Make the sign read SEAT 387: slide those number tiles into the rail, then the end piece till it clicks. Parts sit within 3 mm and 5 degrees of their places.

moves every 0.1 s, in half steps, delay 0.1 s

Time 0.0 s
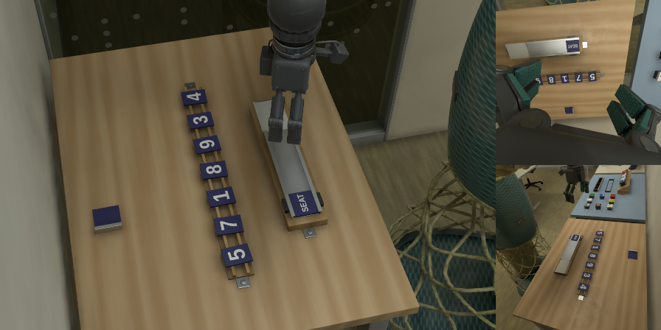C550 R520743482500600500487500401112e535674602

hold
R496506507
R489514517
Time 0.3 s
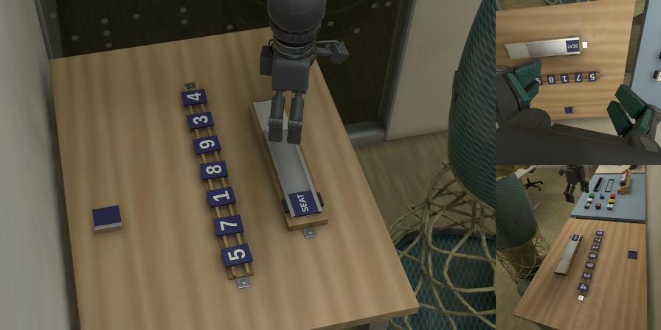C550 R520743482500600500487500401112e535674602

R479528535500498500500
R468542552500496500463
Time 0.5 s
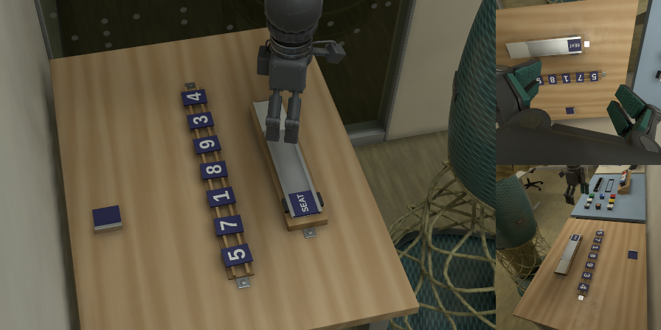C550 R519745485500600500487500401112e534675604

R459552565500492500500
R455560572500490500500
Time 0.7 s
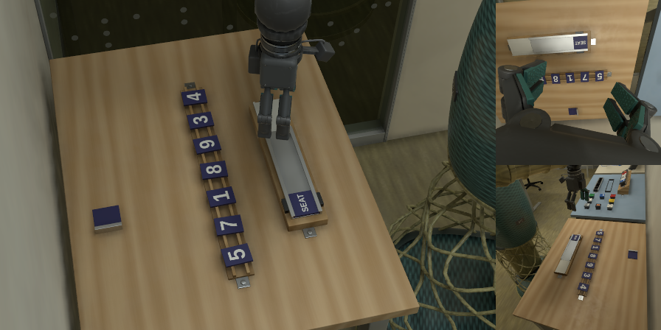C550 R515750491500600500489500401091e534678609

R453560574500488500500
R455560575500488500500
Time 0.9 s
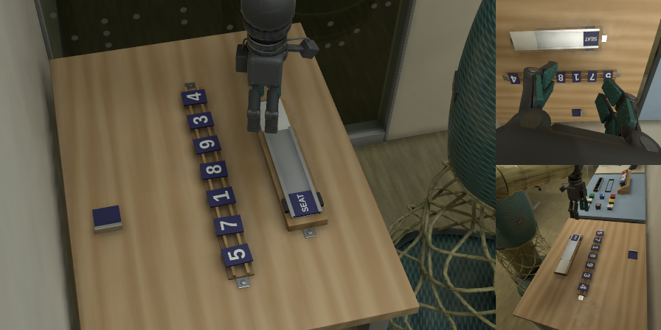C550 R510757499500600500493500400075e533683616

R455560575500488500500
R455562575500488500500
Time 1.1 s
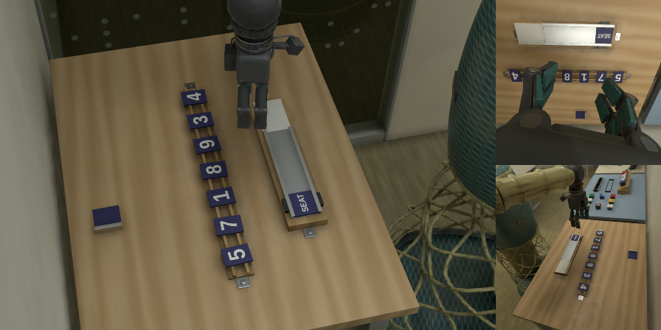C550 R504764507500600499498499400075e533689623

R453560574501488501500
R453560574501488501500
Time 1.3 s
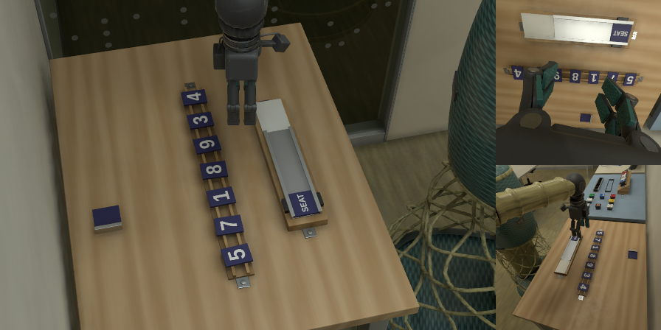C550 R499771516500600499503499400075e533694630

R455560572500488500500
R453560574500490500500
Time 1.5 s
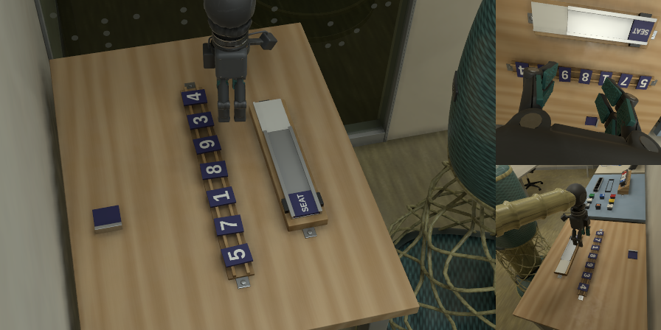C550 R494777524500600500508500400075e534699636

R453560577501490501500
R455560575501488501500
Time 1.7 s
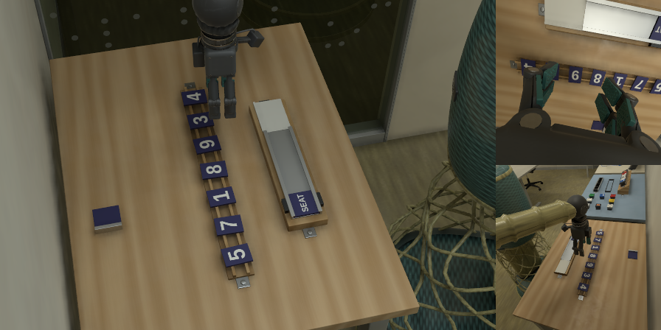C550 R489784532500600499511499401075e535704641

R457564567500488500500
R463564558500488500500
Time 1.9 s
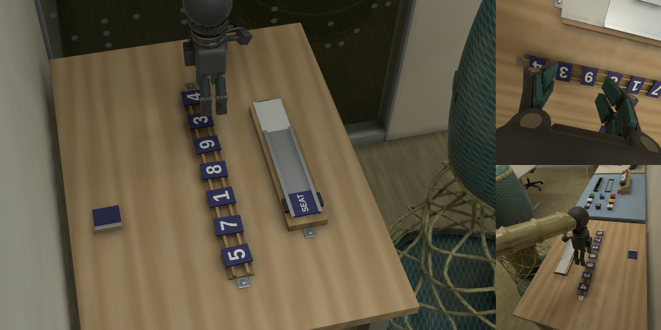C550 R484791540500600500516500401075e536709646

R475558542501490501500
R488544519501494501500
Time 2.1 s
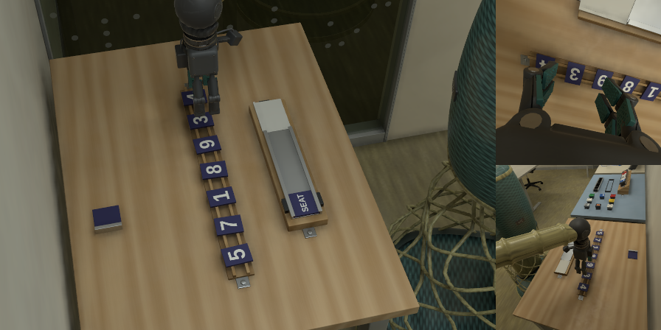C550 R480798546501600500520499402075e537713650

R497526503501496501500
R501510499
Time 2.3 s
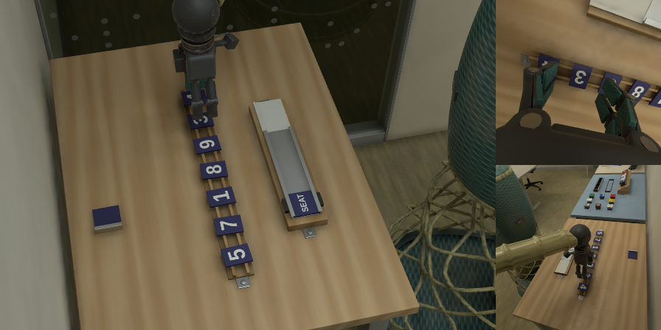C550 R479802548500600500522500403075e537716651

hold
R500500500
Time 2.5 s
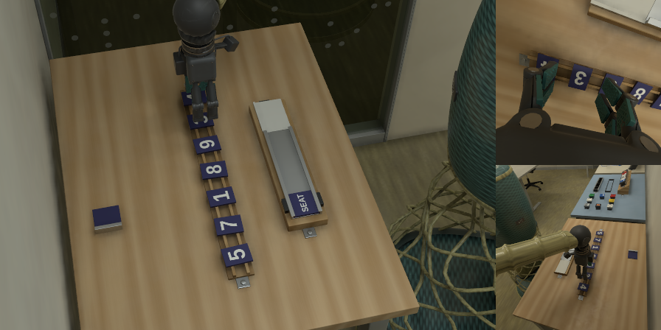C550 R479803548500600500523500403075e537717651

R499500499500500500475
R498506496
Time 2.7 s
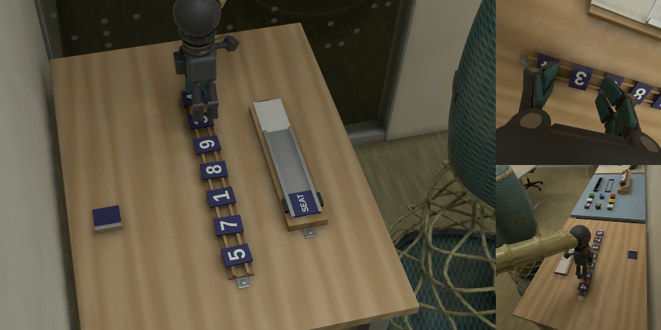C550 R479803548500600500523500403075e537717651

R500516494500498500500
R498530493
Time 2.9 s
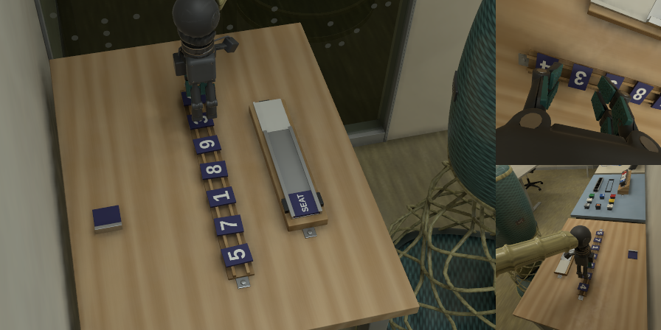C550 R479804547500600500523500403051e536717650

R498542493500498500500
R500542494
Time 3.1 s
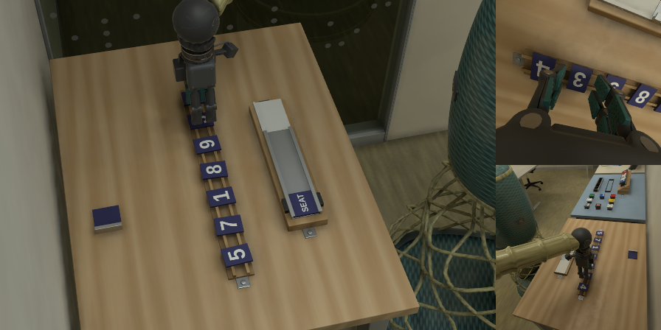C550 R479808547500600500524500403050e535718650

R500532497
R500520500
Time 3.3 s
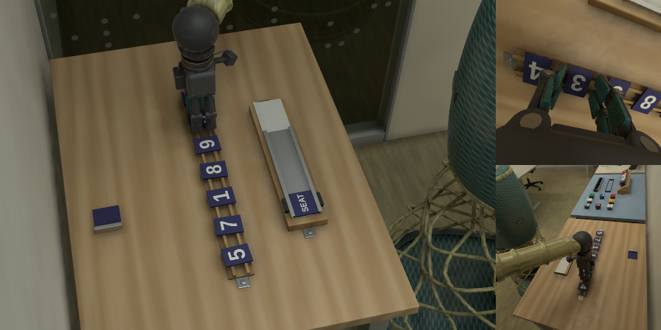C550 R479812546500600500525500403050e534721649

R501512499
R501508499500500500490
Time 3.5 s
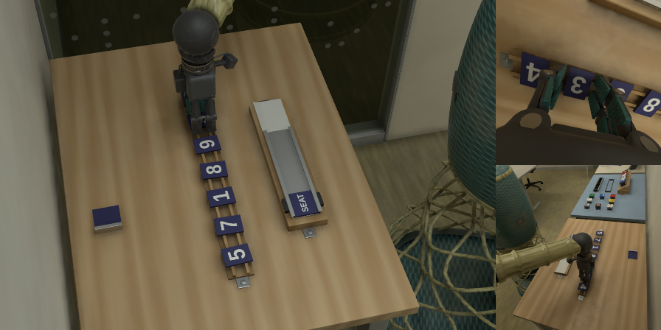C550 R479813546500600500524500403050e534722648

R500510500500500500490
R500510500500500500490
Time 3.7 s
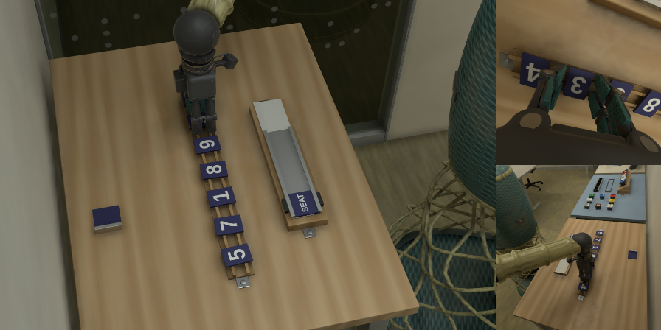C550 R479813546500600500524500403047e534722648

R500510500500500500492
hold
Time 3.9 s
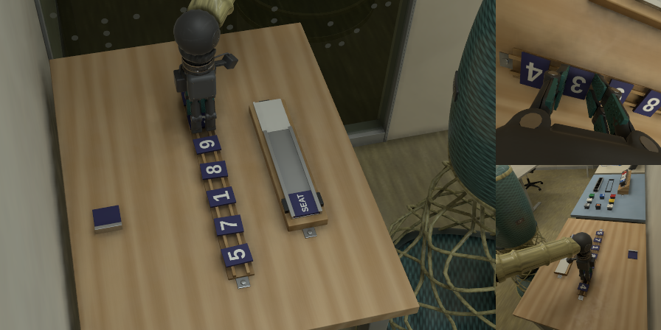C550 R479813546499600500525500403039e534722648

hold
hold
R500510500500500500492
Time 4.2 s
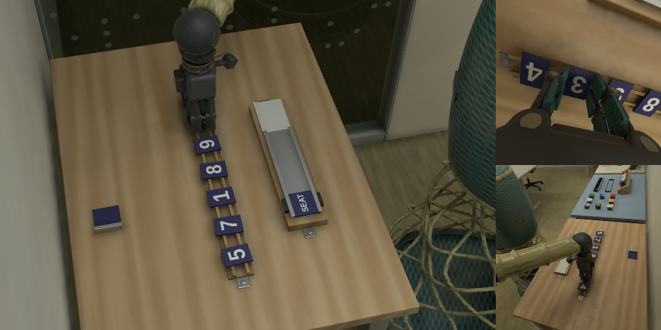C550 R479813546499600500525500403039e534722648

hold
hold
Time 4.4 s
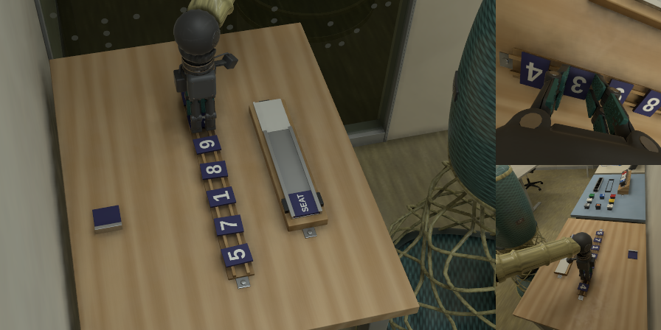C550 R479813546499600500525500403039e534722648

R501498501
R504484501
R521460503
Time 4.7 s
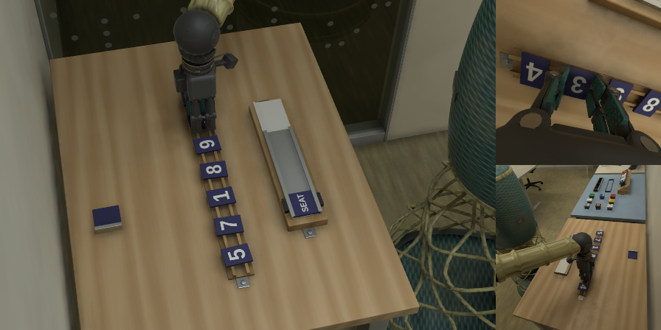C550 R479813546500600500525500403039e534721649

R544448505
R570462510e528480534
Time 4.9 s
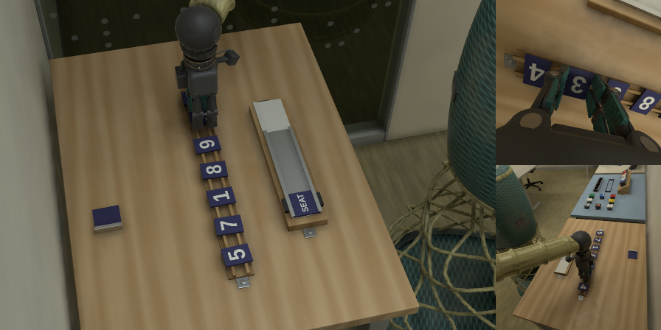C550 R481809546499600500525500403039e536719650

R588484511e530492538
R597496513500502497500
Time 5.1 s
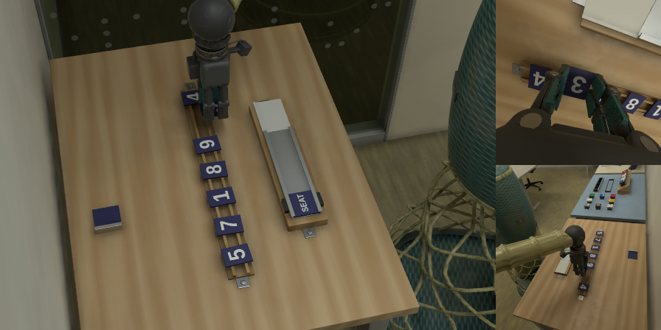C550 R488805547499600500525500403039e539716654

R598498515
R592502512
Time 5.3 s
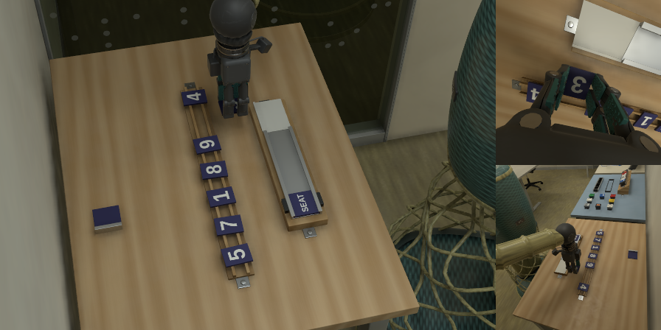C550 R498804549499600500524500403039e542716658

R581504510
R558508508
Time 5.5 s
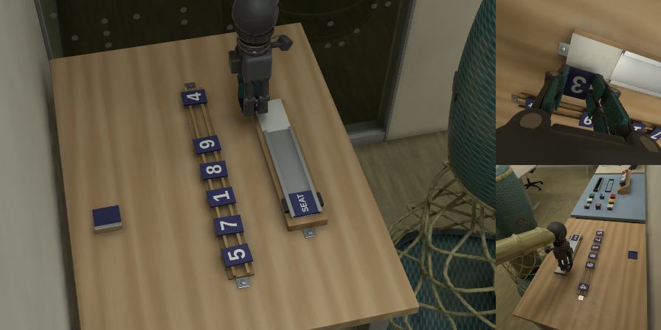C550 R508804550499600500524500403039e545714661

R534510504
R513508501
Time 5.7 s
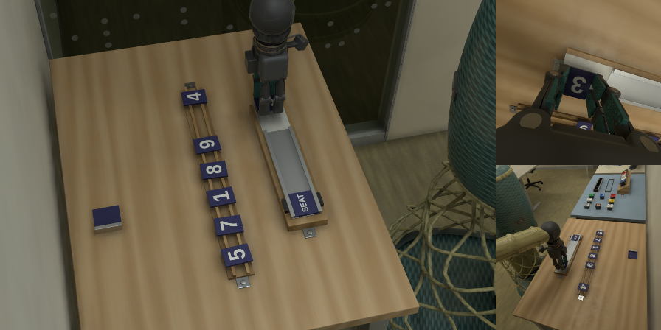C550 R515805551499600500524500403039e547714664

R503502500500502500500
R500500500500502500500
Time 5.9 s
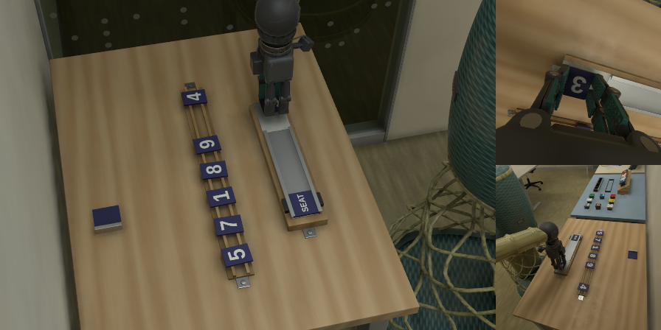C550 R517806552500600500524500403039e547714664

hold
hold
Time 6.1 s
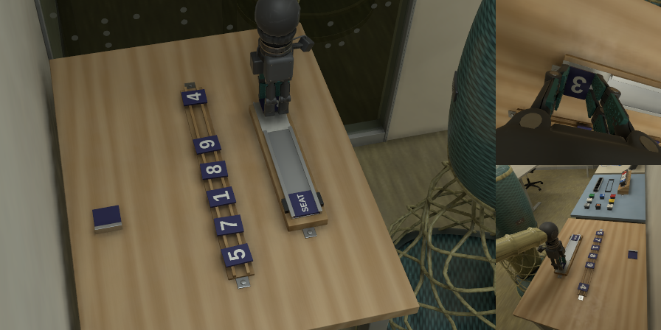C550 R517806552500600500523500403039e548714664

R499510499
R499520499500498500500
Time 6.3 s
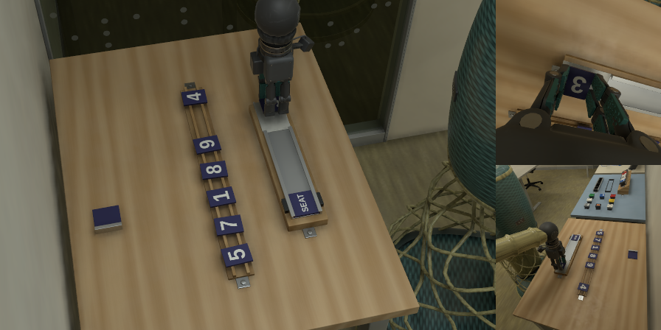C550 R517806552500600500523500403039e548714664

R499522499
R497518500e496516502
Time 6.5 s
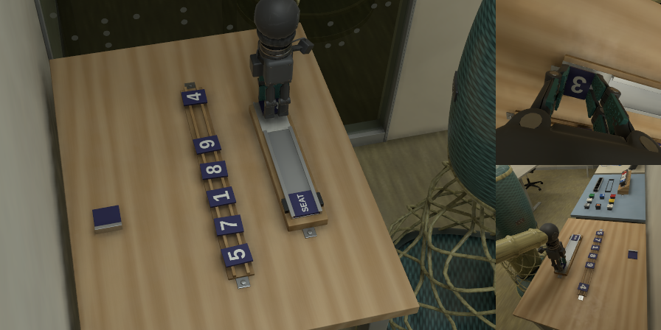C550 R517808552500600500523500403039e547715664

R496512499
R494506497
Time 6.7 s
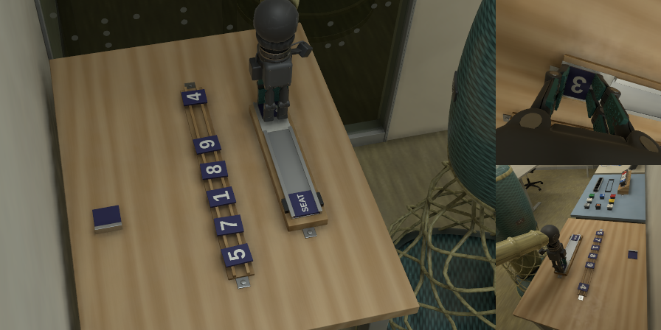C550 R516810552500600500524500403039e546717664

hold
R499502499500500500531
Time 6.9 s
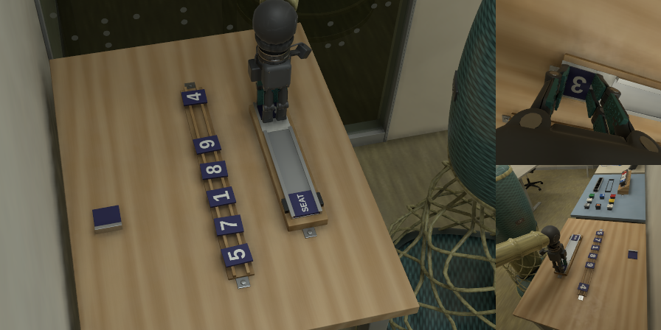C550 R516811552500600500524500403039e546718663

hold
hold
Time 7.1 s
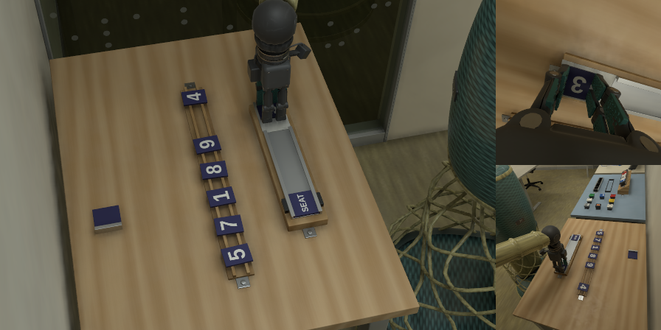C550 R516811552500600500524500403039e546718663

hold
hold
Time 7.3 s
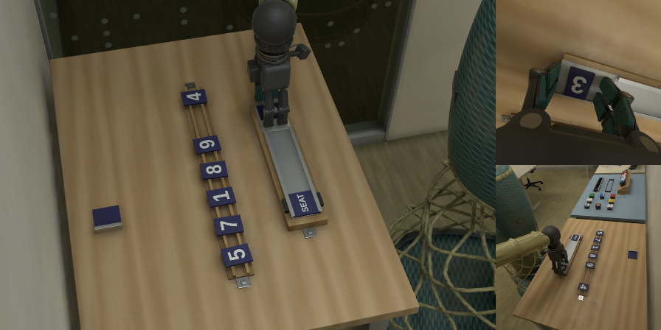C550 R515811552500600500524500403070e546718663

hold
R507494493484500496500
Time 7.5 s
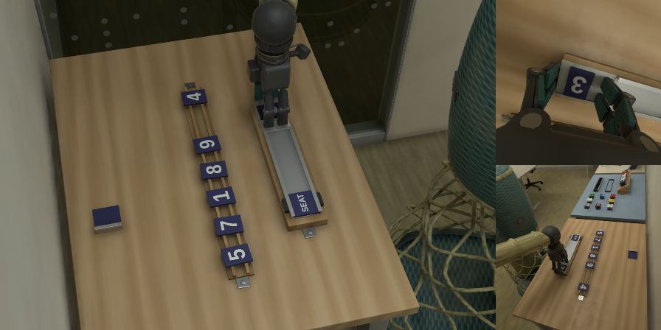C550 R516811552500600500524500403070e546718663

R514492485471498493500
R513496483479498494500
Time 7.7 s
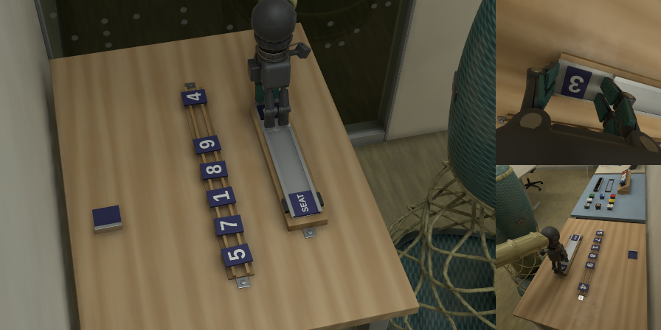C550 R516811550502600493524493403070e547719665

R508502477491500497500
R503502467
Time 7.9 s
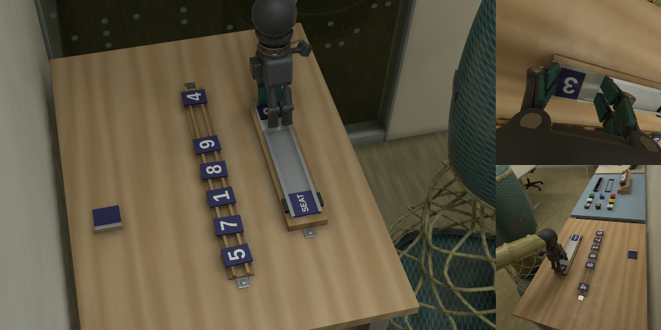C550 R518810549504599486524486404070e550722668

R504502463
R506502464
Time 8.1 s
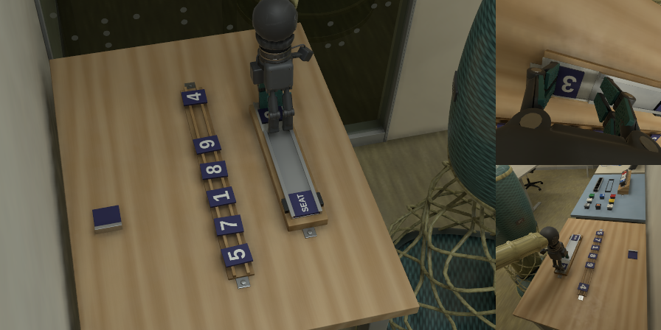C550 R518810545503599487524486404070e548722666

R508502461
R511502456e473506470
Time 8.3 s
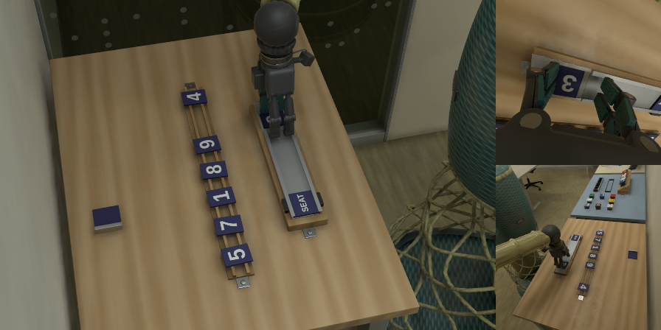C550 R519810541503599487524486404071e545721663

R511502453
R510502460
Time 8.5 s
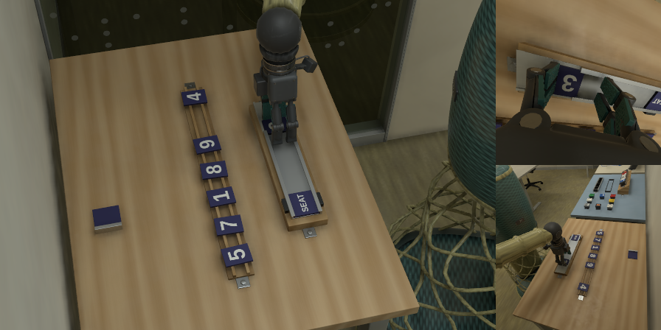C550 R520810536503599487524486404070e542721660

R509502470
R505502483
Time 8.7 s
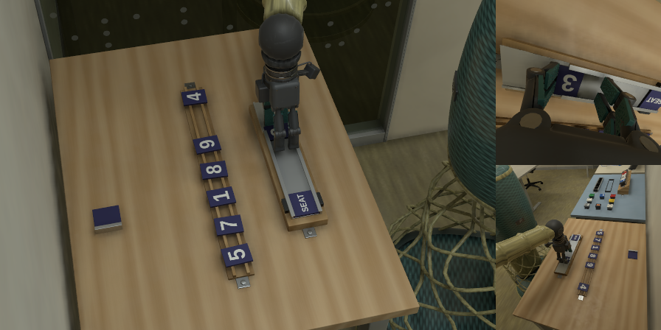C550 R521810532503599487524486404070e539721656

hold
hold
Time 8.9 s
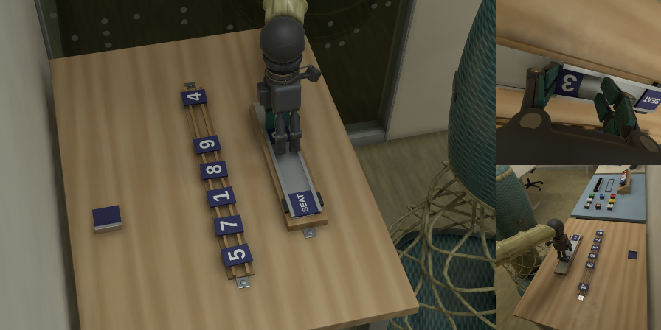C550 R521810531503599487524486404070e538721654

hold
R500490500
R493478499499500499479
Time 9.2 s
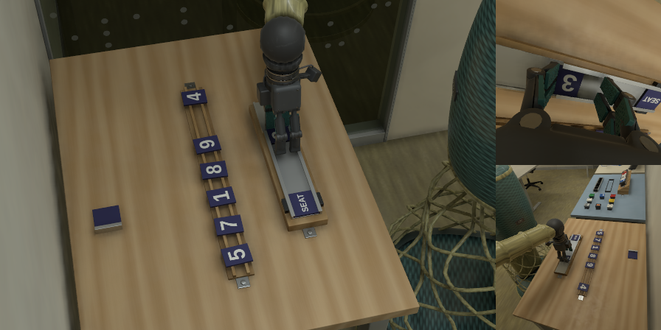C550 R521810531503599486524486404070e538721654

R473468488500500500500
R450468475504502501500
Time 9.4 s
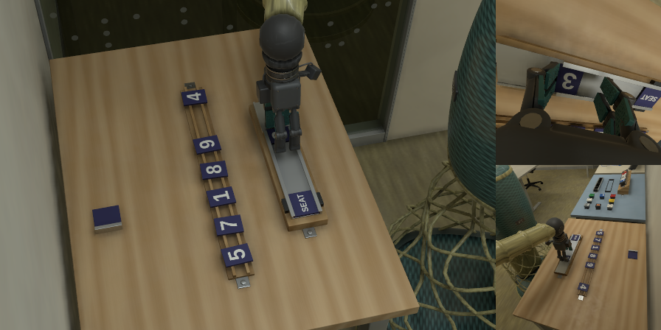C550 R521808531504599486524486404067e538720654

R429480462507504501500
R418492454509504503500
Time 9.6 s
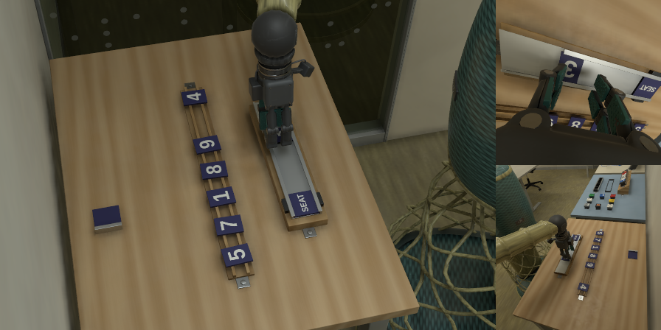C550 R516805528503599487523487404049e536717651

R415498451509504503500e459498427
R416500452510504504500e460502422
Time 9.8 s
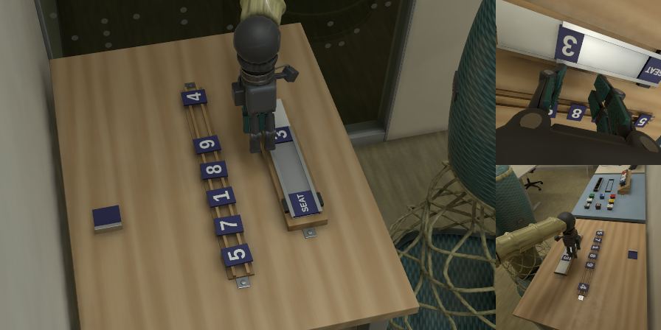C550 R507804523503599490522490403049e532716643

R422506455510504504500
R433510460510504504500
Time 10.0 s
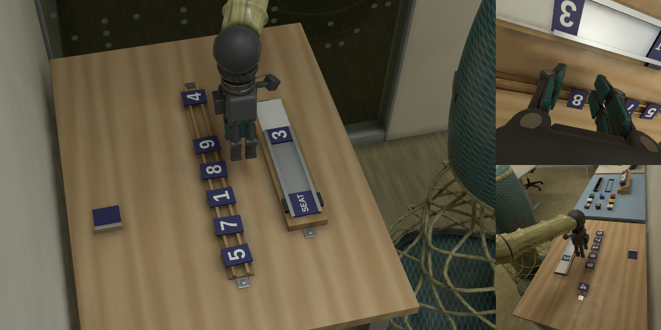C550 R498804518502600494520494402049e528716635

R455514475507504504500
R478518488506502503500
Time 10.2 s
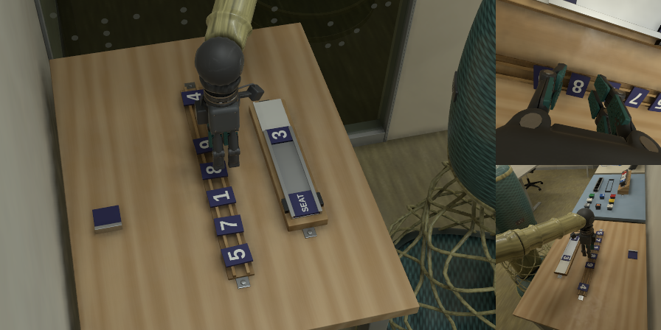C550 R490805514501600498519497402049e524717627

R493512496
hold
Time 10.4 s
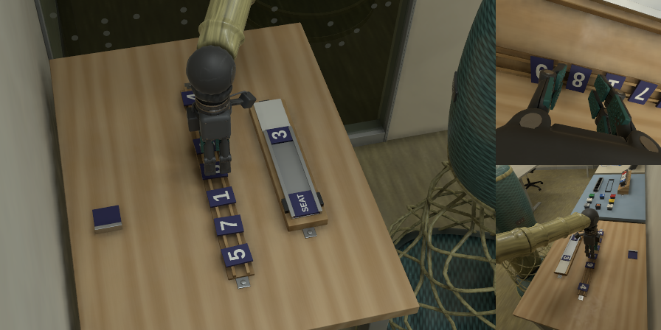C550 R487807512501600500518500402049e523717624

hold
hold
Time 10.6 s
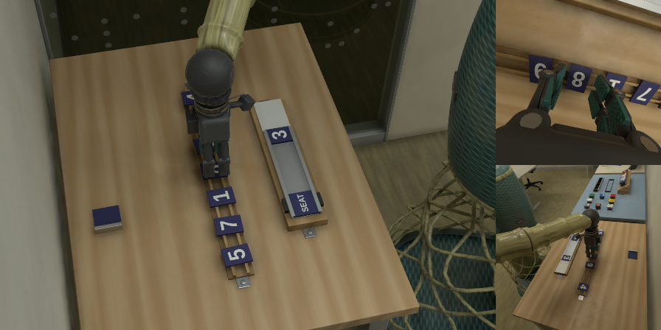C550 R487807512500600500518500402049e523717623

R501512501
R501524499500498500500
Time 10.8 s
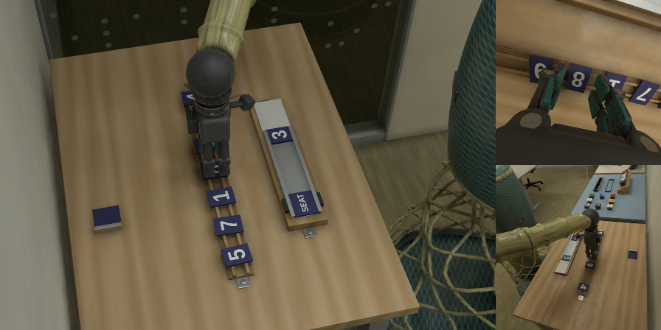C550 R487807512500600500518500402049e523717623

R501528499
R501524499
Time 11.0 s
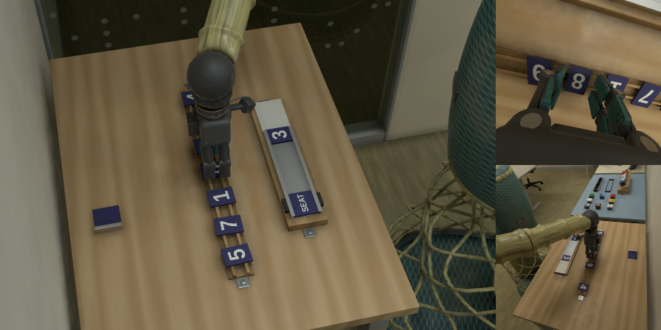C550 R487810512500600500519500402049e522719623

R501516499
R500510500
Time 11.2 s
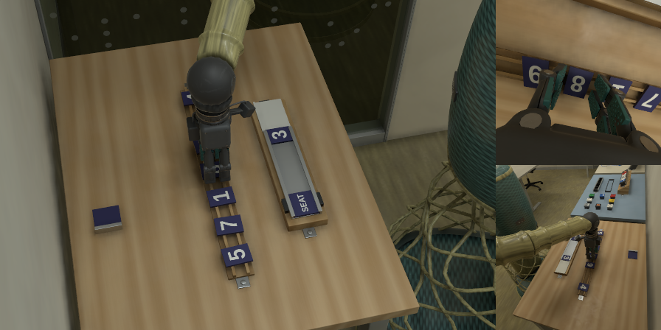C550 R487812512500600500519500402049e522720623

hold
hold
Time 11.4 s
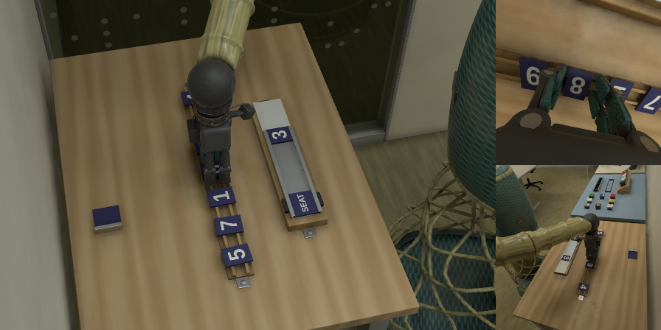C550 R487813512500600500519500402049e522720623

R500502500500500500490
R500502500500500500490
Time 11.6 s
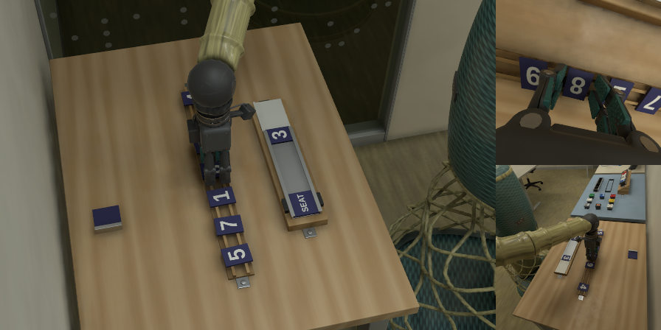C550 R487813512500600500519500402049e522720623

R500502500500500500490
R500504500500500500493
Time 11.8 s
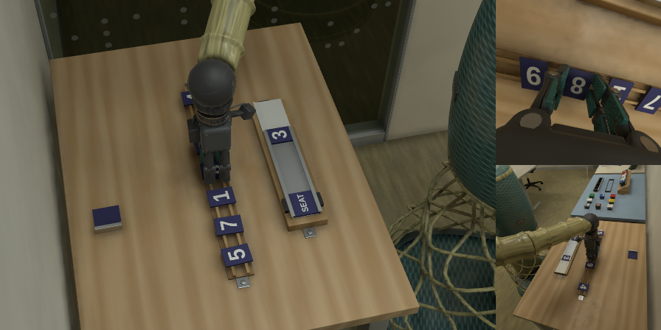C550 R487813512500600500519500402039e522720623

hold
R500504500500500500491
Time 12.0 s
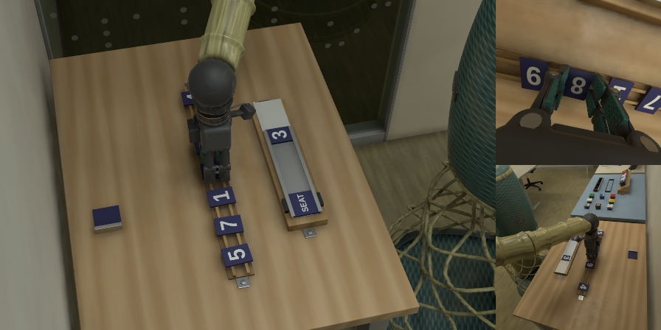C550 R487813512500600500519500402039e522720623

hold
hold
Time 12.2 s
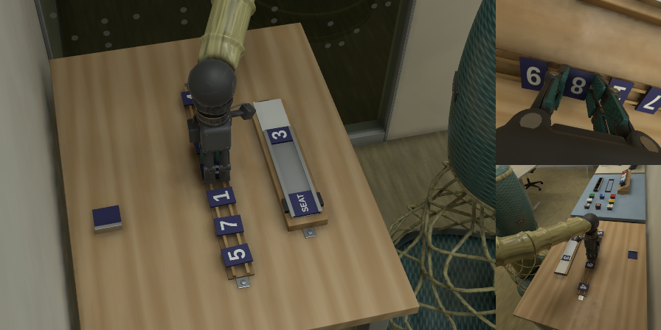C550 R487813512500600500519500402039e522720623

R500492500
R503478503
R515460519
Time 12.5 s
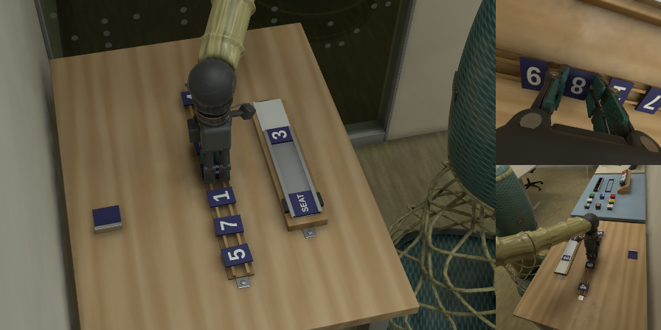C550 R487813512500600500519500402039e522720623

R530454538
R545466558
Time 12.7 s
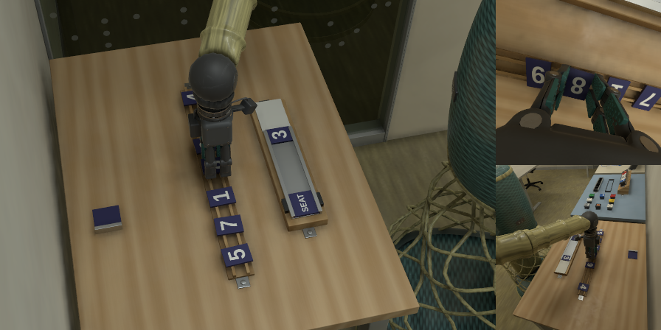C550 R489809513500600500519500402039e523717625

R554486572500498497500
R558498578500496497500
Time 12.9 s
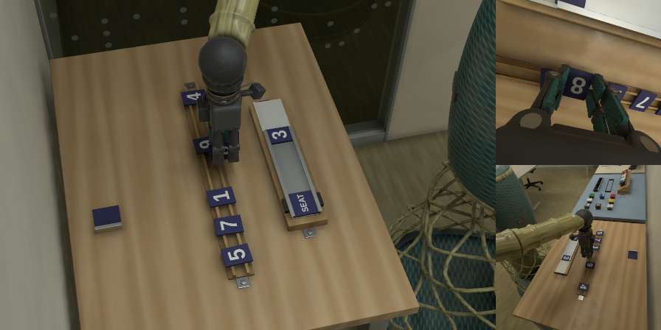C550 R493805520499600500519500402039e527714632

R560500580501496499500
R561500578e547500579
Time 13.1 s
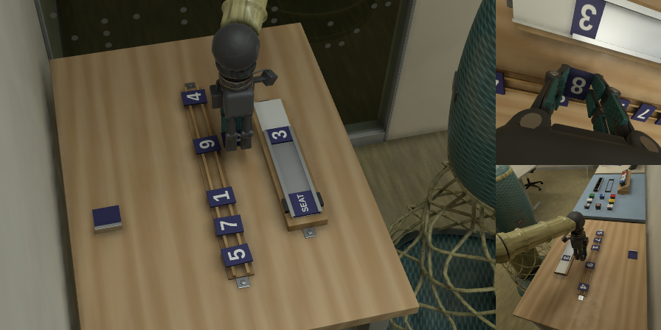C550 R499804528500600499520499402039e531713641

R560500577501498499500
R555502573501496499500
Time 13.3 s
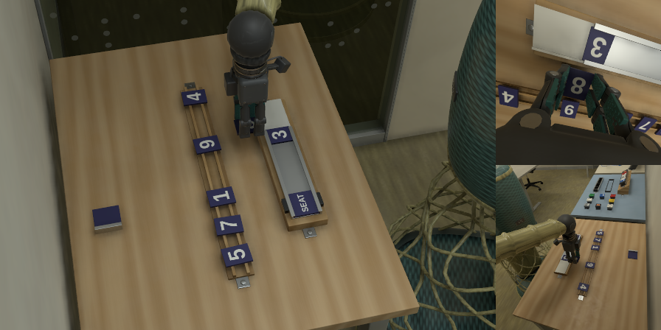C550 R506804537499600500521500402039e537713649

R549504565
R533508544501498499500
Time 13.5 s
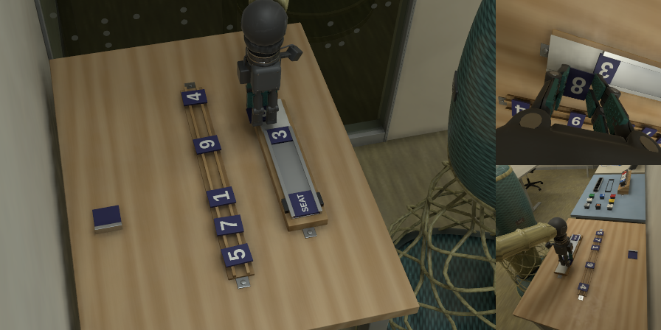C550 R512804545499600500523500403039e543713658

R518510525
R507508510
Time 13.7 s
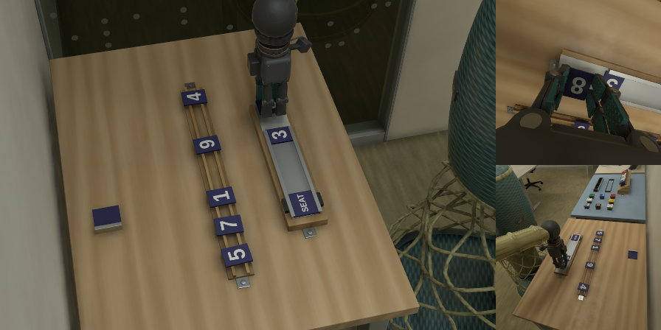C550 R516805550500600500523500403039e547713663

R503502503500498500500
hold
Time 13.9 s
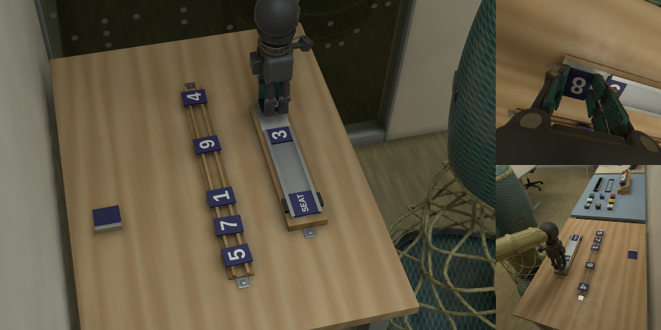C550 R517806552500600500524500403039e547714664

R501500499500500500500
hold
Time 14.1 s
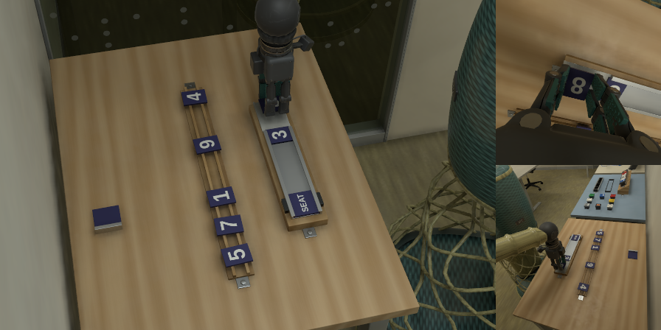C550 R517806552500600500524500403039e548714664

R499510499
R500518500
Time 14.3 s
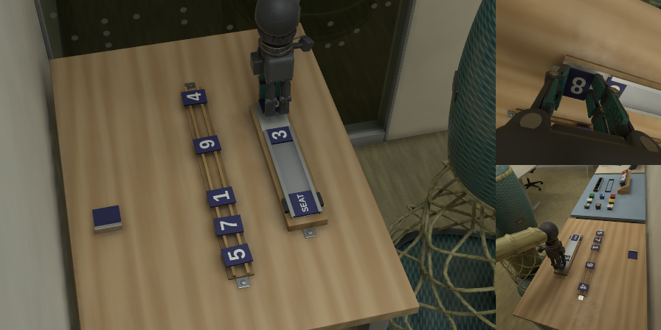C550 R517806552500600500524500403039e548714664

R500522500
R499518499
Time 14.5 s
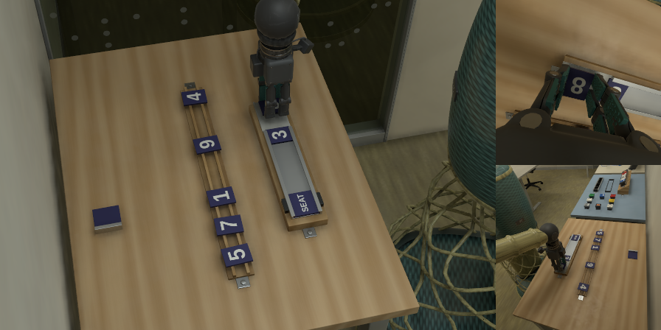C550 R517808552500600500524500403039e547715664

R496512499
R494506497
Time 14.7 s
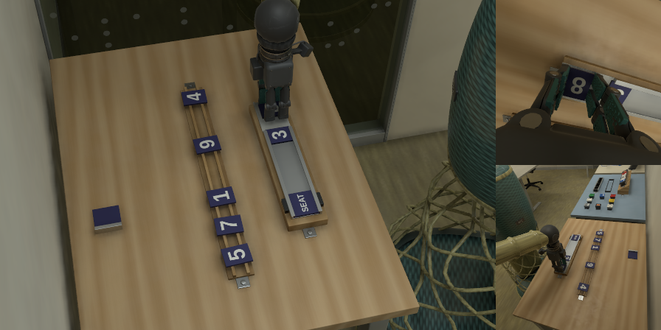C550 R517810552500600500524500403039e547716663

hold
R499502499500498500531
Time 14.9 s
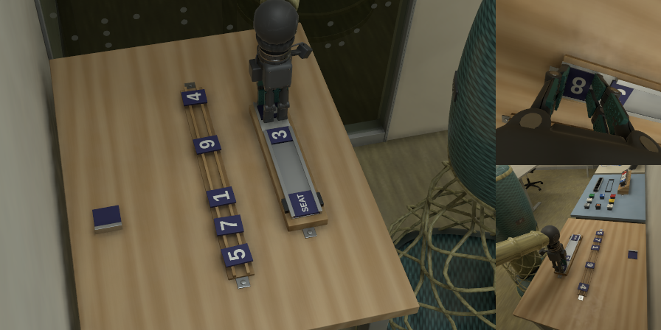C550 R516811552500600500524500403039e546716663

hold
hold
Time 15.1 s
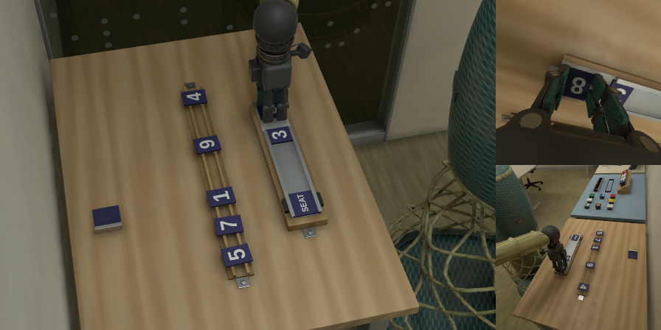C550 R516811552500600500525500403042e546716663

hold
R500498500
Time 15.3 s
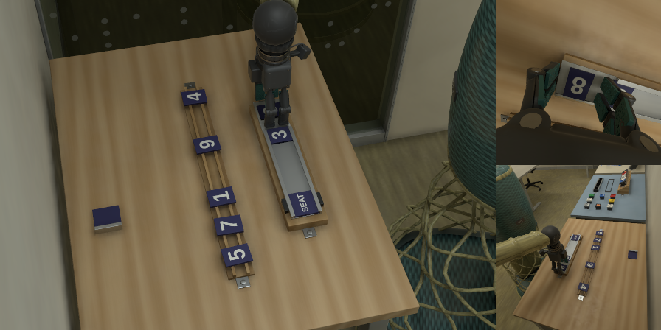C550 R516811552500600500525500403070e546716663

hold
hold
hold
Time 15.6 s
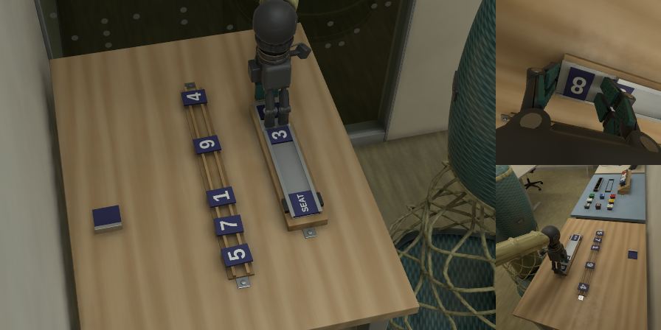C550 R516811552500600500525500403070e546716663

R505496491484500496500e517526526
R511492485471502493500
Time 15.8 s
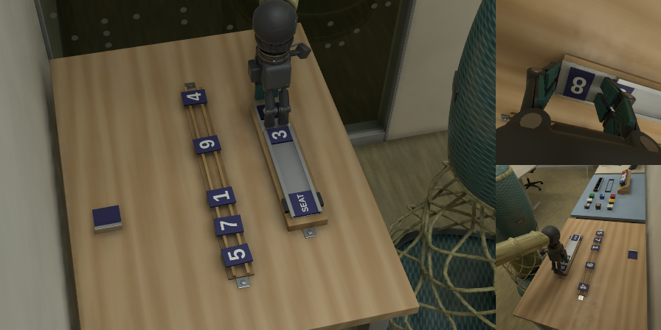C550 R516811551500600499525499403070e546716663

R511496483477502495500
R508500477491500497500
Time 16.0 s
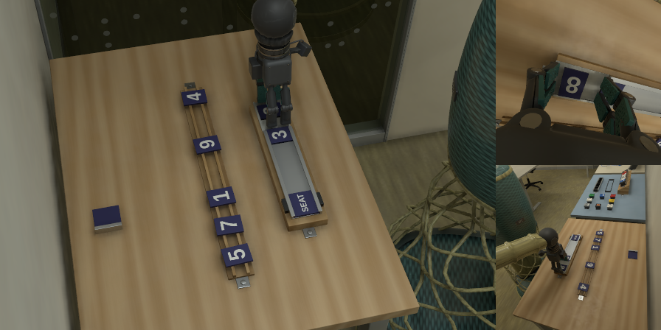C550 R517810550503599488524487404070e549720668

R504502469
R503502465
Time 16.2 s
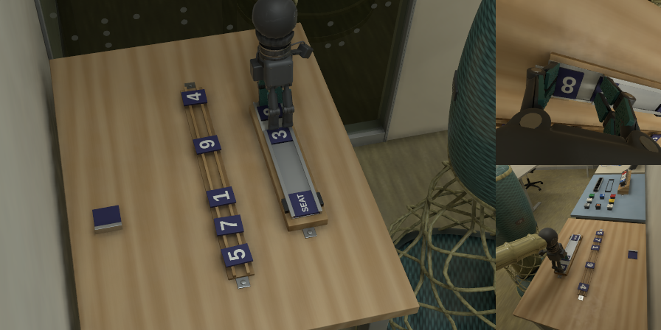C550 R518810547504599486524486404070e549721668

R507502463
R508502461
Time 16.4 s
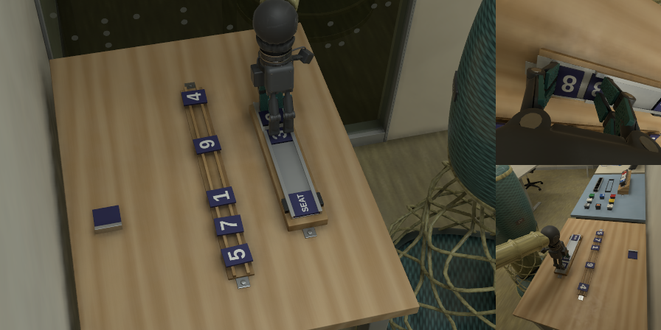C550 R518810543503599487524486404070e546721665

R511502456
R512502454
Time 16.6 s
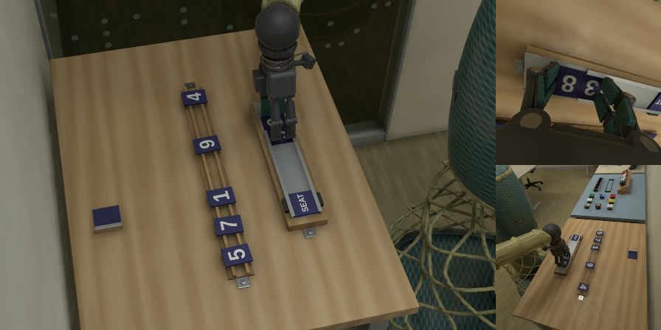C550 R519810539503599487524486404070e544720661

R510502460
R507502469
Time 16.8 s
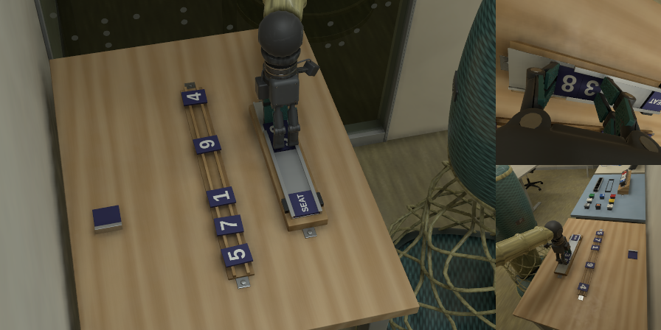C550 R521810534503599487524487404070e541720657

R505502483
hold
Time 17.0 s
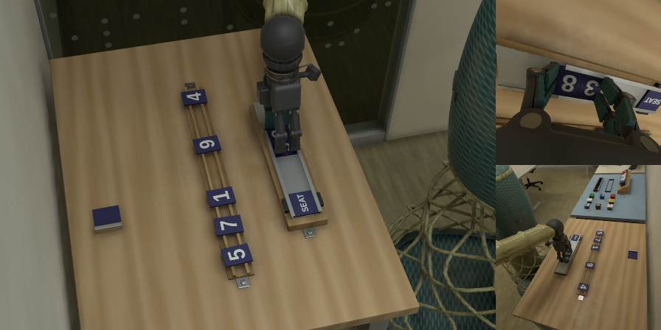C550 R521810531503599487524487404071e538719654

hold
hold
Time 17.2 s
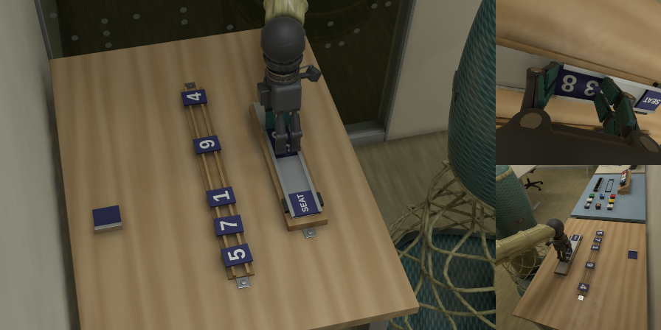C550 R521810531503599487524486404070e538719654

R499486499e505504510
R494472492499500499479
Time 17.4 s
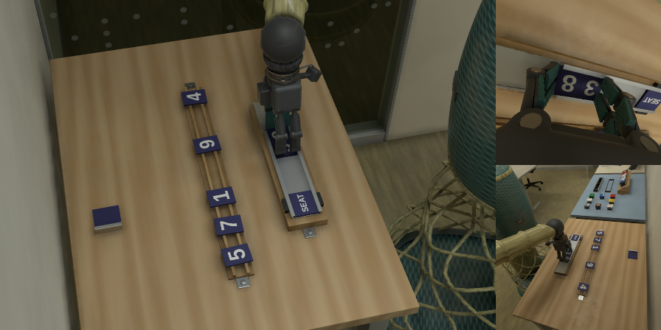C550 R521810531503599487524486404070e538719654

R480468465500500500500
R465472435503500500500
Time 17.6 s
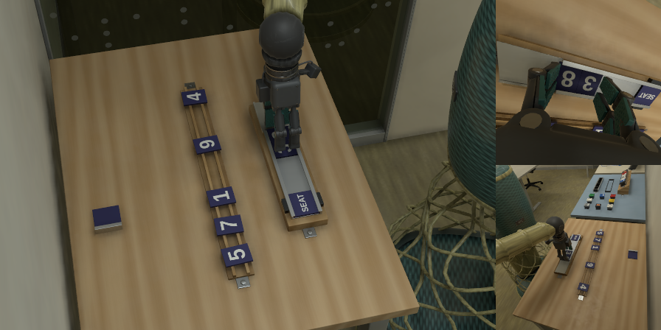C550 R520807530503599486524486404060e538719654

R454484411507502501500
R451494403507504501500
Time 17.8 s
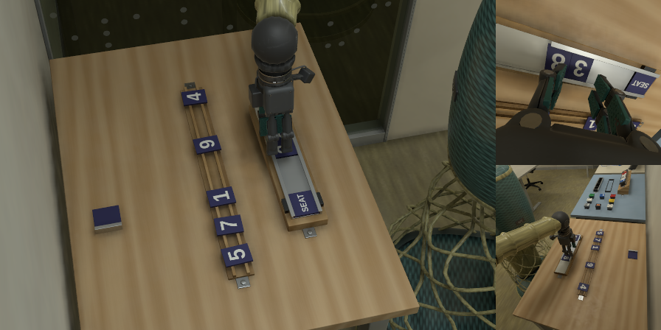C550 R516804521503599488524487404049e534717647

R452500401506504503500
R452500401507502504500
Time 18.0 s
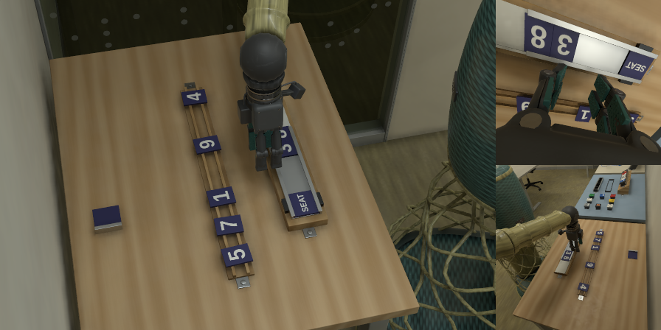C550 R511804511503600491522490403049e528715635

R451500400507502504500
R451500400506502503500e466508389
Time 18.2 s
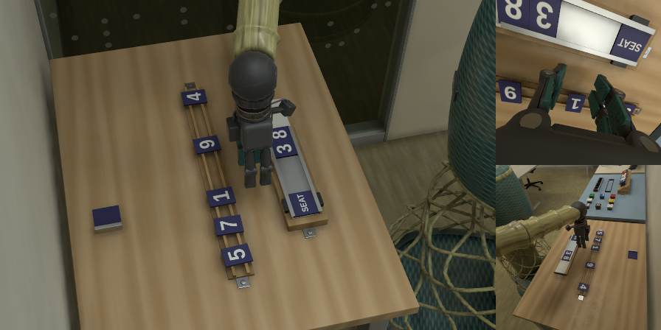C550 R506804500502600494522493403049e523714622

R454504406506504503500
R459508415507504504500
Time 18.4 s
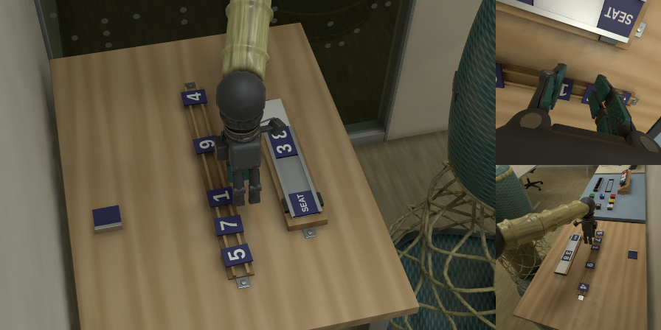C550 R501804489502600496521496402049e519715610

R471514440506502503500
R485518469503502503500
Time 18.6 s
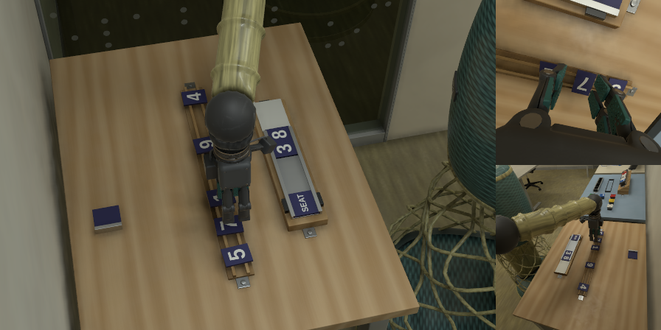C550 R497805480501600499520499402049e517716599

R494514492
hold
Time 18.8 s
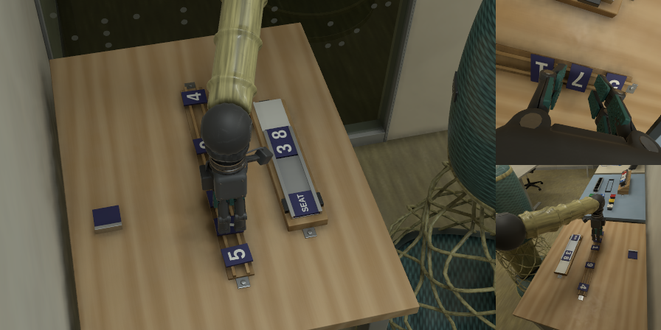C550 R495807478501600500519500402049e516717594

hold
hold
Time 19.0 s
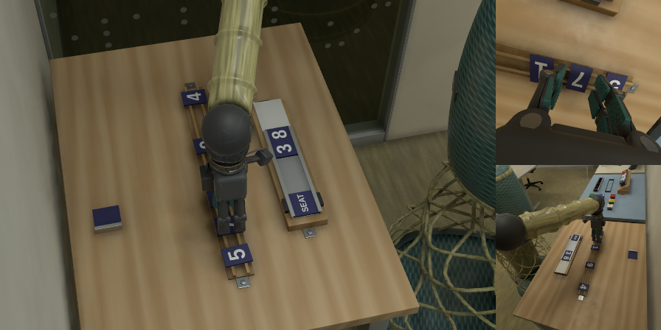C550 R495807478500600500519500402049e516717593

R503512500500498500500
R506524497
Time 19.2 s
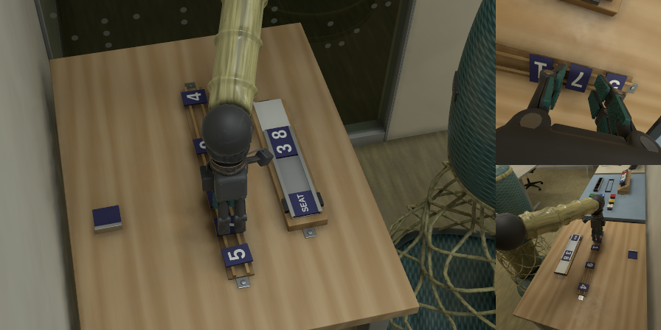C550 R495807478500600500519500402049e516717593

R506528497500498500500
R501524499
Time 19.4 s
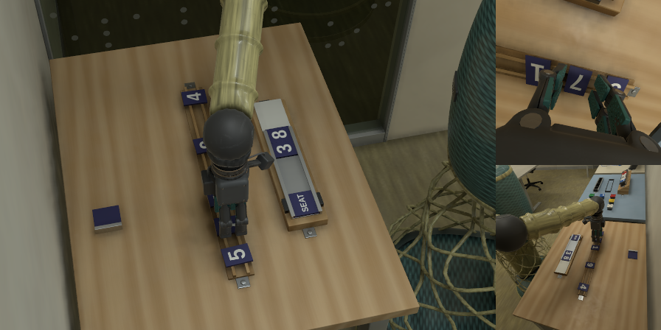C550 R496810478500600500520500402049e516718593

R500516500
R500508500
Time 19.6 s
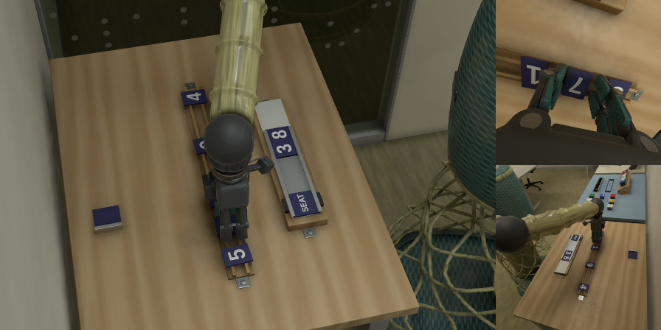C550 R496813478500600500520500402049e515720592

R500504500
R500502500500500500484
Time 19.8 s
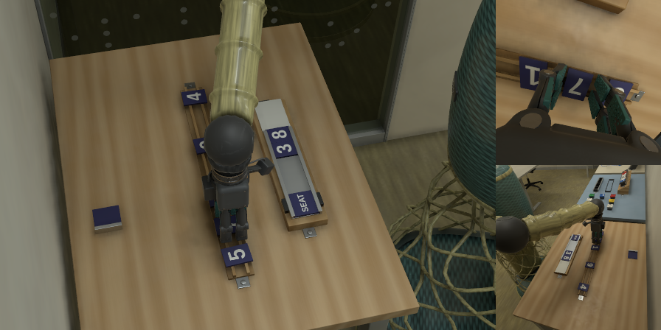C550 R496813478500600500520500402049e515720592

hold
hold
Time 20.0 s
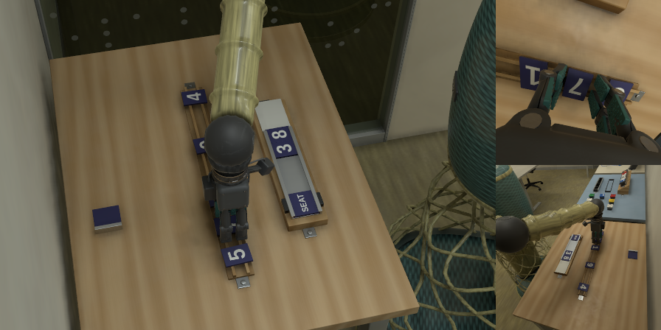C550 R496813478500600500520500402043e515720592

hold
hold
R500504500500500500492
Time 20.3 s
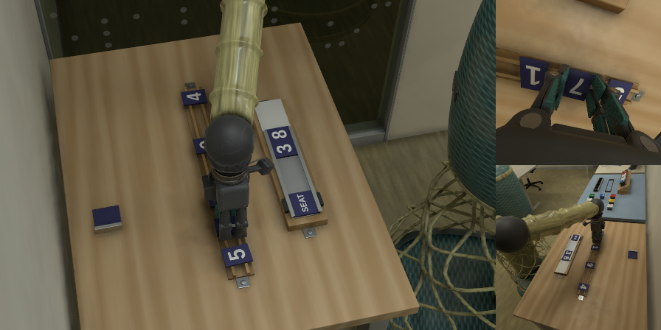C550 R496813478500600500520500402039e515720592

hold
hold
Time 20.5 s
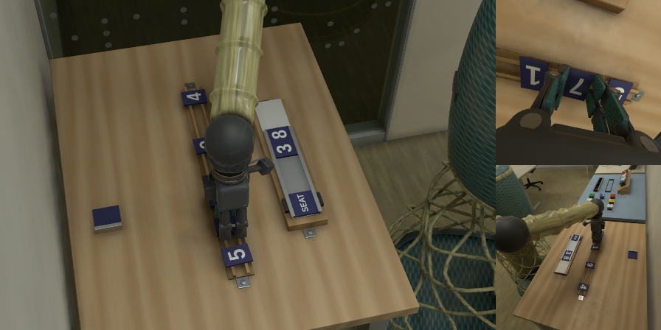C550 R496813478500600500520500402039e515720592

R501490501
R503474506
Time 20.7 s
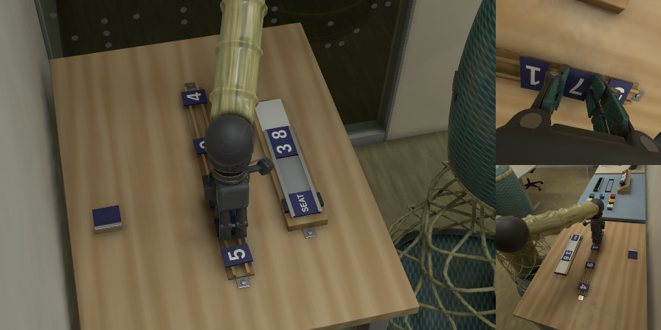C550 R496813478500600500520500402039e515720592

R508458527
R516454553
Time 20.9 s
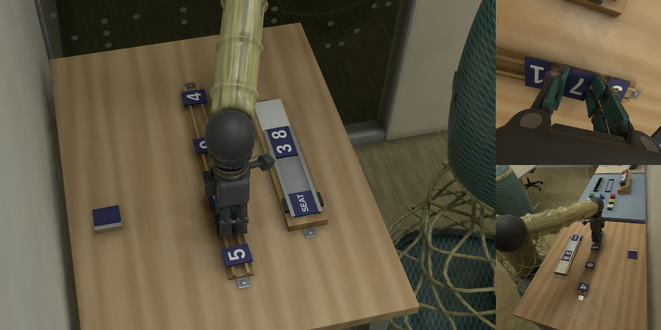C550 R497810479500600500520500402039e516719593

R521470580
R526488595501498499500
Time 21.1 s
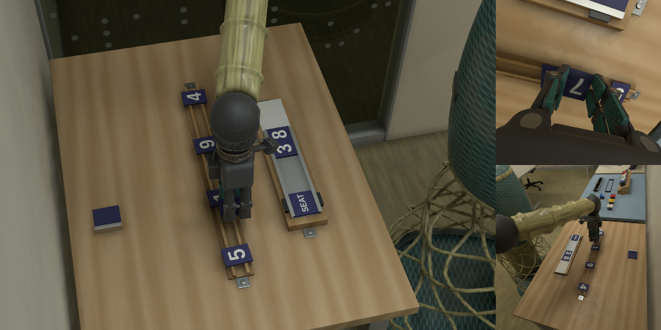C550 R499805486499600500520500402039e517715599

R529498601
R529500601501498499500
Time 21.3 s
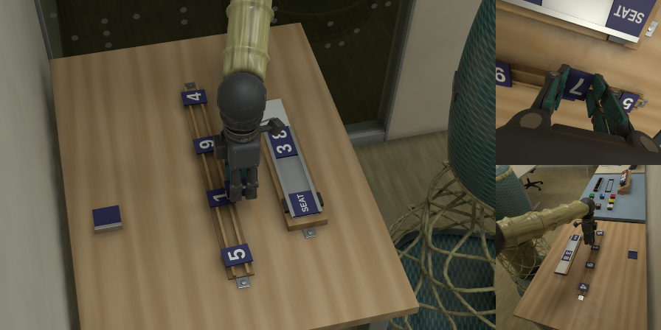C550 R501804497499600500521500402039e520713609

R529500601
R529500601501498499500
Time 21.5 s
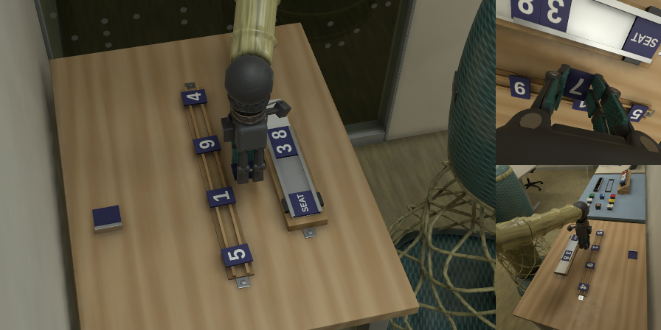C550 R505804507499600500522500402039e523712620

R528500599e540504595
R529502601501498499500e546506597
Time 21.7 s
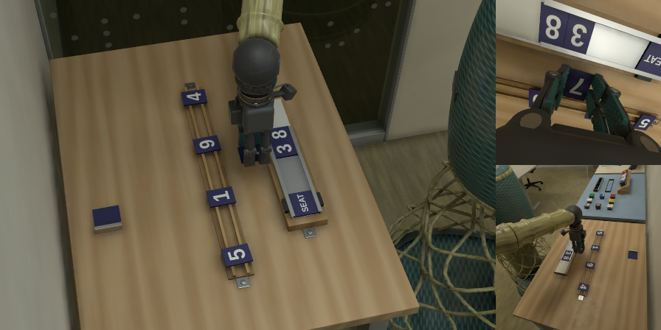C550 R508804518499600500522500403039e527711630

R529502601
R529500598501498499500
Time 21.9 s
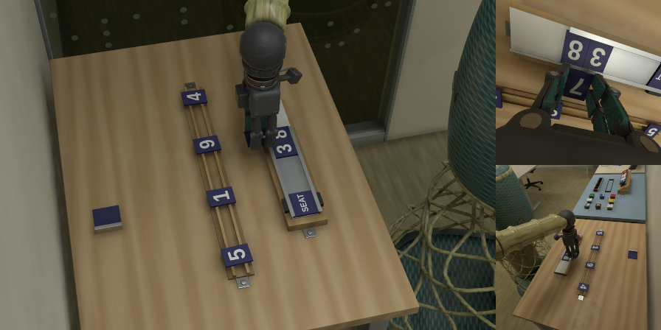C550 R511804530500600500523500403039e532712641

R526500592
R523504584501498499500
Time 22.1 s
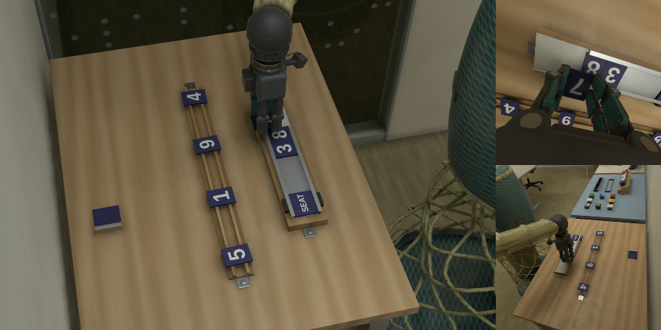C550 R514804540500600500524500403039e538711651

R518508560
R511510535
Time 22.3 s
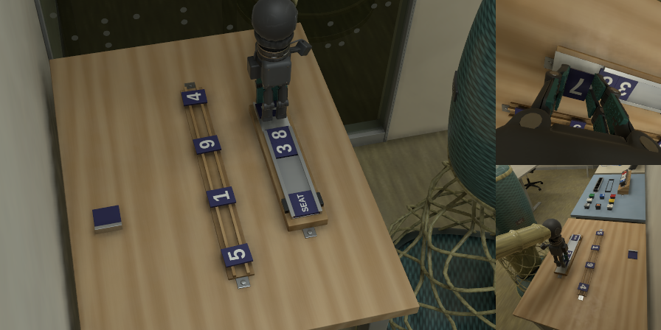C550 R516805549500600500524500403039e544711659

R503508514
R500502503500500500500
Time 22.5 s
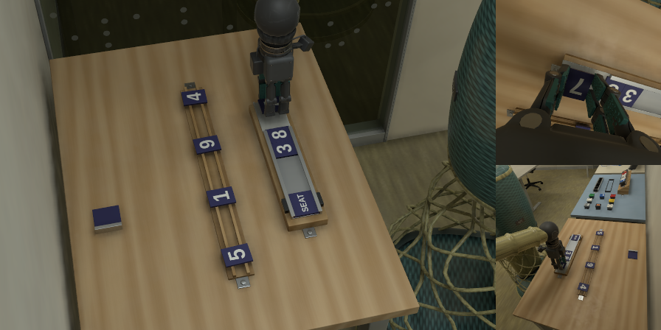C550 R517806552500600500524500403039e547712663

hold
hold
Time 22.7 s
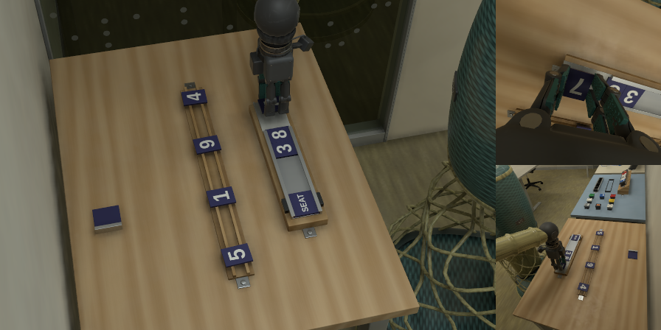C550 R517806552500600500524500403039e548712663

R499510499
R499520499
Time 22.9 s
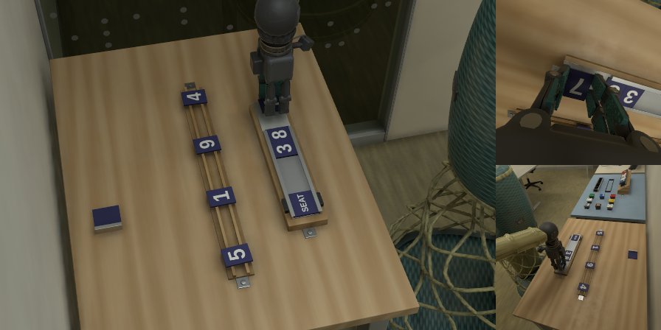C550 R517806552500600500524500403039e548712664

R501522499
R501518499e494516500
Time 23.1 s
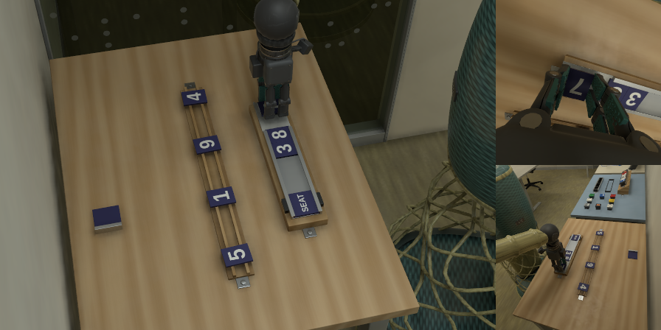C550 R517809552500600500524500403039e547713663

R496512499
R493506499
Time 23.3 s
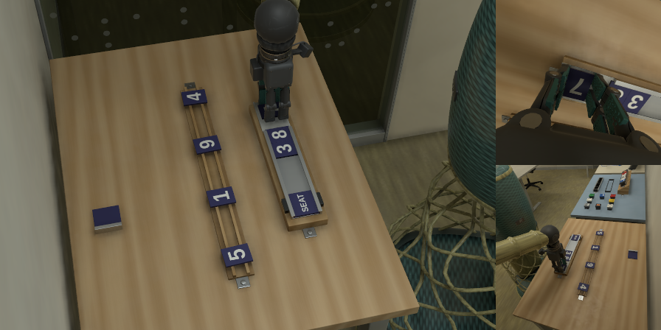C550 R517811552500600500524500403039e547715663

R496502499
R497502497500500500531
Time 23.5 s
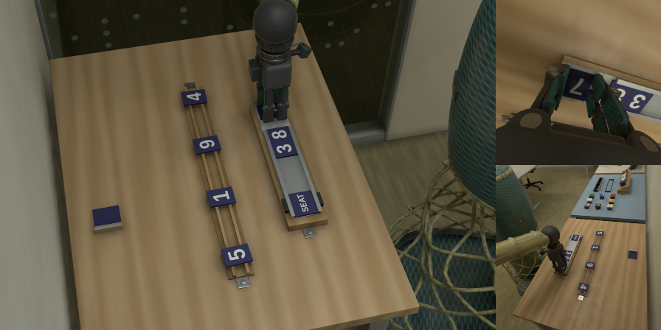C550 R516811552500600500524500403039e546715663

hold
hold
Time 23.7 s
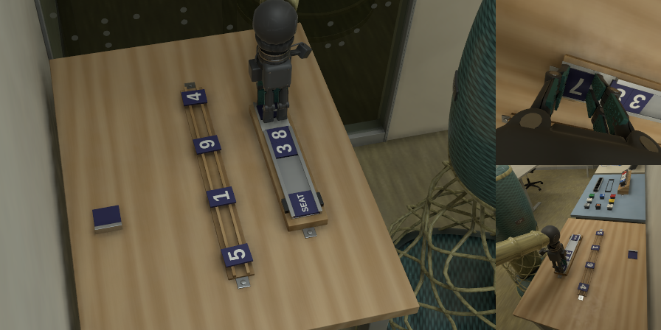C550 R516811552500600500524500403044e546715663

hold
hold
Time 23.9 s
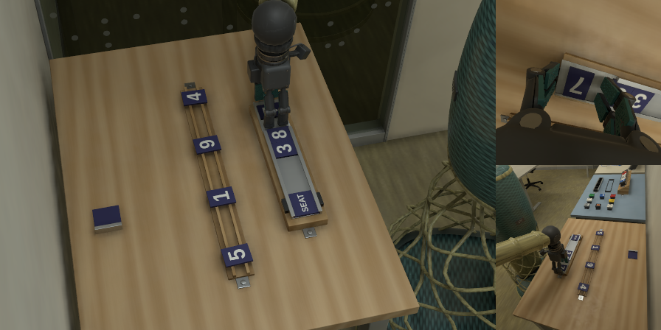C550 R516811551500600500524500403070e546716662

hold
hold
R507494493484500496500
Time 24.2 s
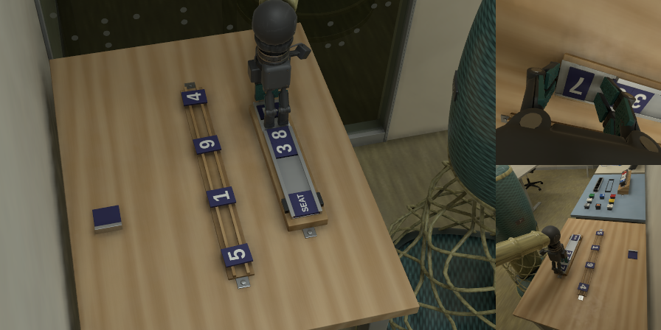C550 R516811552500600500524500403070e546716663

R512492487471500493500
R511496483477500495500
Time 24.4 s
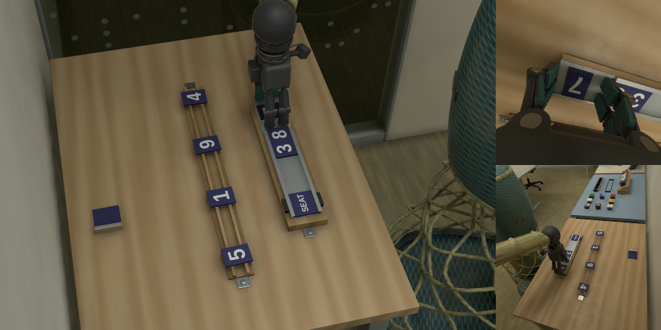C550 R516811551501600496524496403070e547717665

R506500479
R504502469
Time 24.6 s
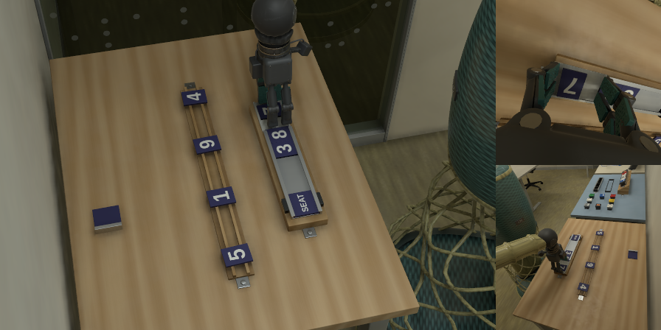C550 R518810550503599486524486404070e550720668

R506502464
R507502463
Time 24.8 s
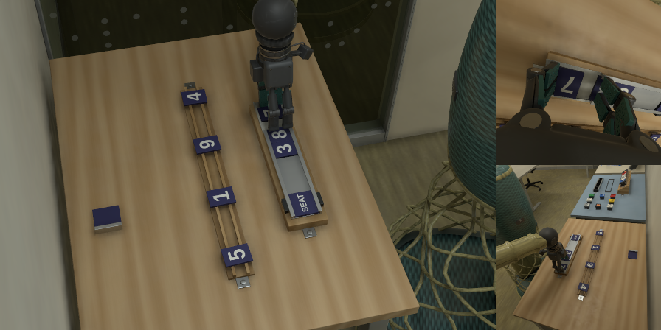C550 R518810546503599486524486404070e548720666

R507502460
R510502454
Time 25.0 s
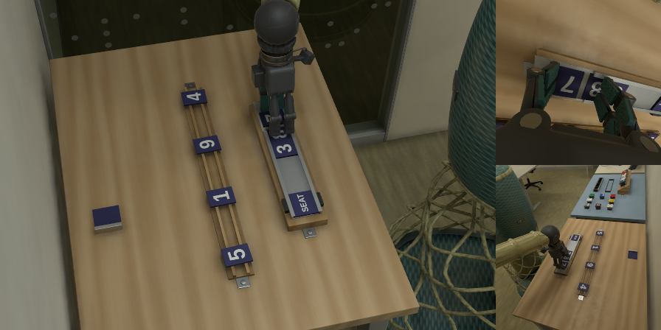C550 R519810543503599486524486404070e545719663

R511502453e472506466
R510502460
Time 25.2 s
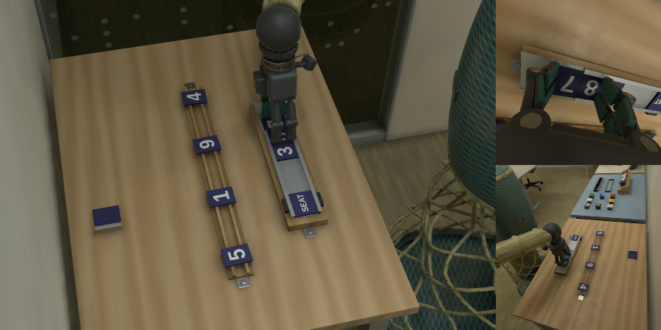C550 R520810538503599486524486404070e542718659

R509502470
R505502483
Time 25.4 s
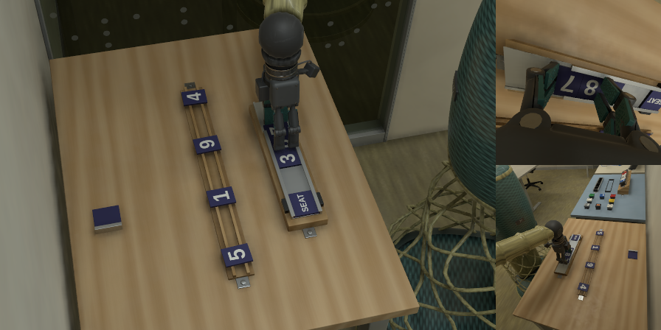C550 R521810533503599487524486404070e539719656

hold
R500502497
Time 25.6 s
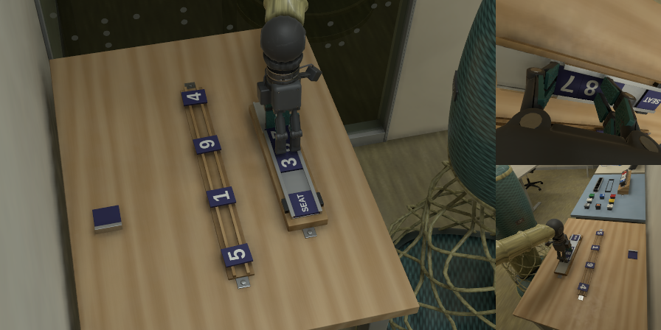C550 R521810531503599487524486404070e538719654

hold
R500500497
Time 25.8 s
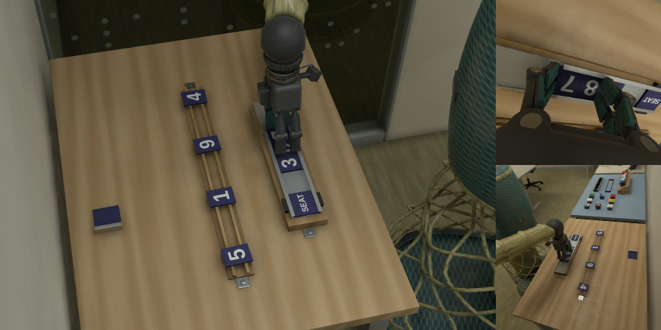C550 R521810531503599486524486404070e538719654

R499488499
R493474499
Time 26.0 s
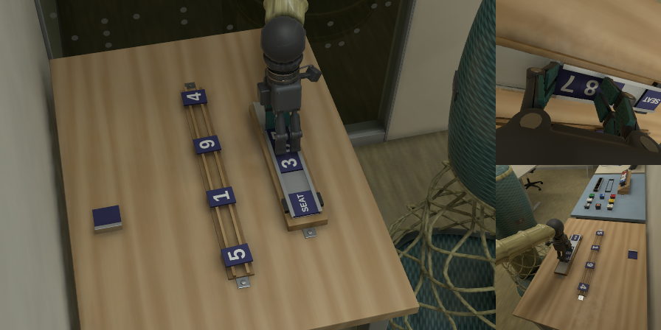C550 R521810531503599486524486404070e538719654

R468466487
R442470471503500500500
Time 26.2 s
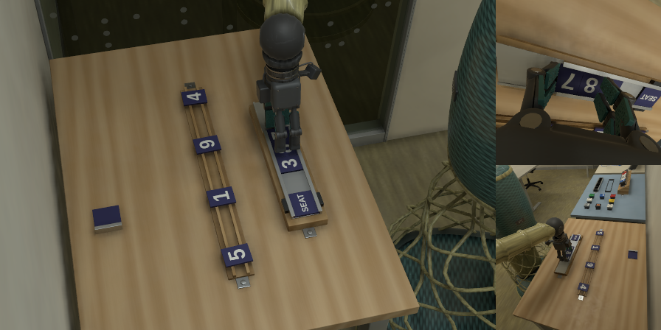C550 R521808531503599486524486404070e539717654

R423484456
R415494448504500501500
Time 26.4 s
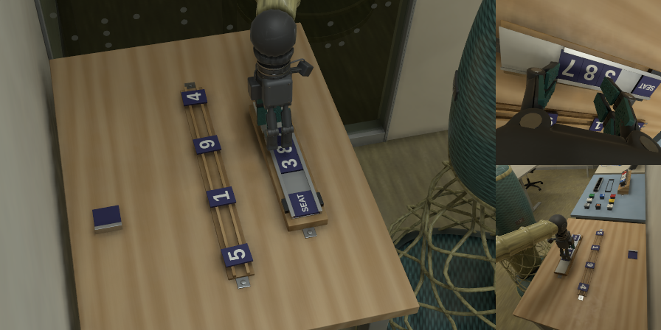C550 R515804528503599487524486404070e537716650

R410500447
R412500448503500503500e462512432
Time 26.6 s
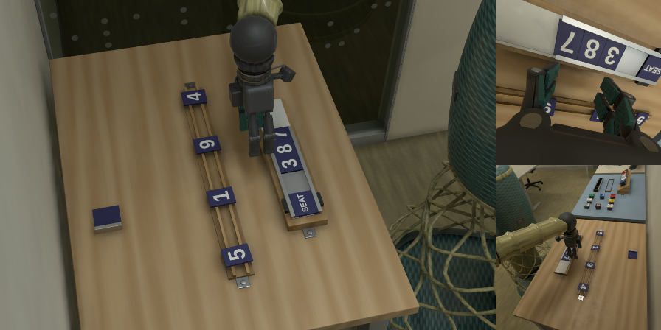C550 R506804522504599488524488404070e532715643

R412500448506500503500e463512428
R412500448
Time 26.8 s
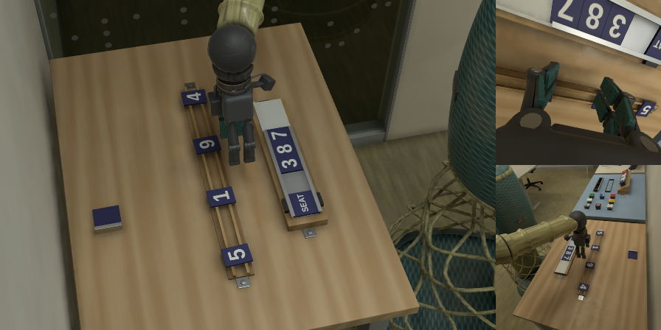C550 R496804517503599489524489404070e528717636

R412500445503502503500
R410500447504502504500
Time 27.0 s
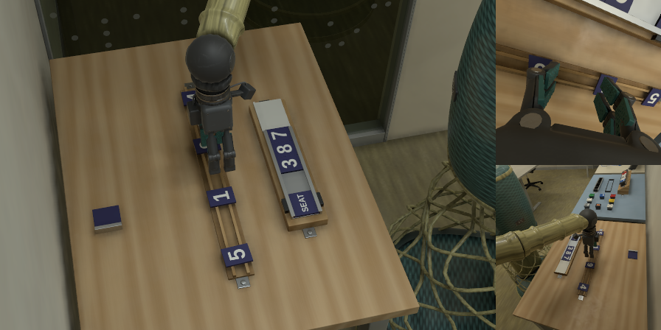C550 R486804511503600491524491403070e524718627

R410502447504500504500
R412502445504500504500
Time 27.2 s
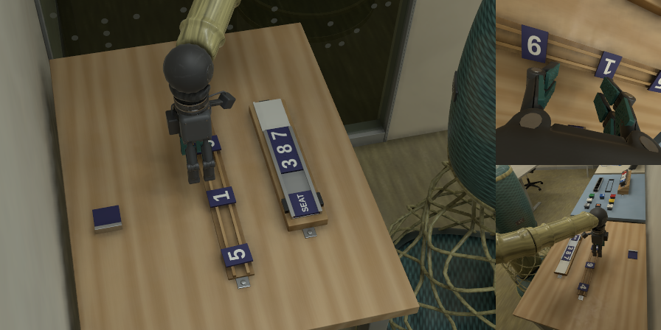C550 R477804505503600493524492403070e521719619

R412500448
R410498447504500504500
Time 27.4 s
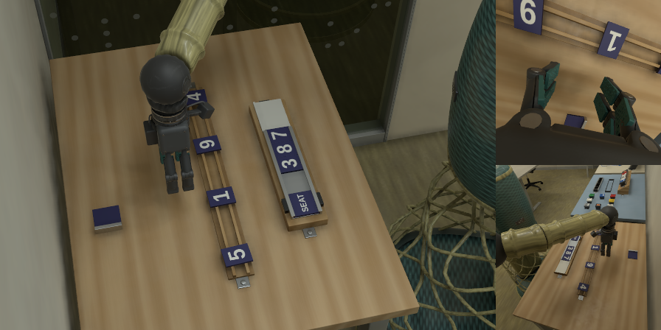C550 R467804499502600494524494403070e518721609

R410500447504500504500
R412502445504500504500
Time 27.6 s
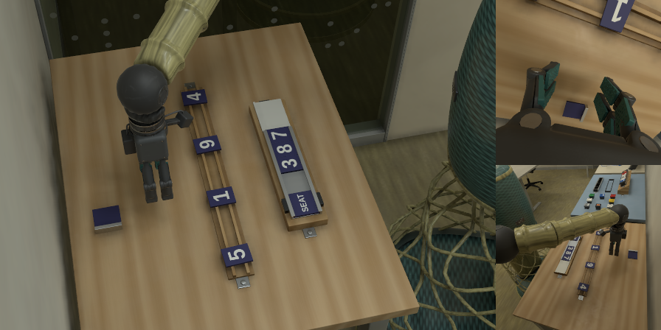C550 R458804494502600496524495403070e516723599

R417504451504502504500
R426506456504502504500
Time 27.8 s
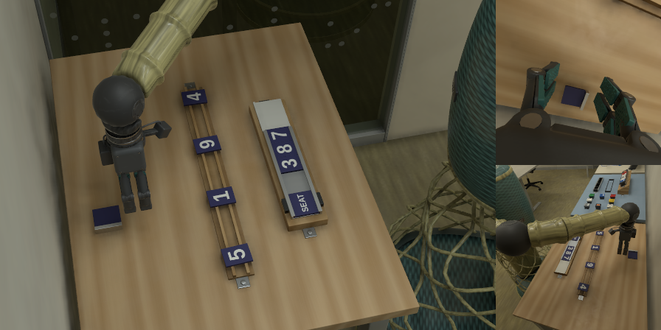C550 R448804488502600497524497403070e514725588

R448514471
R471518484503500503500
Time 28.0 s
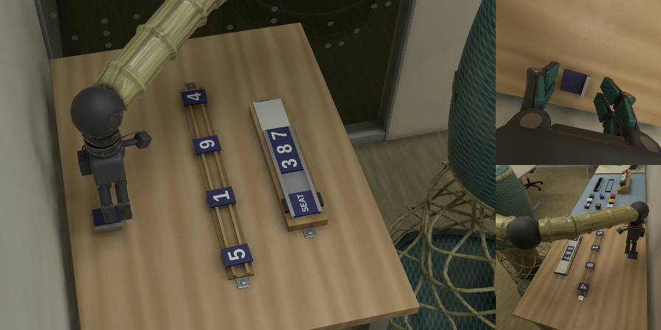C550 R440804483501600499523499403070e513728578

R487512496
R499504499500500503500
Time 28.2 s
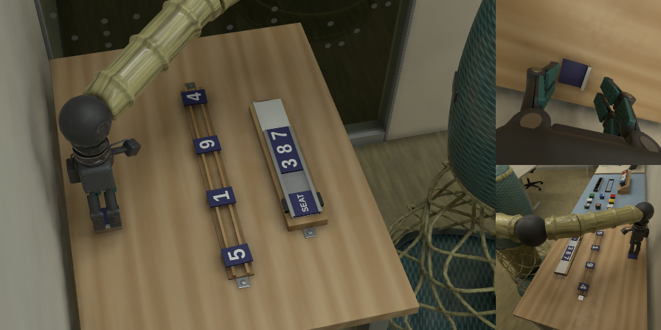C550 R437806481501600500523500403070e513731573

hold
hold
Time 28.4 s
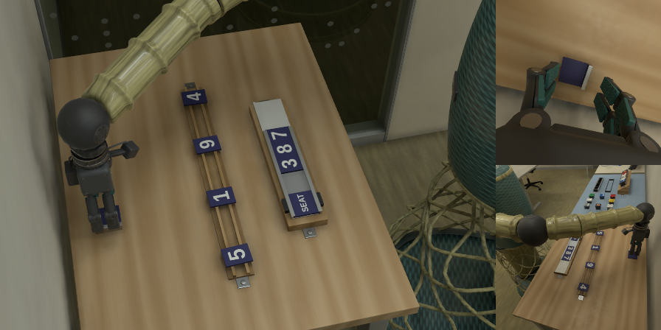C550 R436807481501600500523500403070e513731572

R501506496500500500460
R505514488500498500460
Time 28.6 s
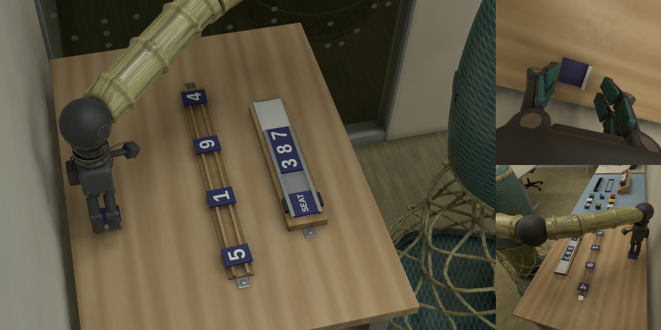C550 R436807481500600500523500403070e513731572

R508528483500498500460
R509536481500498500465
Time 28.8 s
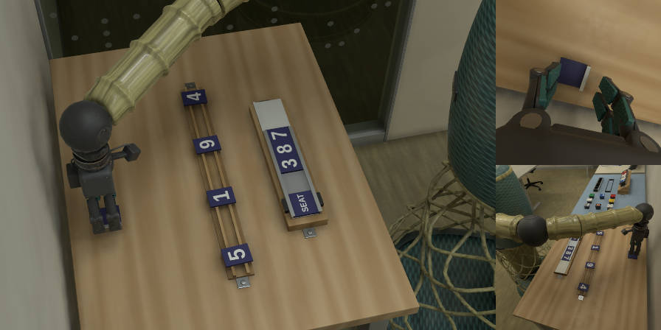C550 R437808479500600500524500403056e513732572

R507536490
R503530497
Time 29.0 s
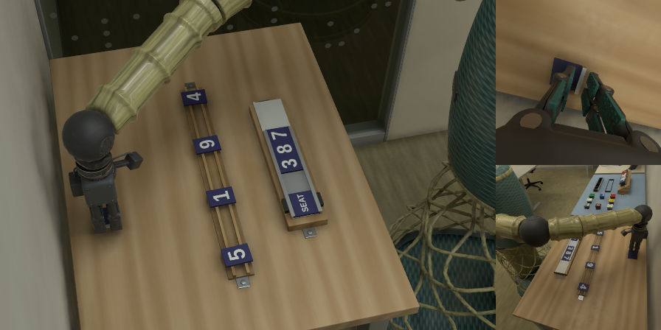C550 R438812477500600500525500403021e513734570

R503516500
hold
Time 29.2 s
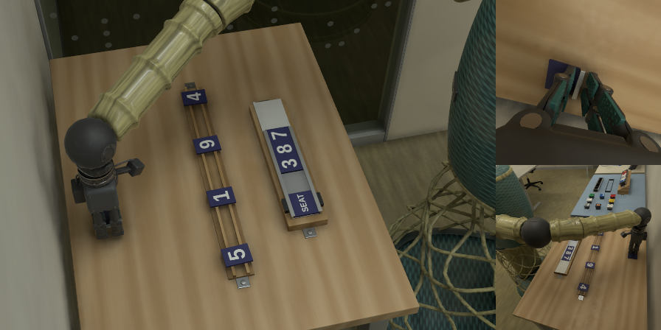C550 R438815477500600500525500403021e513736570

hold
R500500500
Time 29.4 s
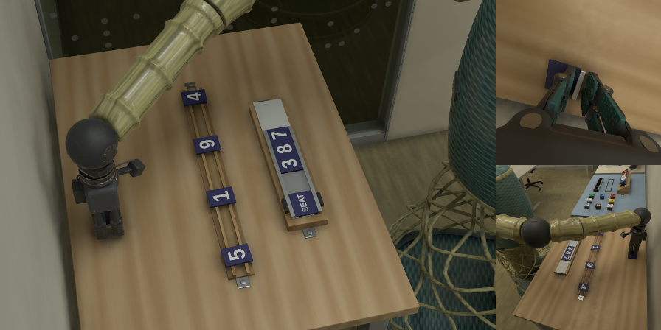C550 R438815477500600500525500403022e513736570

R501494499
R501492499
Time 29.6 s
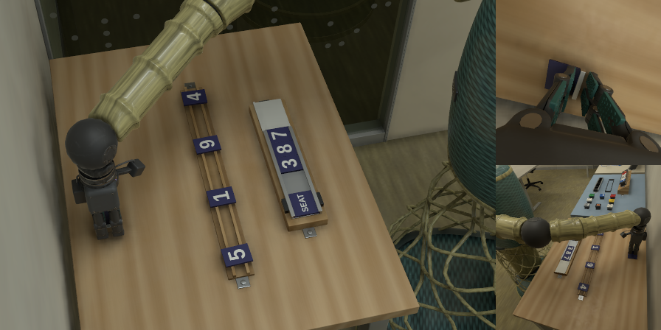C550 R438815477500600500525500403021e513736570

hold
hold
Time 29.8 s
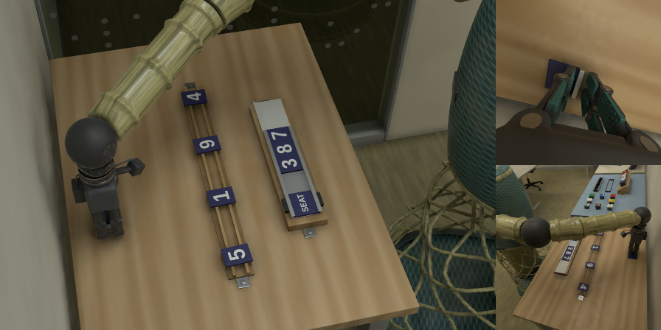C550 R438814477500600500525500403021e513735570

R500500500500500500478
hold
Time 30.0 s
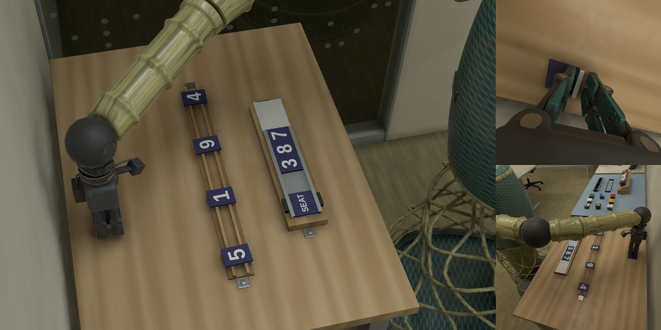C550 R438814477500600500525500403021e513735570

hold
hold
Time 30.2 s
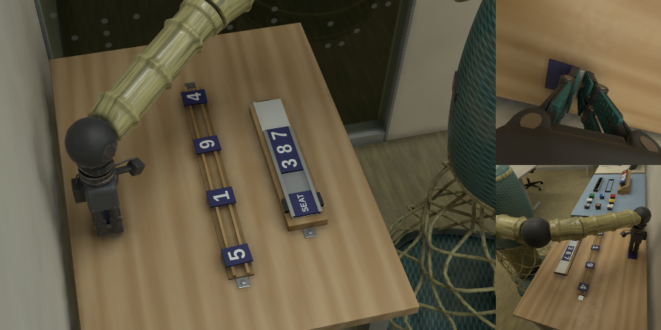C550 R438814477500600500525500403007e513735570

hold
hold
R500484500
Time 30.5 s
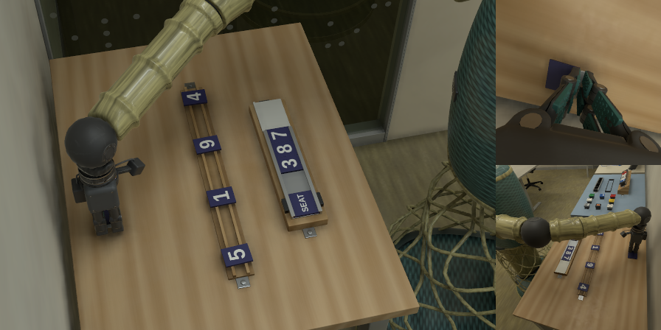C550 R438814477500600500525500403007e513735570

R503466503
R515446514500506500500
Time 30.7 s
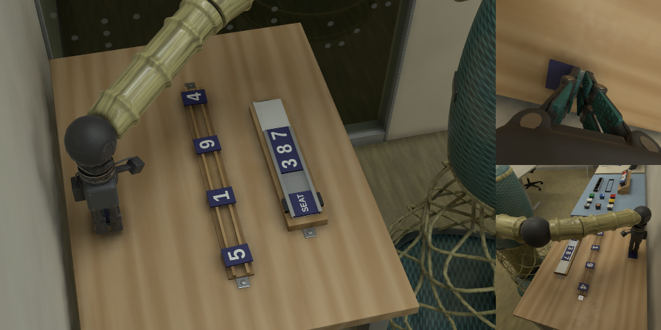C550 R438812477500600500525500403007e513735570

R528436529500518500500
R547450549500542500500
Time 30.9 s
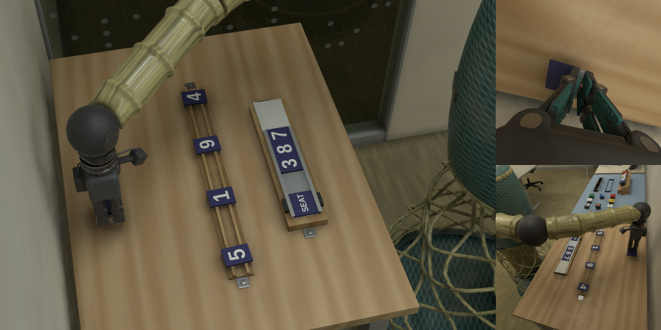C550 R440806479500600500521500402007e513731572

R566476567500568500500
R575494575500582497500
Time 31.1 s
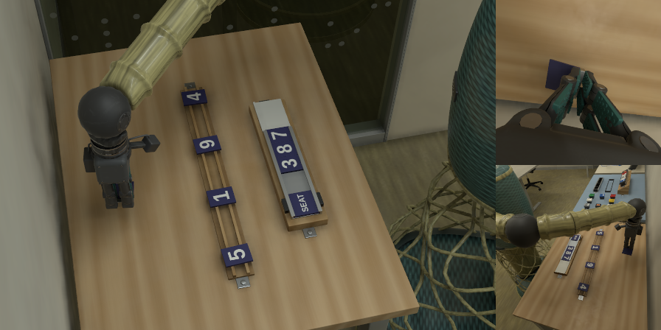C550 R446802485499600500502500400007e514725581

R577498576500586497500e519450597
R577500576500588497500e523448590
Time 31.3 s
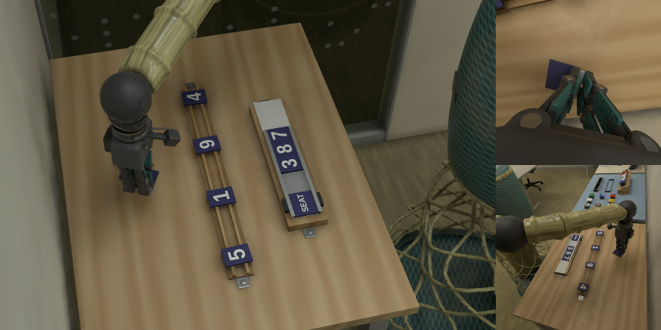C550 R454802493499600500471500404007e515720592

R578498575500588497500
R578500575500588497500
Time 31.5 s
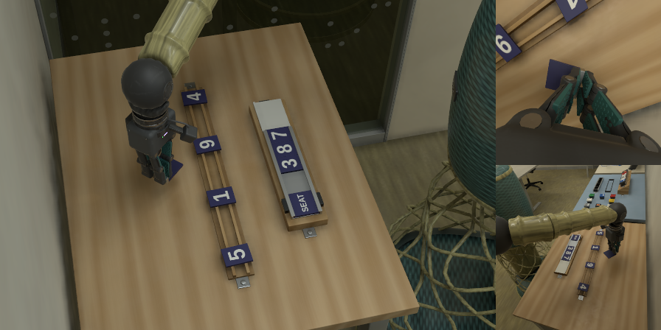C550 R462801501499600500442499419007e518714602

R577500576500588497500
R575500575501586499500
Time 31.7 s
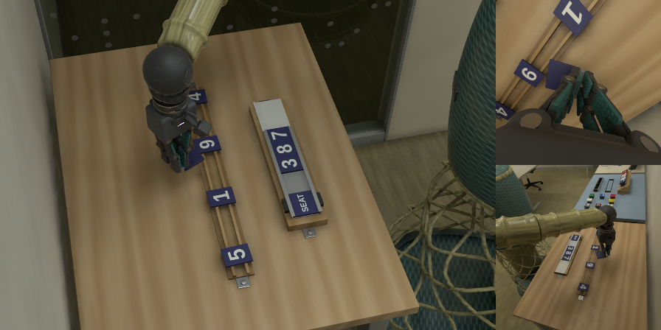C550 R471802509499600500419499442007e521709611

R576500574501588499500
R578500575500588497500
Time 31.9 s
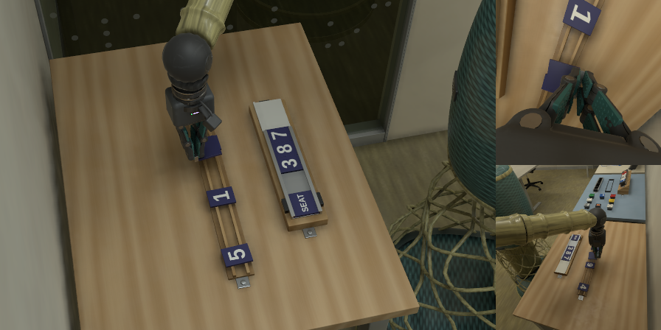C550 R478802517499600500405499470007e525703619

R577498576500588497500
R575498575500588497500
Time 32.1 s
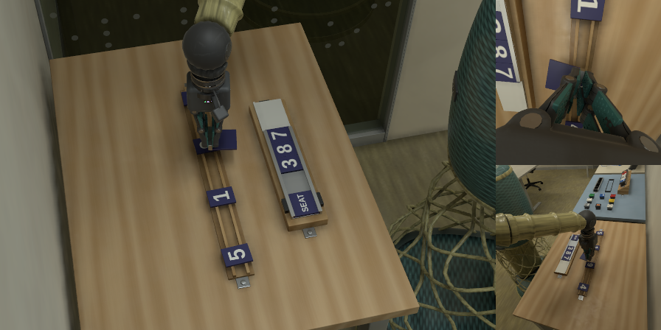C550 R487802526499600500400499503007e530698627

R576500574501588499500
R578500575501588499500
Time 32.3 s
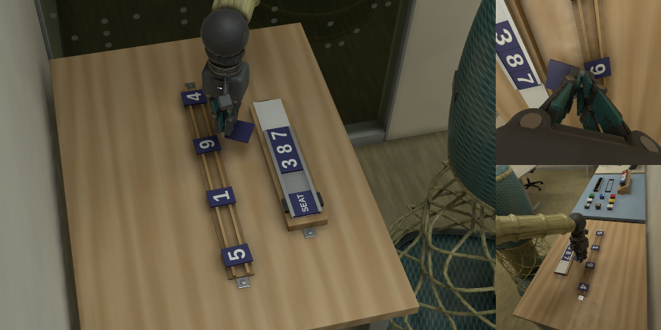C550 R495801534499600499406500535007e535693634

R576500574501588499500
R571502571500588497500
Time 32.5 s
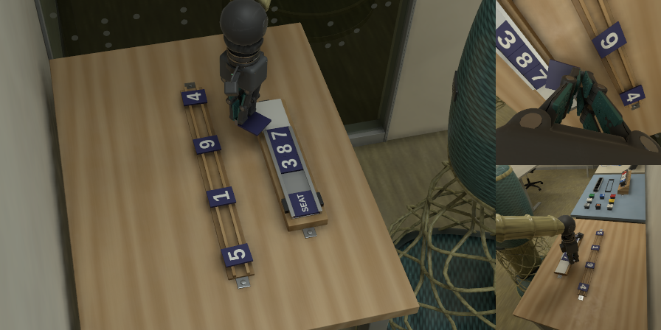C550 R503801542499600500423500564007e541688640

R565504563500584497500
R546510545501570499500
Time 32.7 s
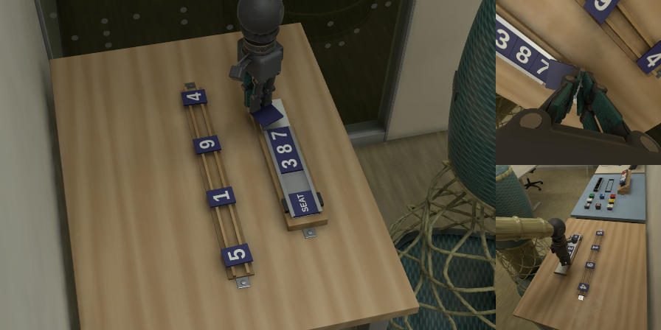C550 R510802550500600499447500585007e548684646

R526514524501550499500
R510510510501526499500
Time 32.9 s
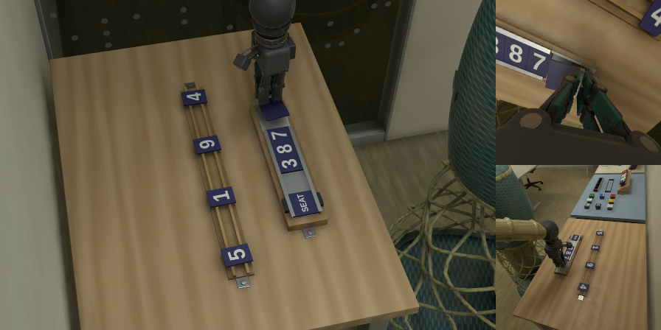C550 R515803554500600499468500595007e552681649

R503504503
hold
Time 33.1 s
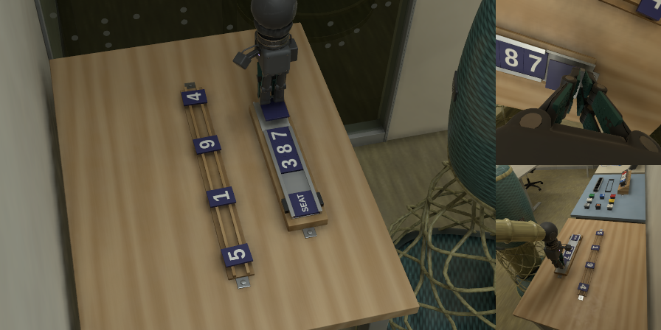C550 R515804555500600500475500597007e552680649

hold
R500506500
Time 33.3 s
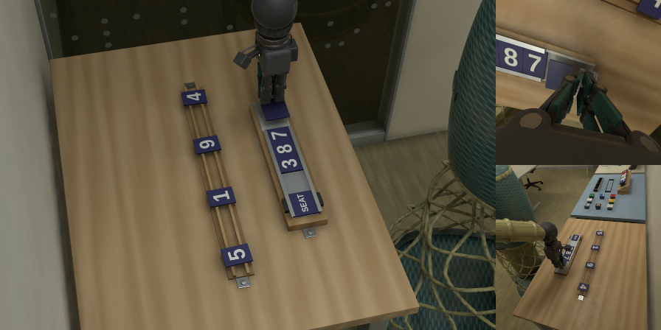C550 R515804555500600500475500597007e552680649

R499514501
R499520501
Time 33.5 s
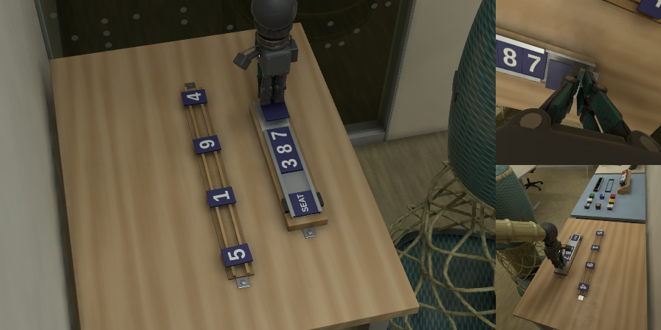C550 R515805555500600500475500597007e552680649

R497522500501500501500
R496518496
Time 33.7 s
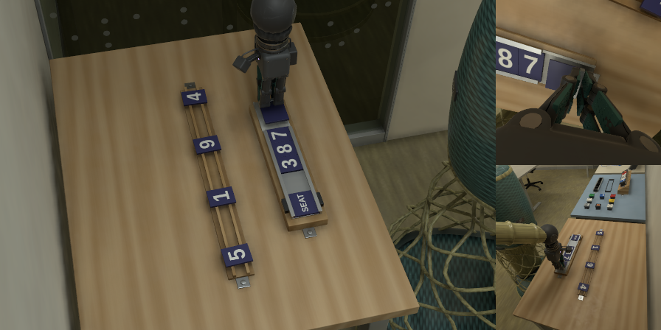C550 R515807555500600500475500597007e551681649

R495508493
R497502494
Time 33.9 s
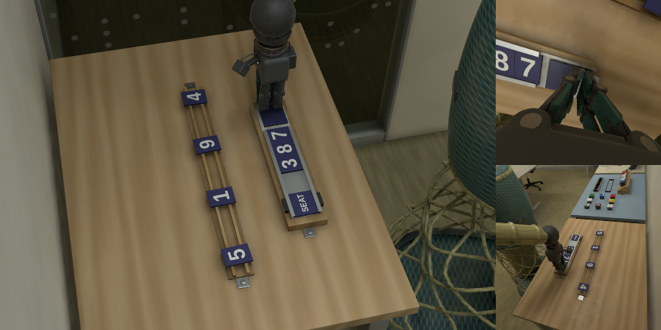C550 R515809554499600501475499597007e550682647

hold
hold
R501502490
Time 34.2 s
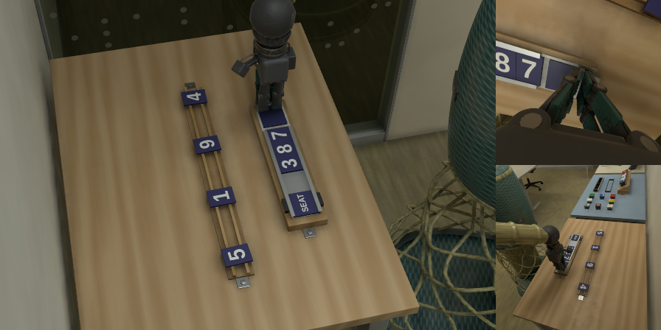C550 R514809554499600501475499597007e549682647

R505502480
R506502473
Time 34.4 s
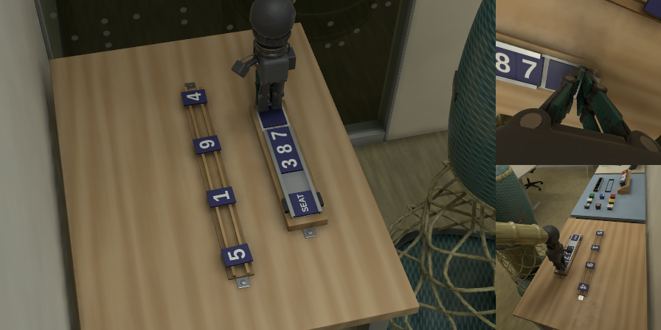C550 R514809553499600501475499597007e549682646

R507502471
R509502467
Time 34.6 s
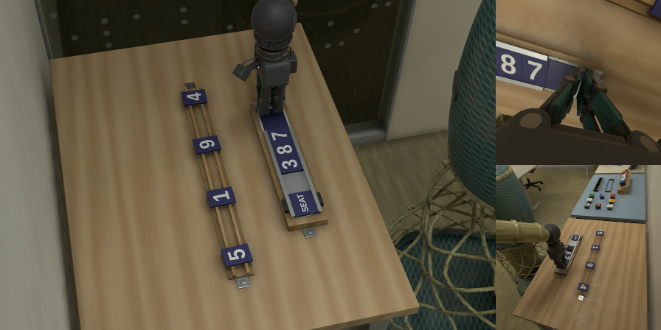C550 R515809551499600501475499597007e548681644

R511502461
R511500461499500499500
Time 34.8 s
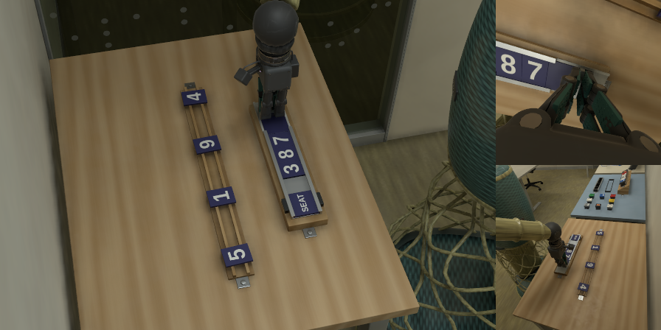C550 R516809547499600501475499597007e546681641

R510500466
R509500473
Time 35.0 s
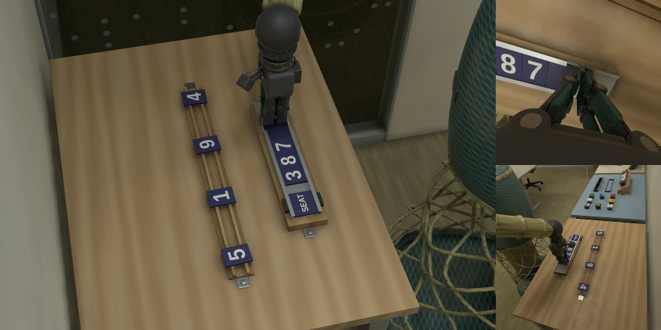C550 R517809543499600500475499597007e544681638

R508500477499500499500
R506500479
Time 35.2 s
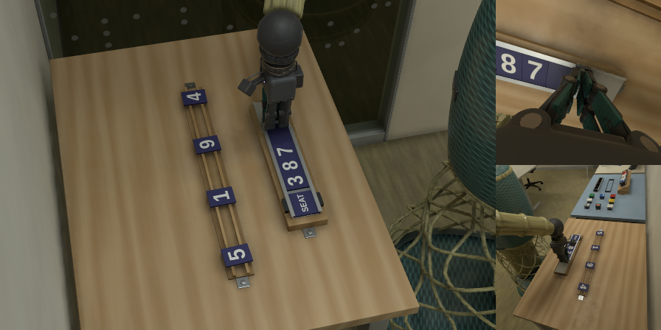C550 R518809540499600500476500597007e543680635

R505500480
R508500474496500499500
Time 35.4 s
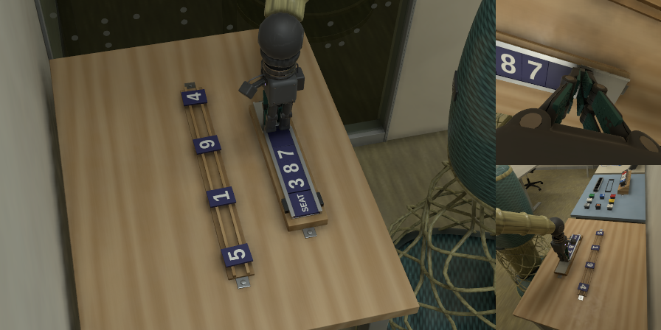C550 R518809539499600501476499597007e543680633

R509500470494500497500
R510500468
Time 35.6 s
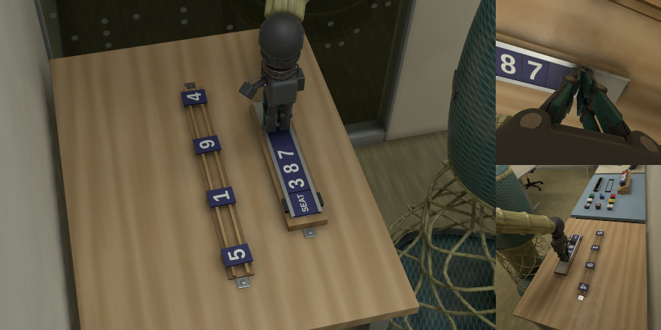C550 R518809539499600501476499597007e542680632

hold
hold
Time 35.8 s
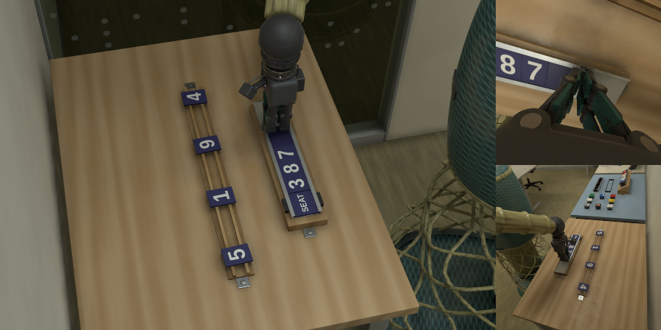C550 R518809539499600502476498597007e542679631

R508500477494498497500
R505500486
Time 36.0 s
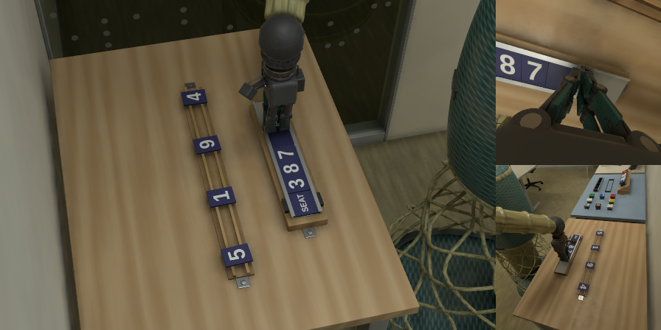C550 R518809539499600502476498597007e542679631

R504500496
R502500504
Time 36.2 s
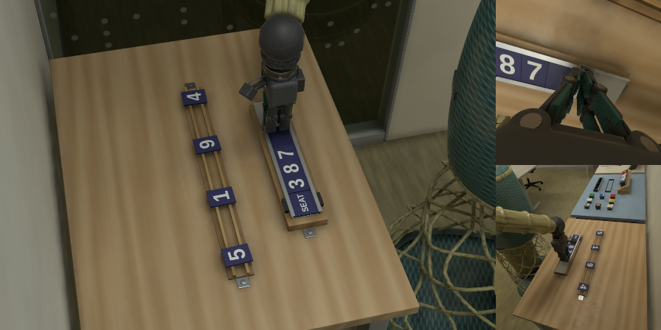C550 R518809539499600502476498597007e542679632

R502500504
R502500504499500499500
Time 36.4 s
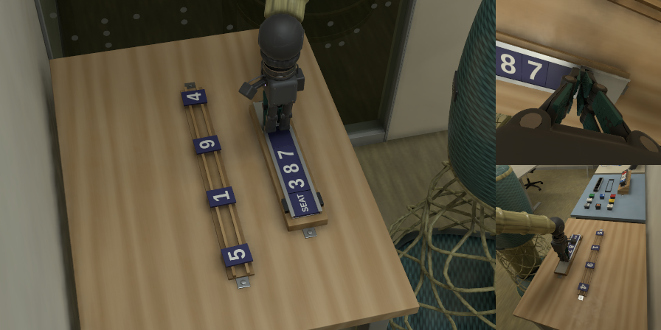C550 R518809539499600500475500597007e542680634

R502500504
hold
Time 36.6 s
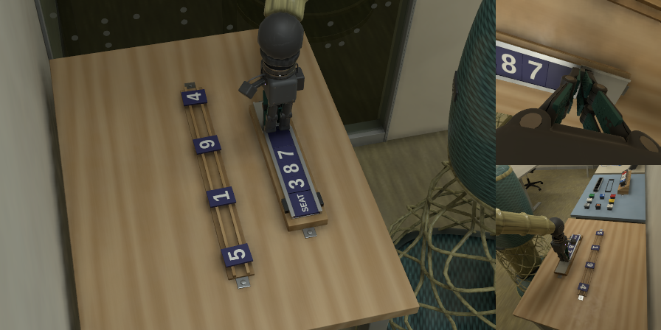C550 R518809539500600499476500597007e543680634

hold
R502500504
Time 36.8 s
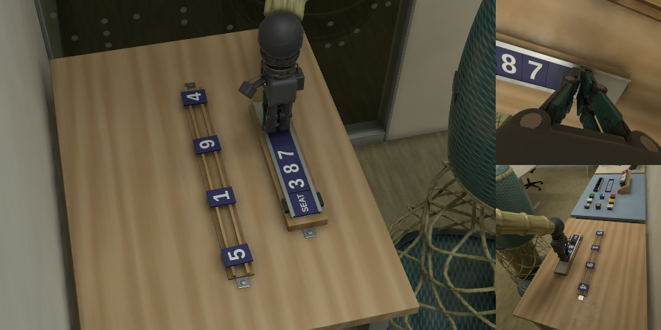C550 R518809539500600499476501597007e543680635

R501500501501500499523
hold
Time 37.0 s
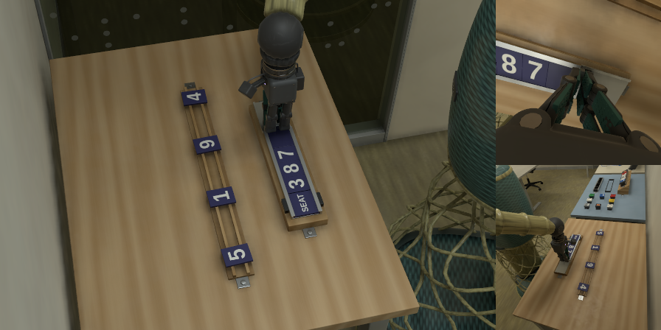C550 R518809539500600499476501597007e543680635

R501500501
hold
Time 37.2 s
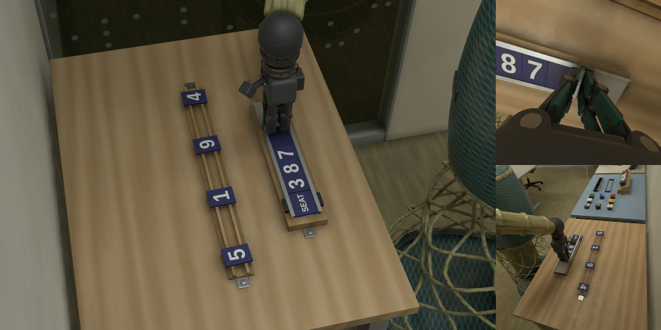C550 R518809539500600500476500597019e543680634

R500498497
R500488497
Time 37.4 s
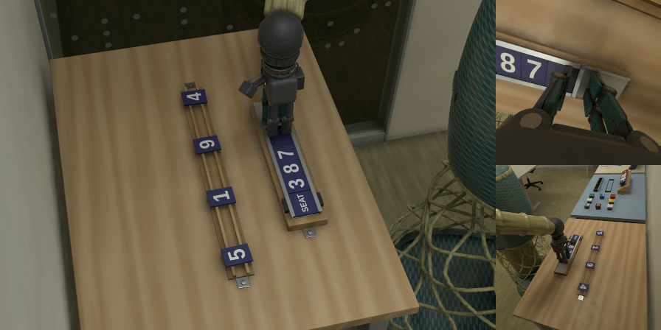C550 R518809539500600500476500597030e543680635

R500472500500498500540
R500446500500498500540
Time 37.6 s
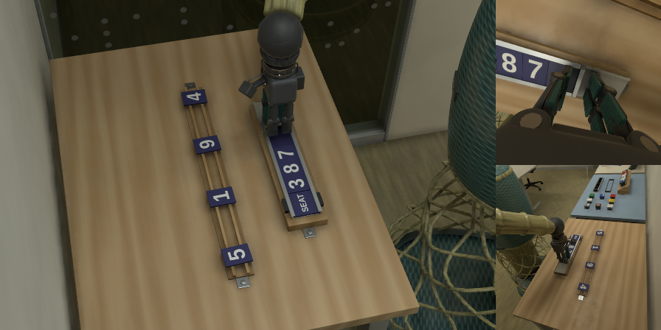C550 R518808539500600500476500597030e543680634

R500426500500500500540
R500416500500500500540
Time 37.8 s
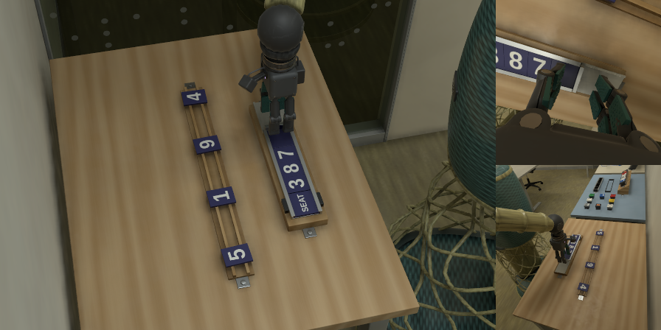C550 R518803539500600500475500597066e546677636

R501418499500500500529
R500440500
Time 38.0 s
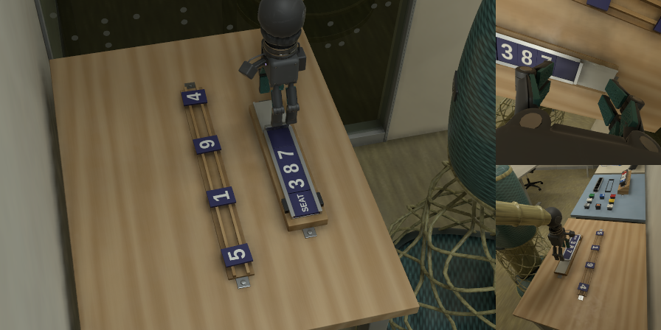C550 R518793539500600500475500597093e550673638

R500464500
R499484499
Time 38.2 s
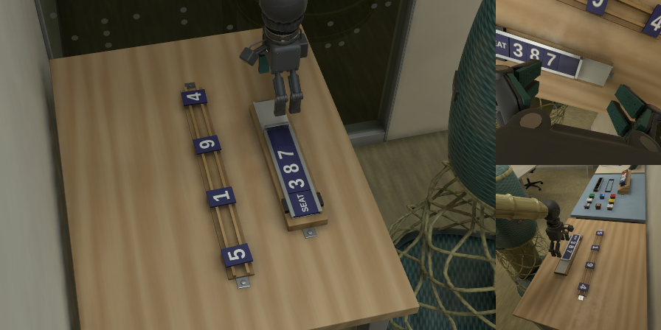C550 R519786539500600499475500597111e553670640

R499494499
hold
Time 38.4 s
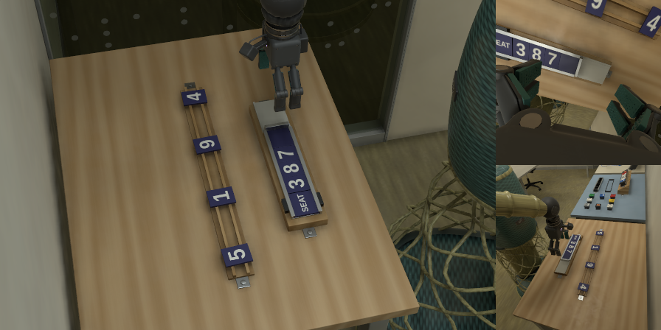C550 R518784539500600500475500597111e554670640

hold
hold
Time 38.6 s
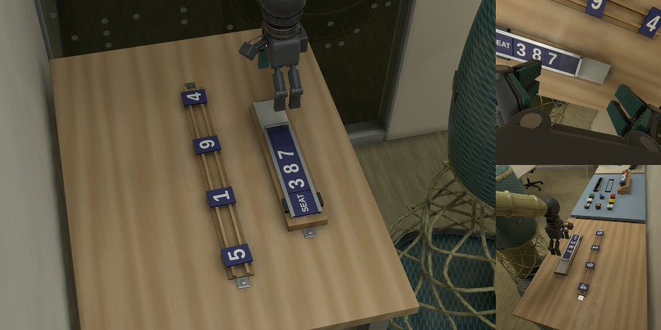C550 R518784539500600500475500597111e554670640

hold
hold
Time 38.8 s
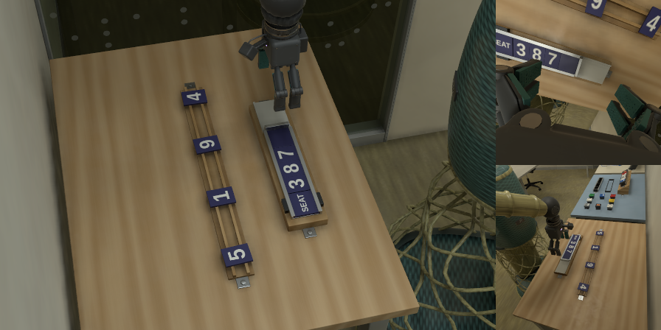C550 R518784539500600500475500597111e554670640

hold
hold
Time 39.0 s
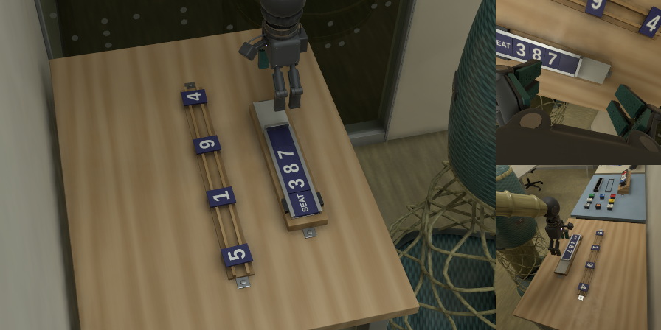C550 R518784539500600500475500597111e554670640

hold
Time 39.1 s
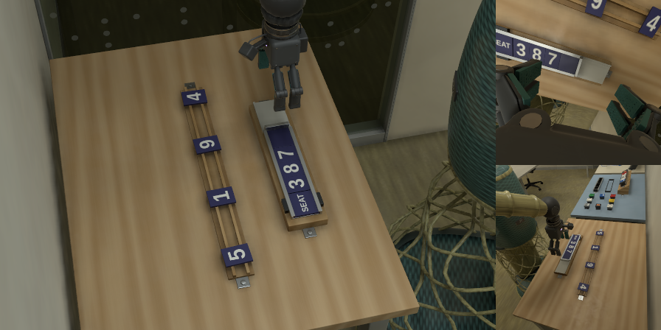C550 R518784539500600500475500597111e554670640

hold
hold
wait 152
done
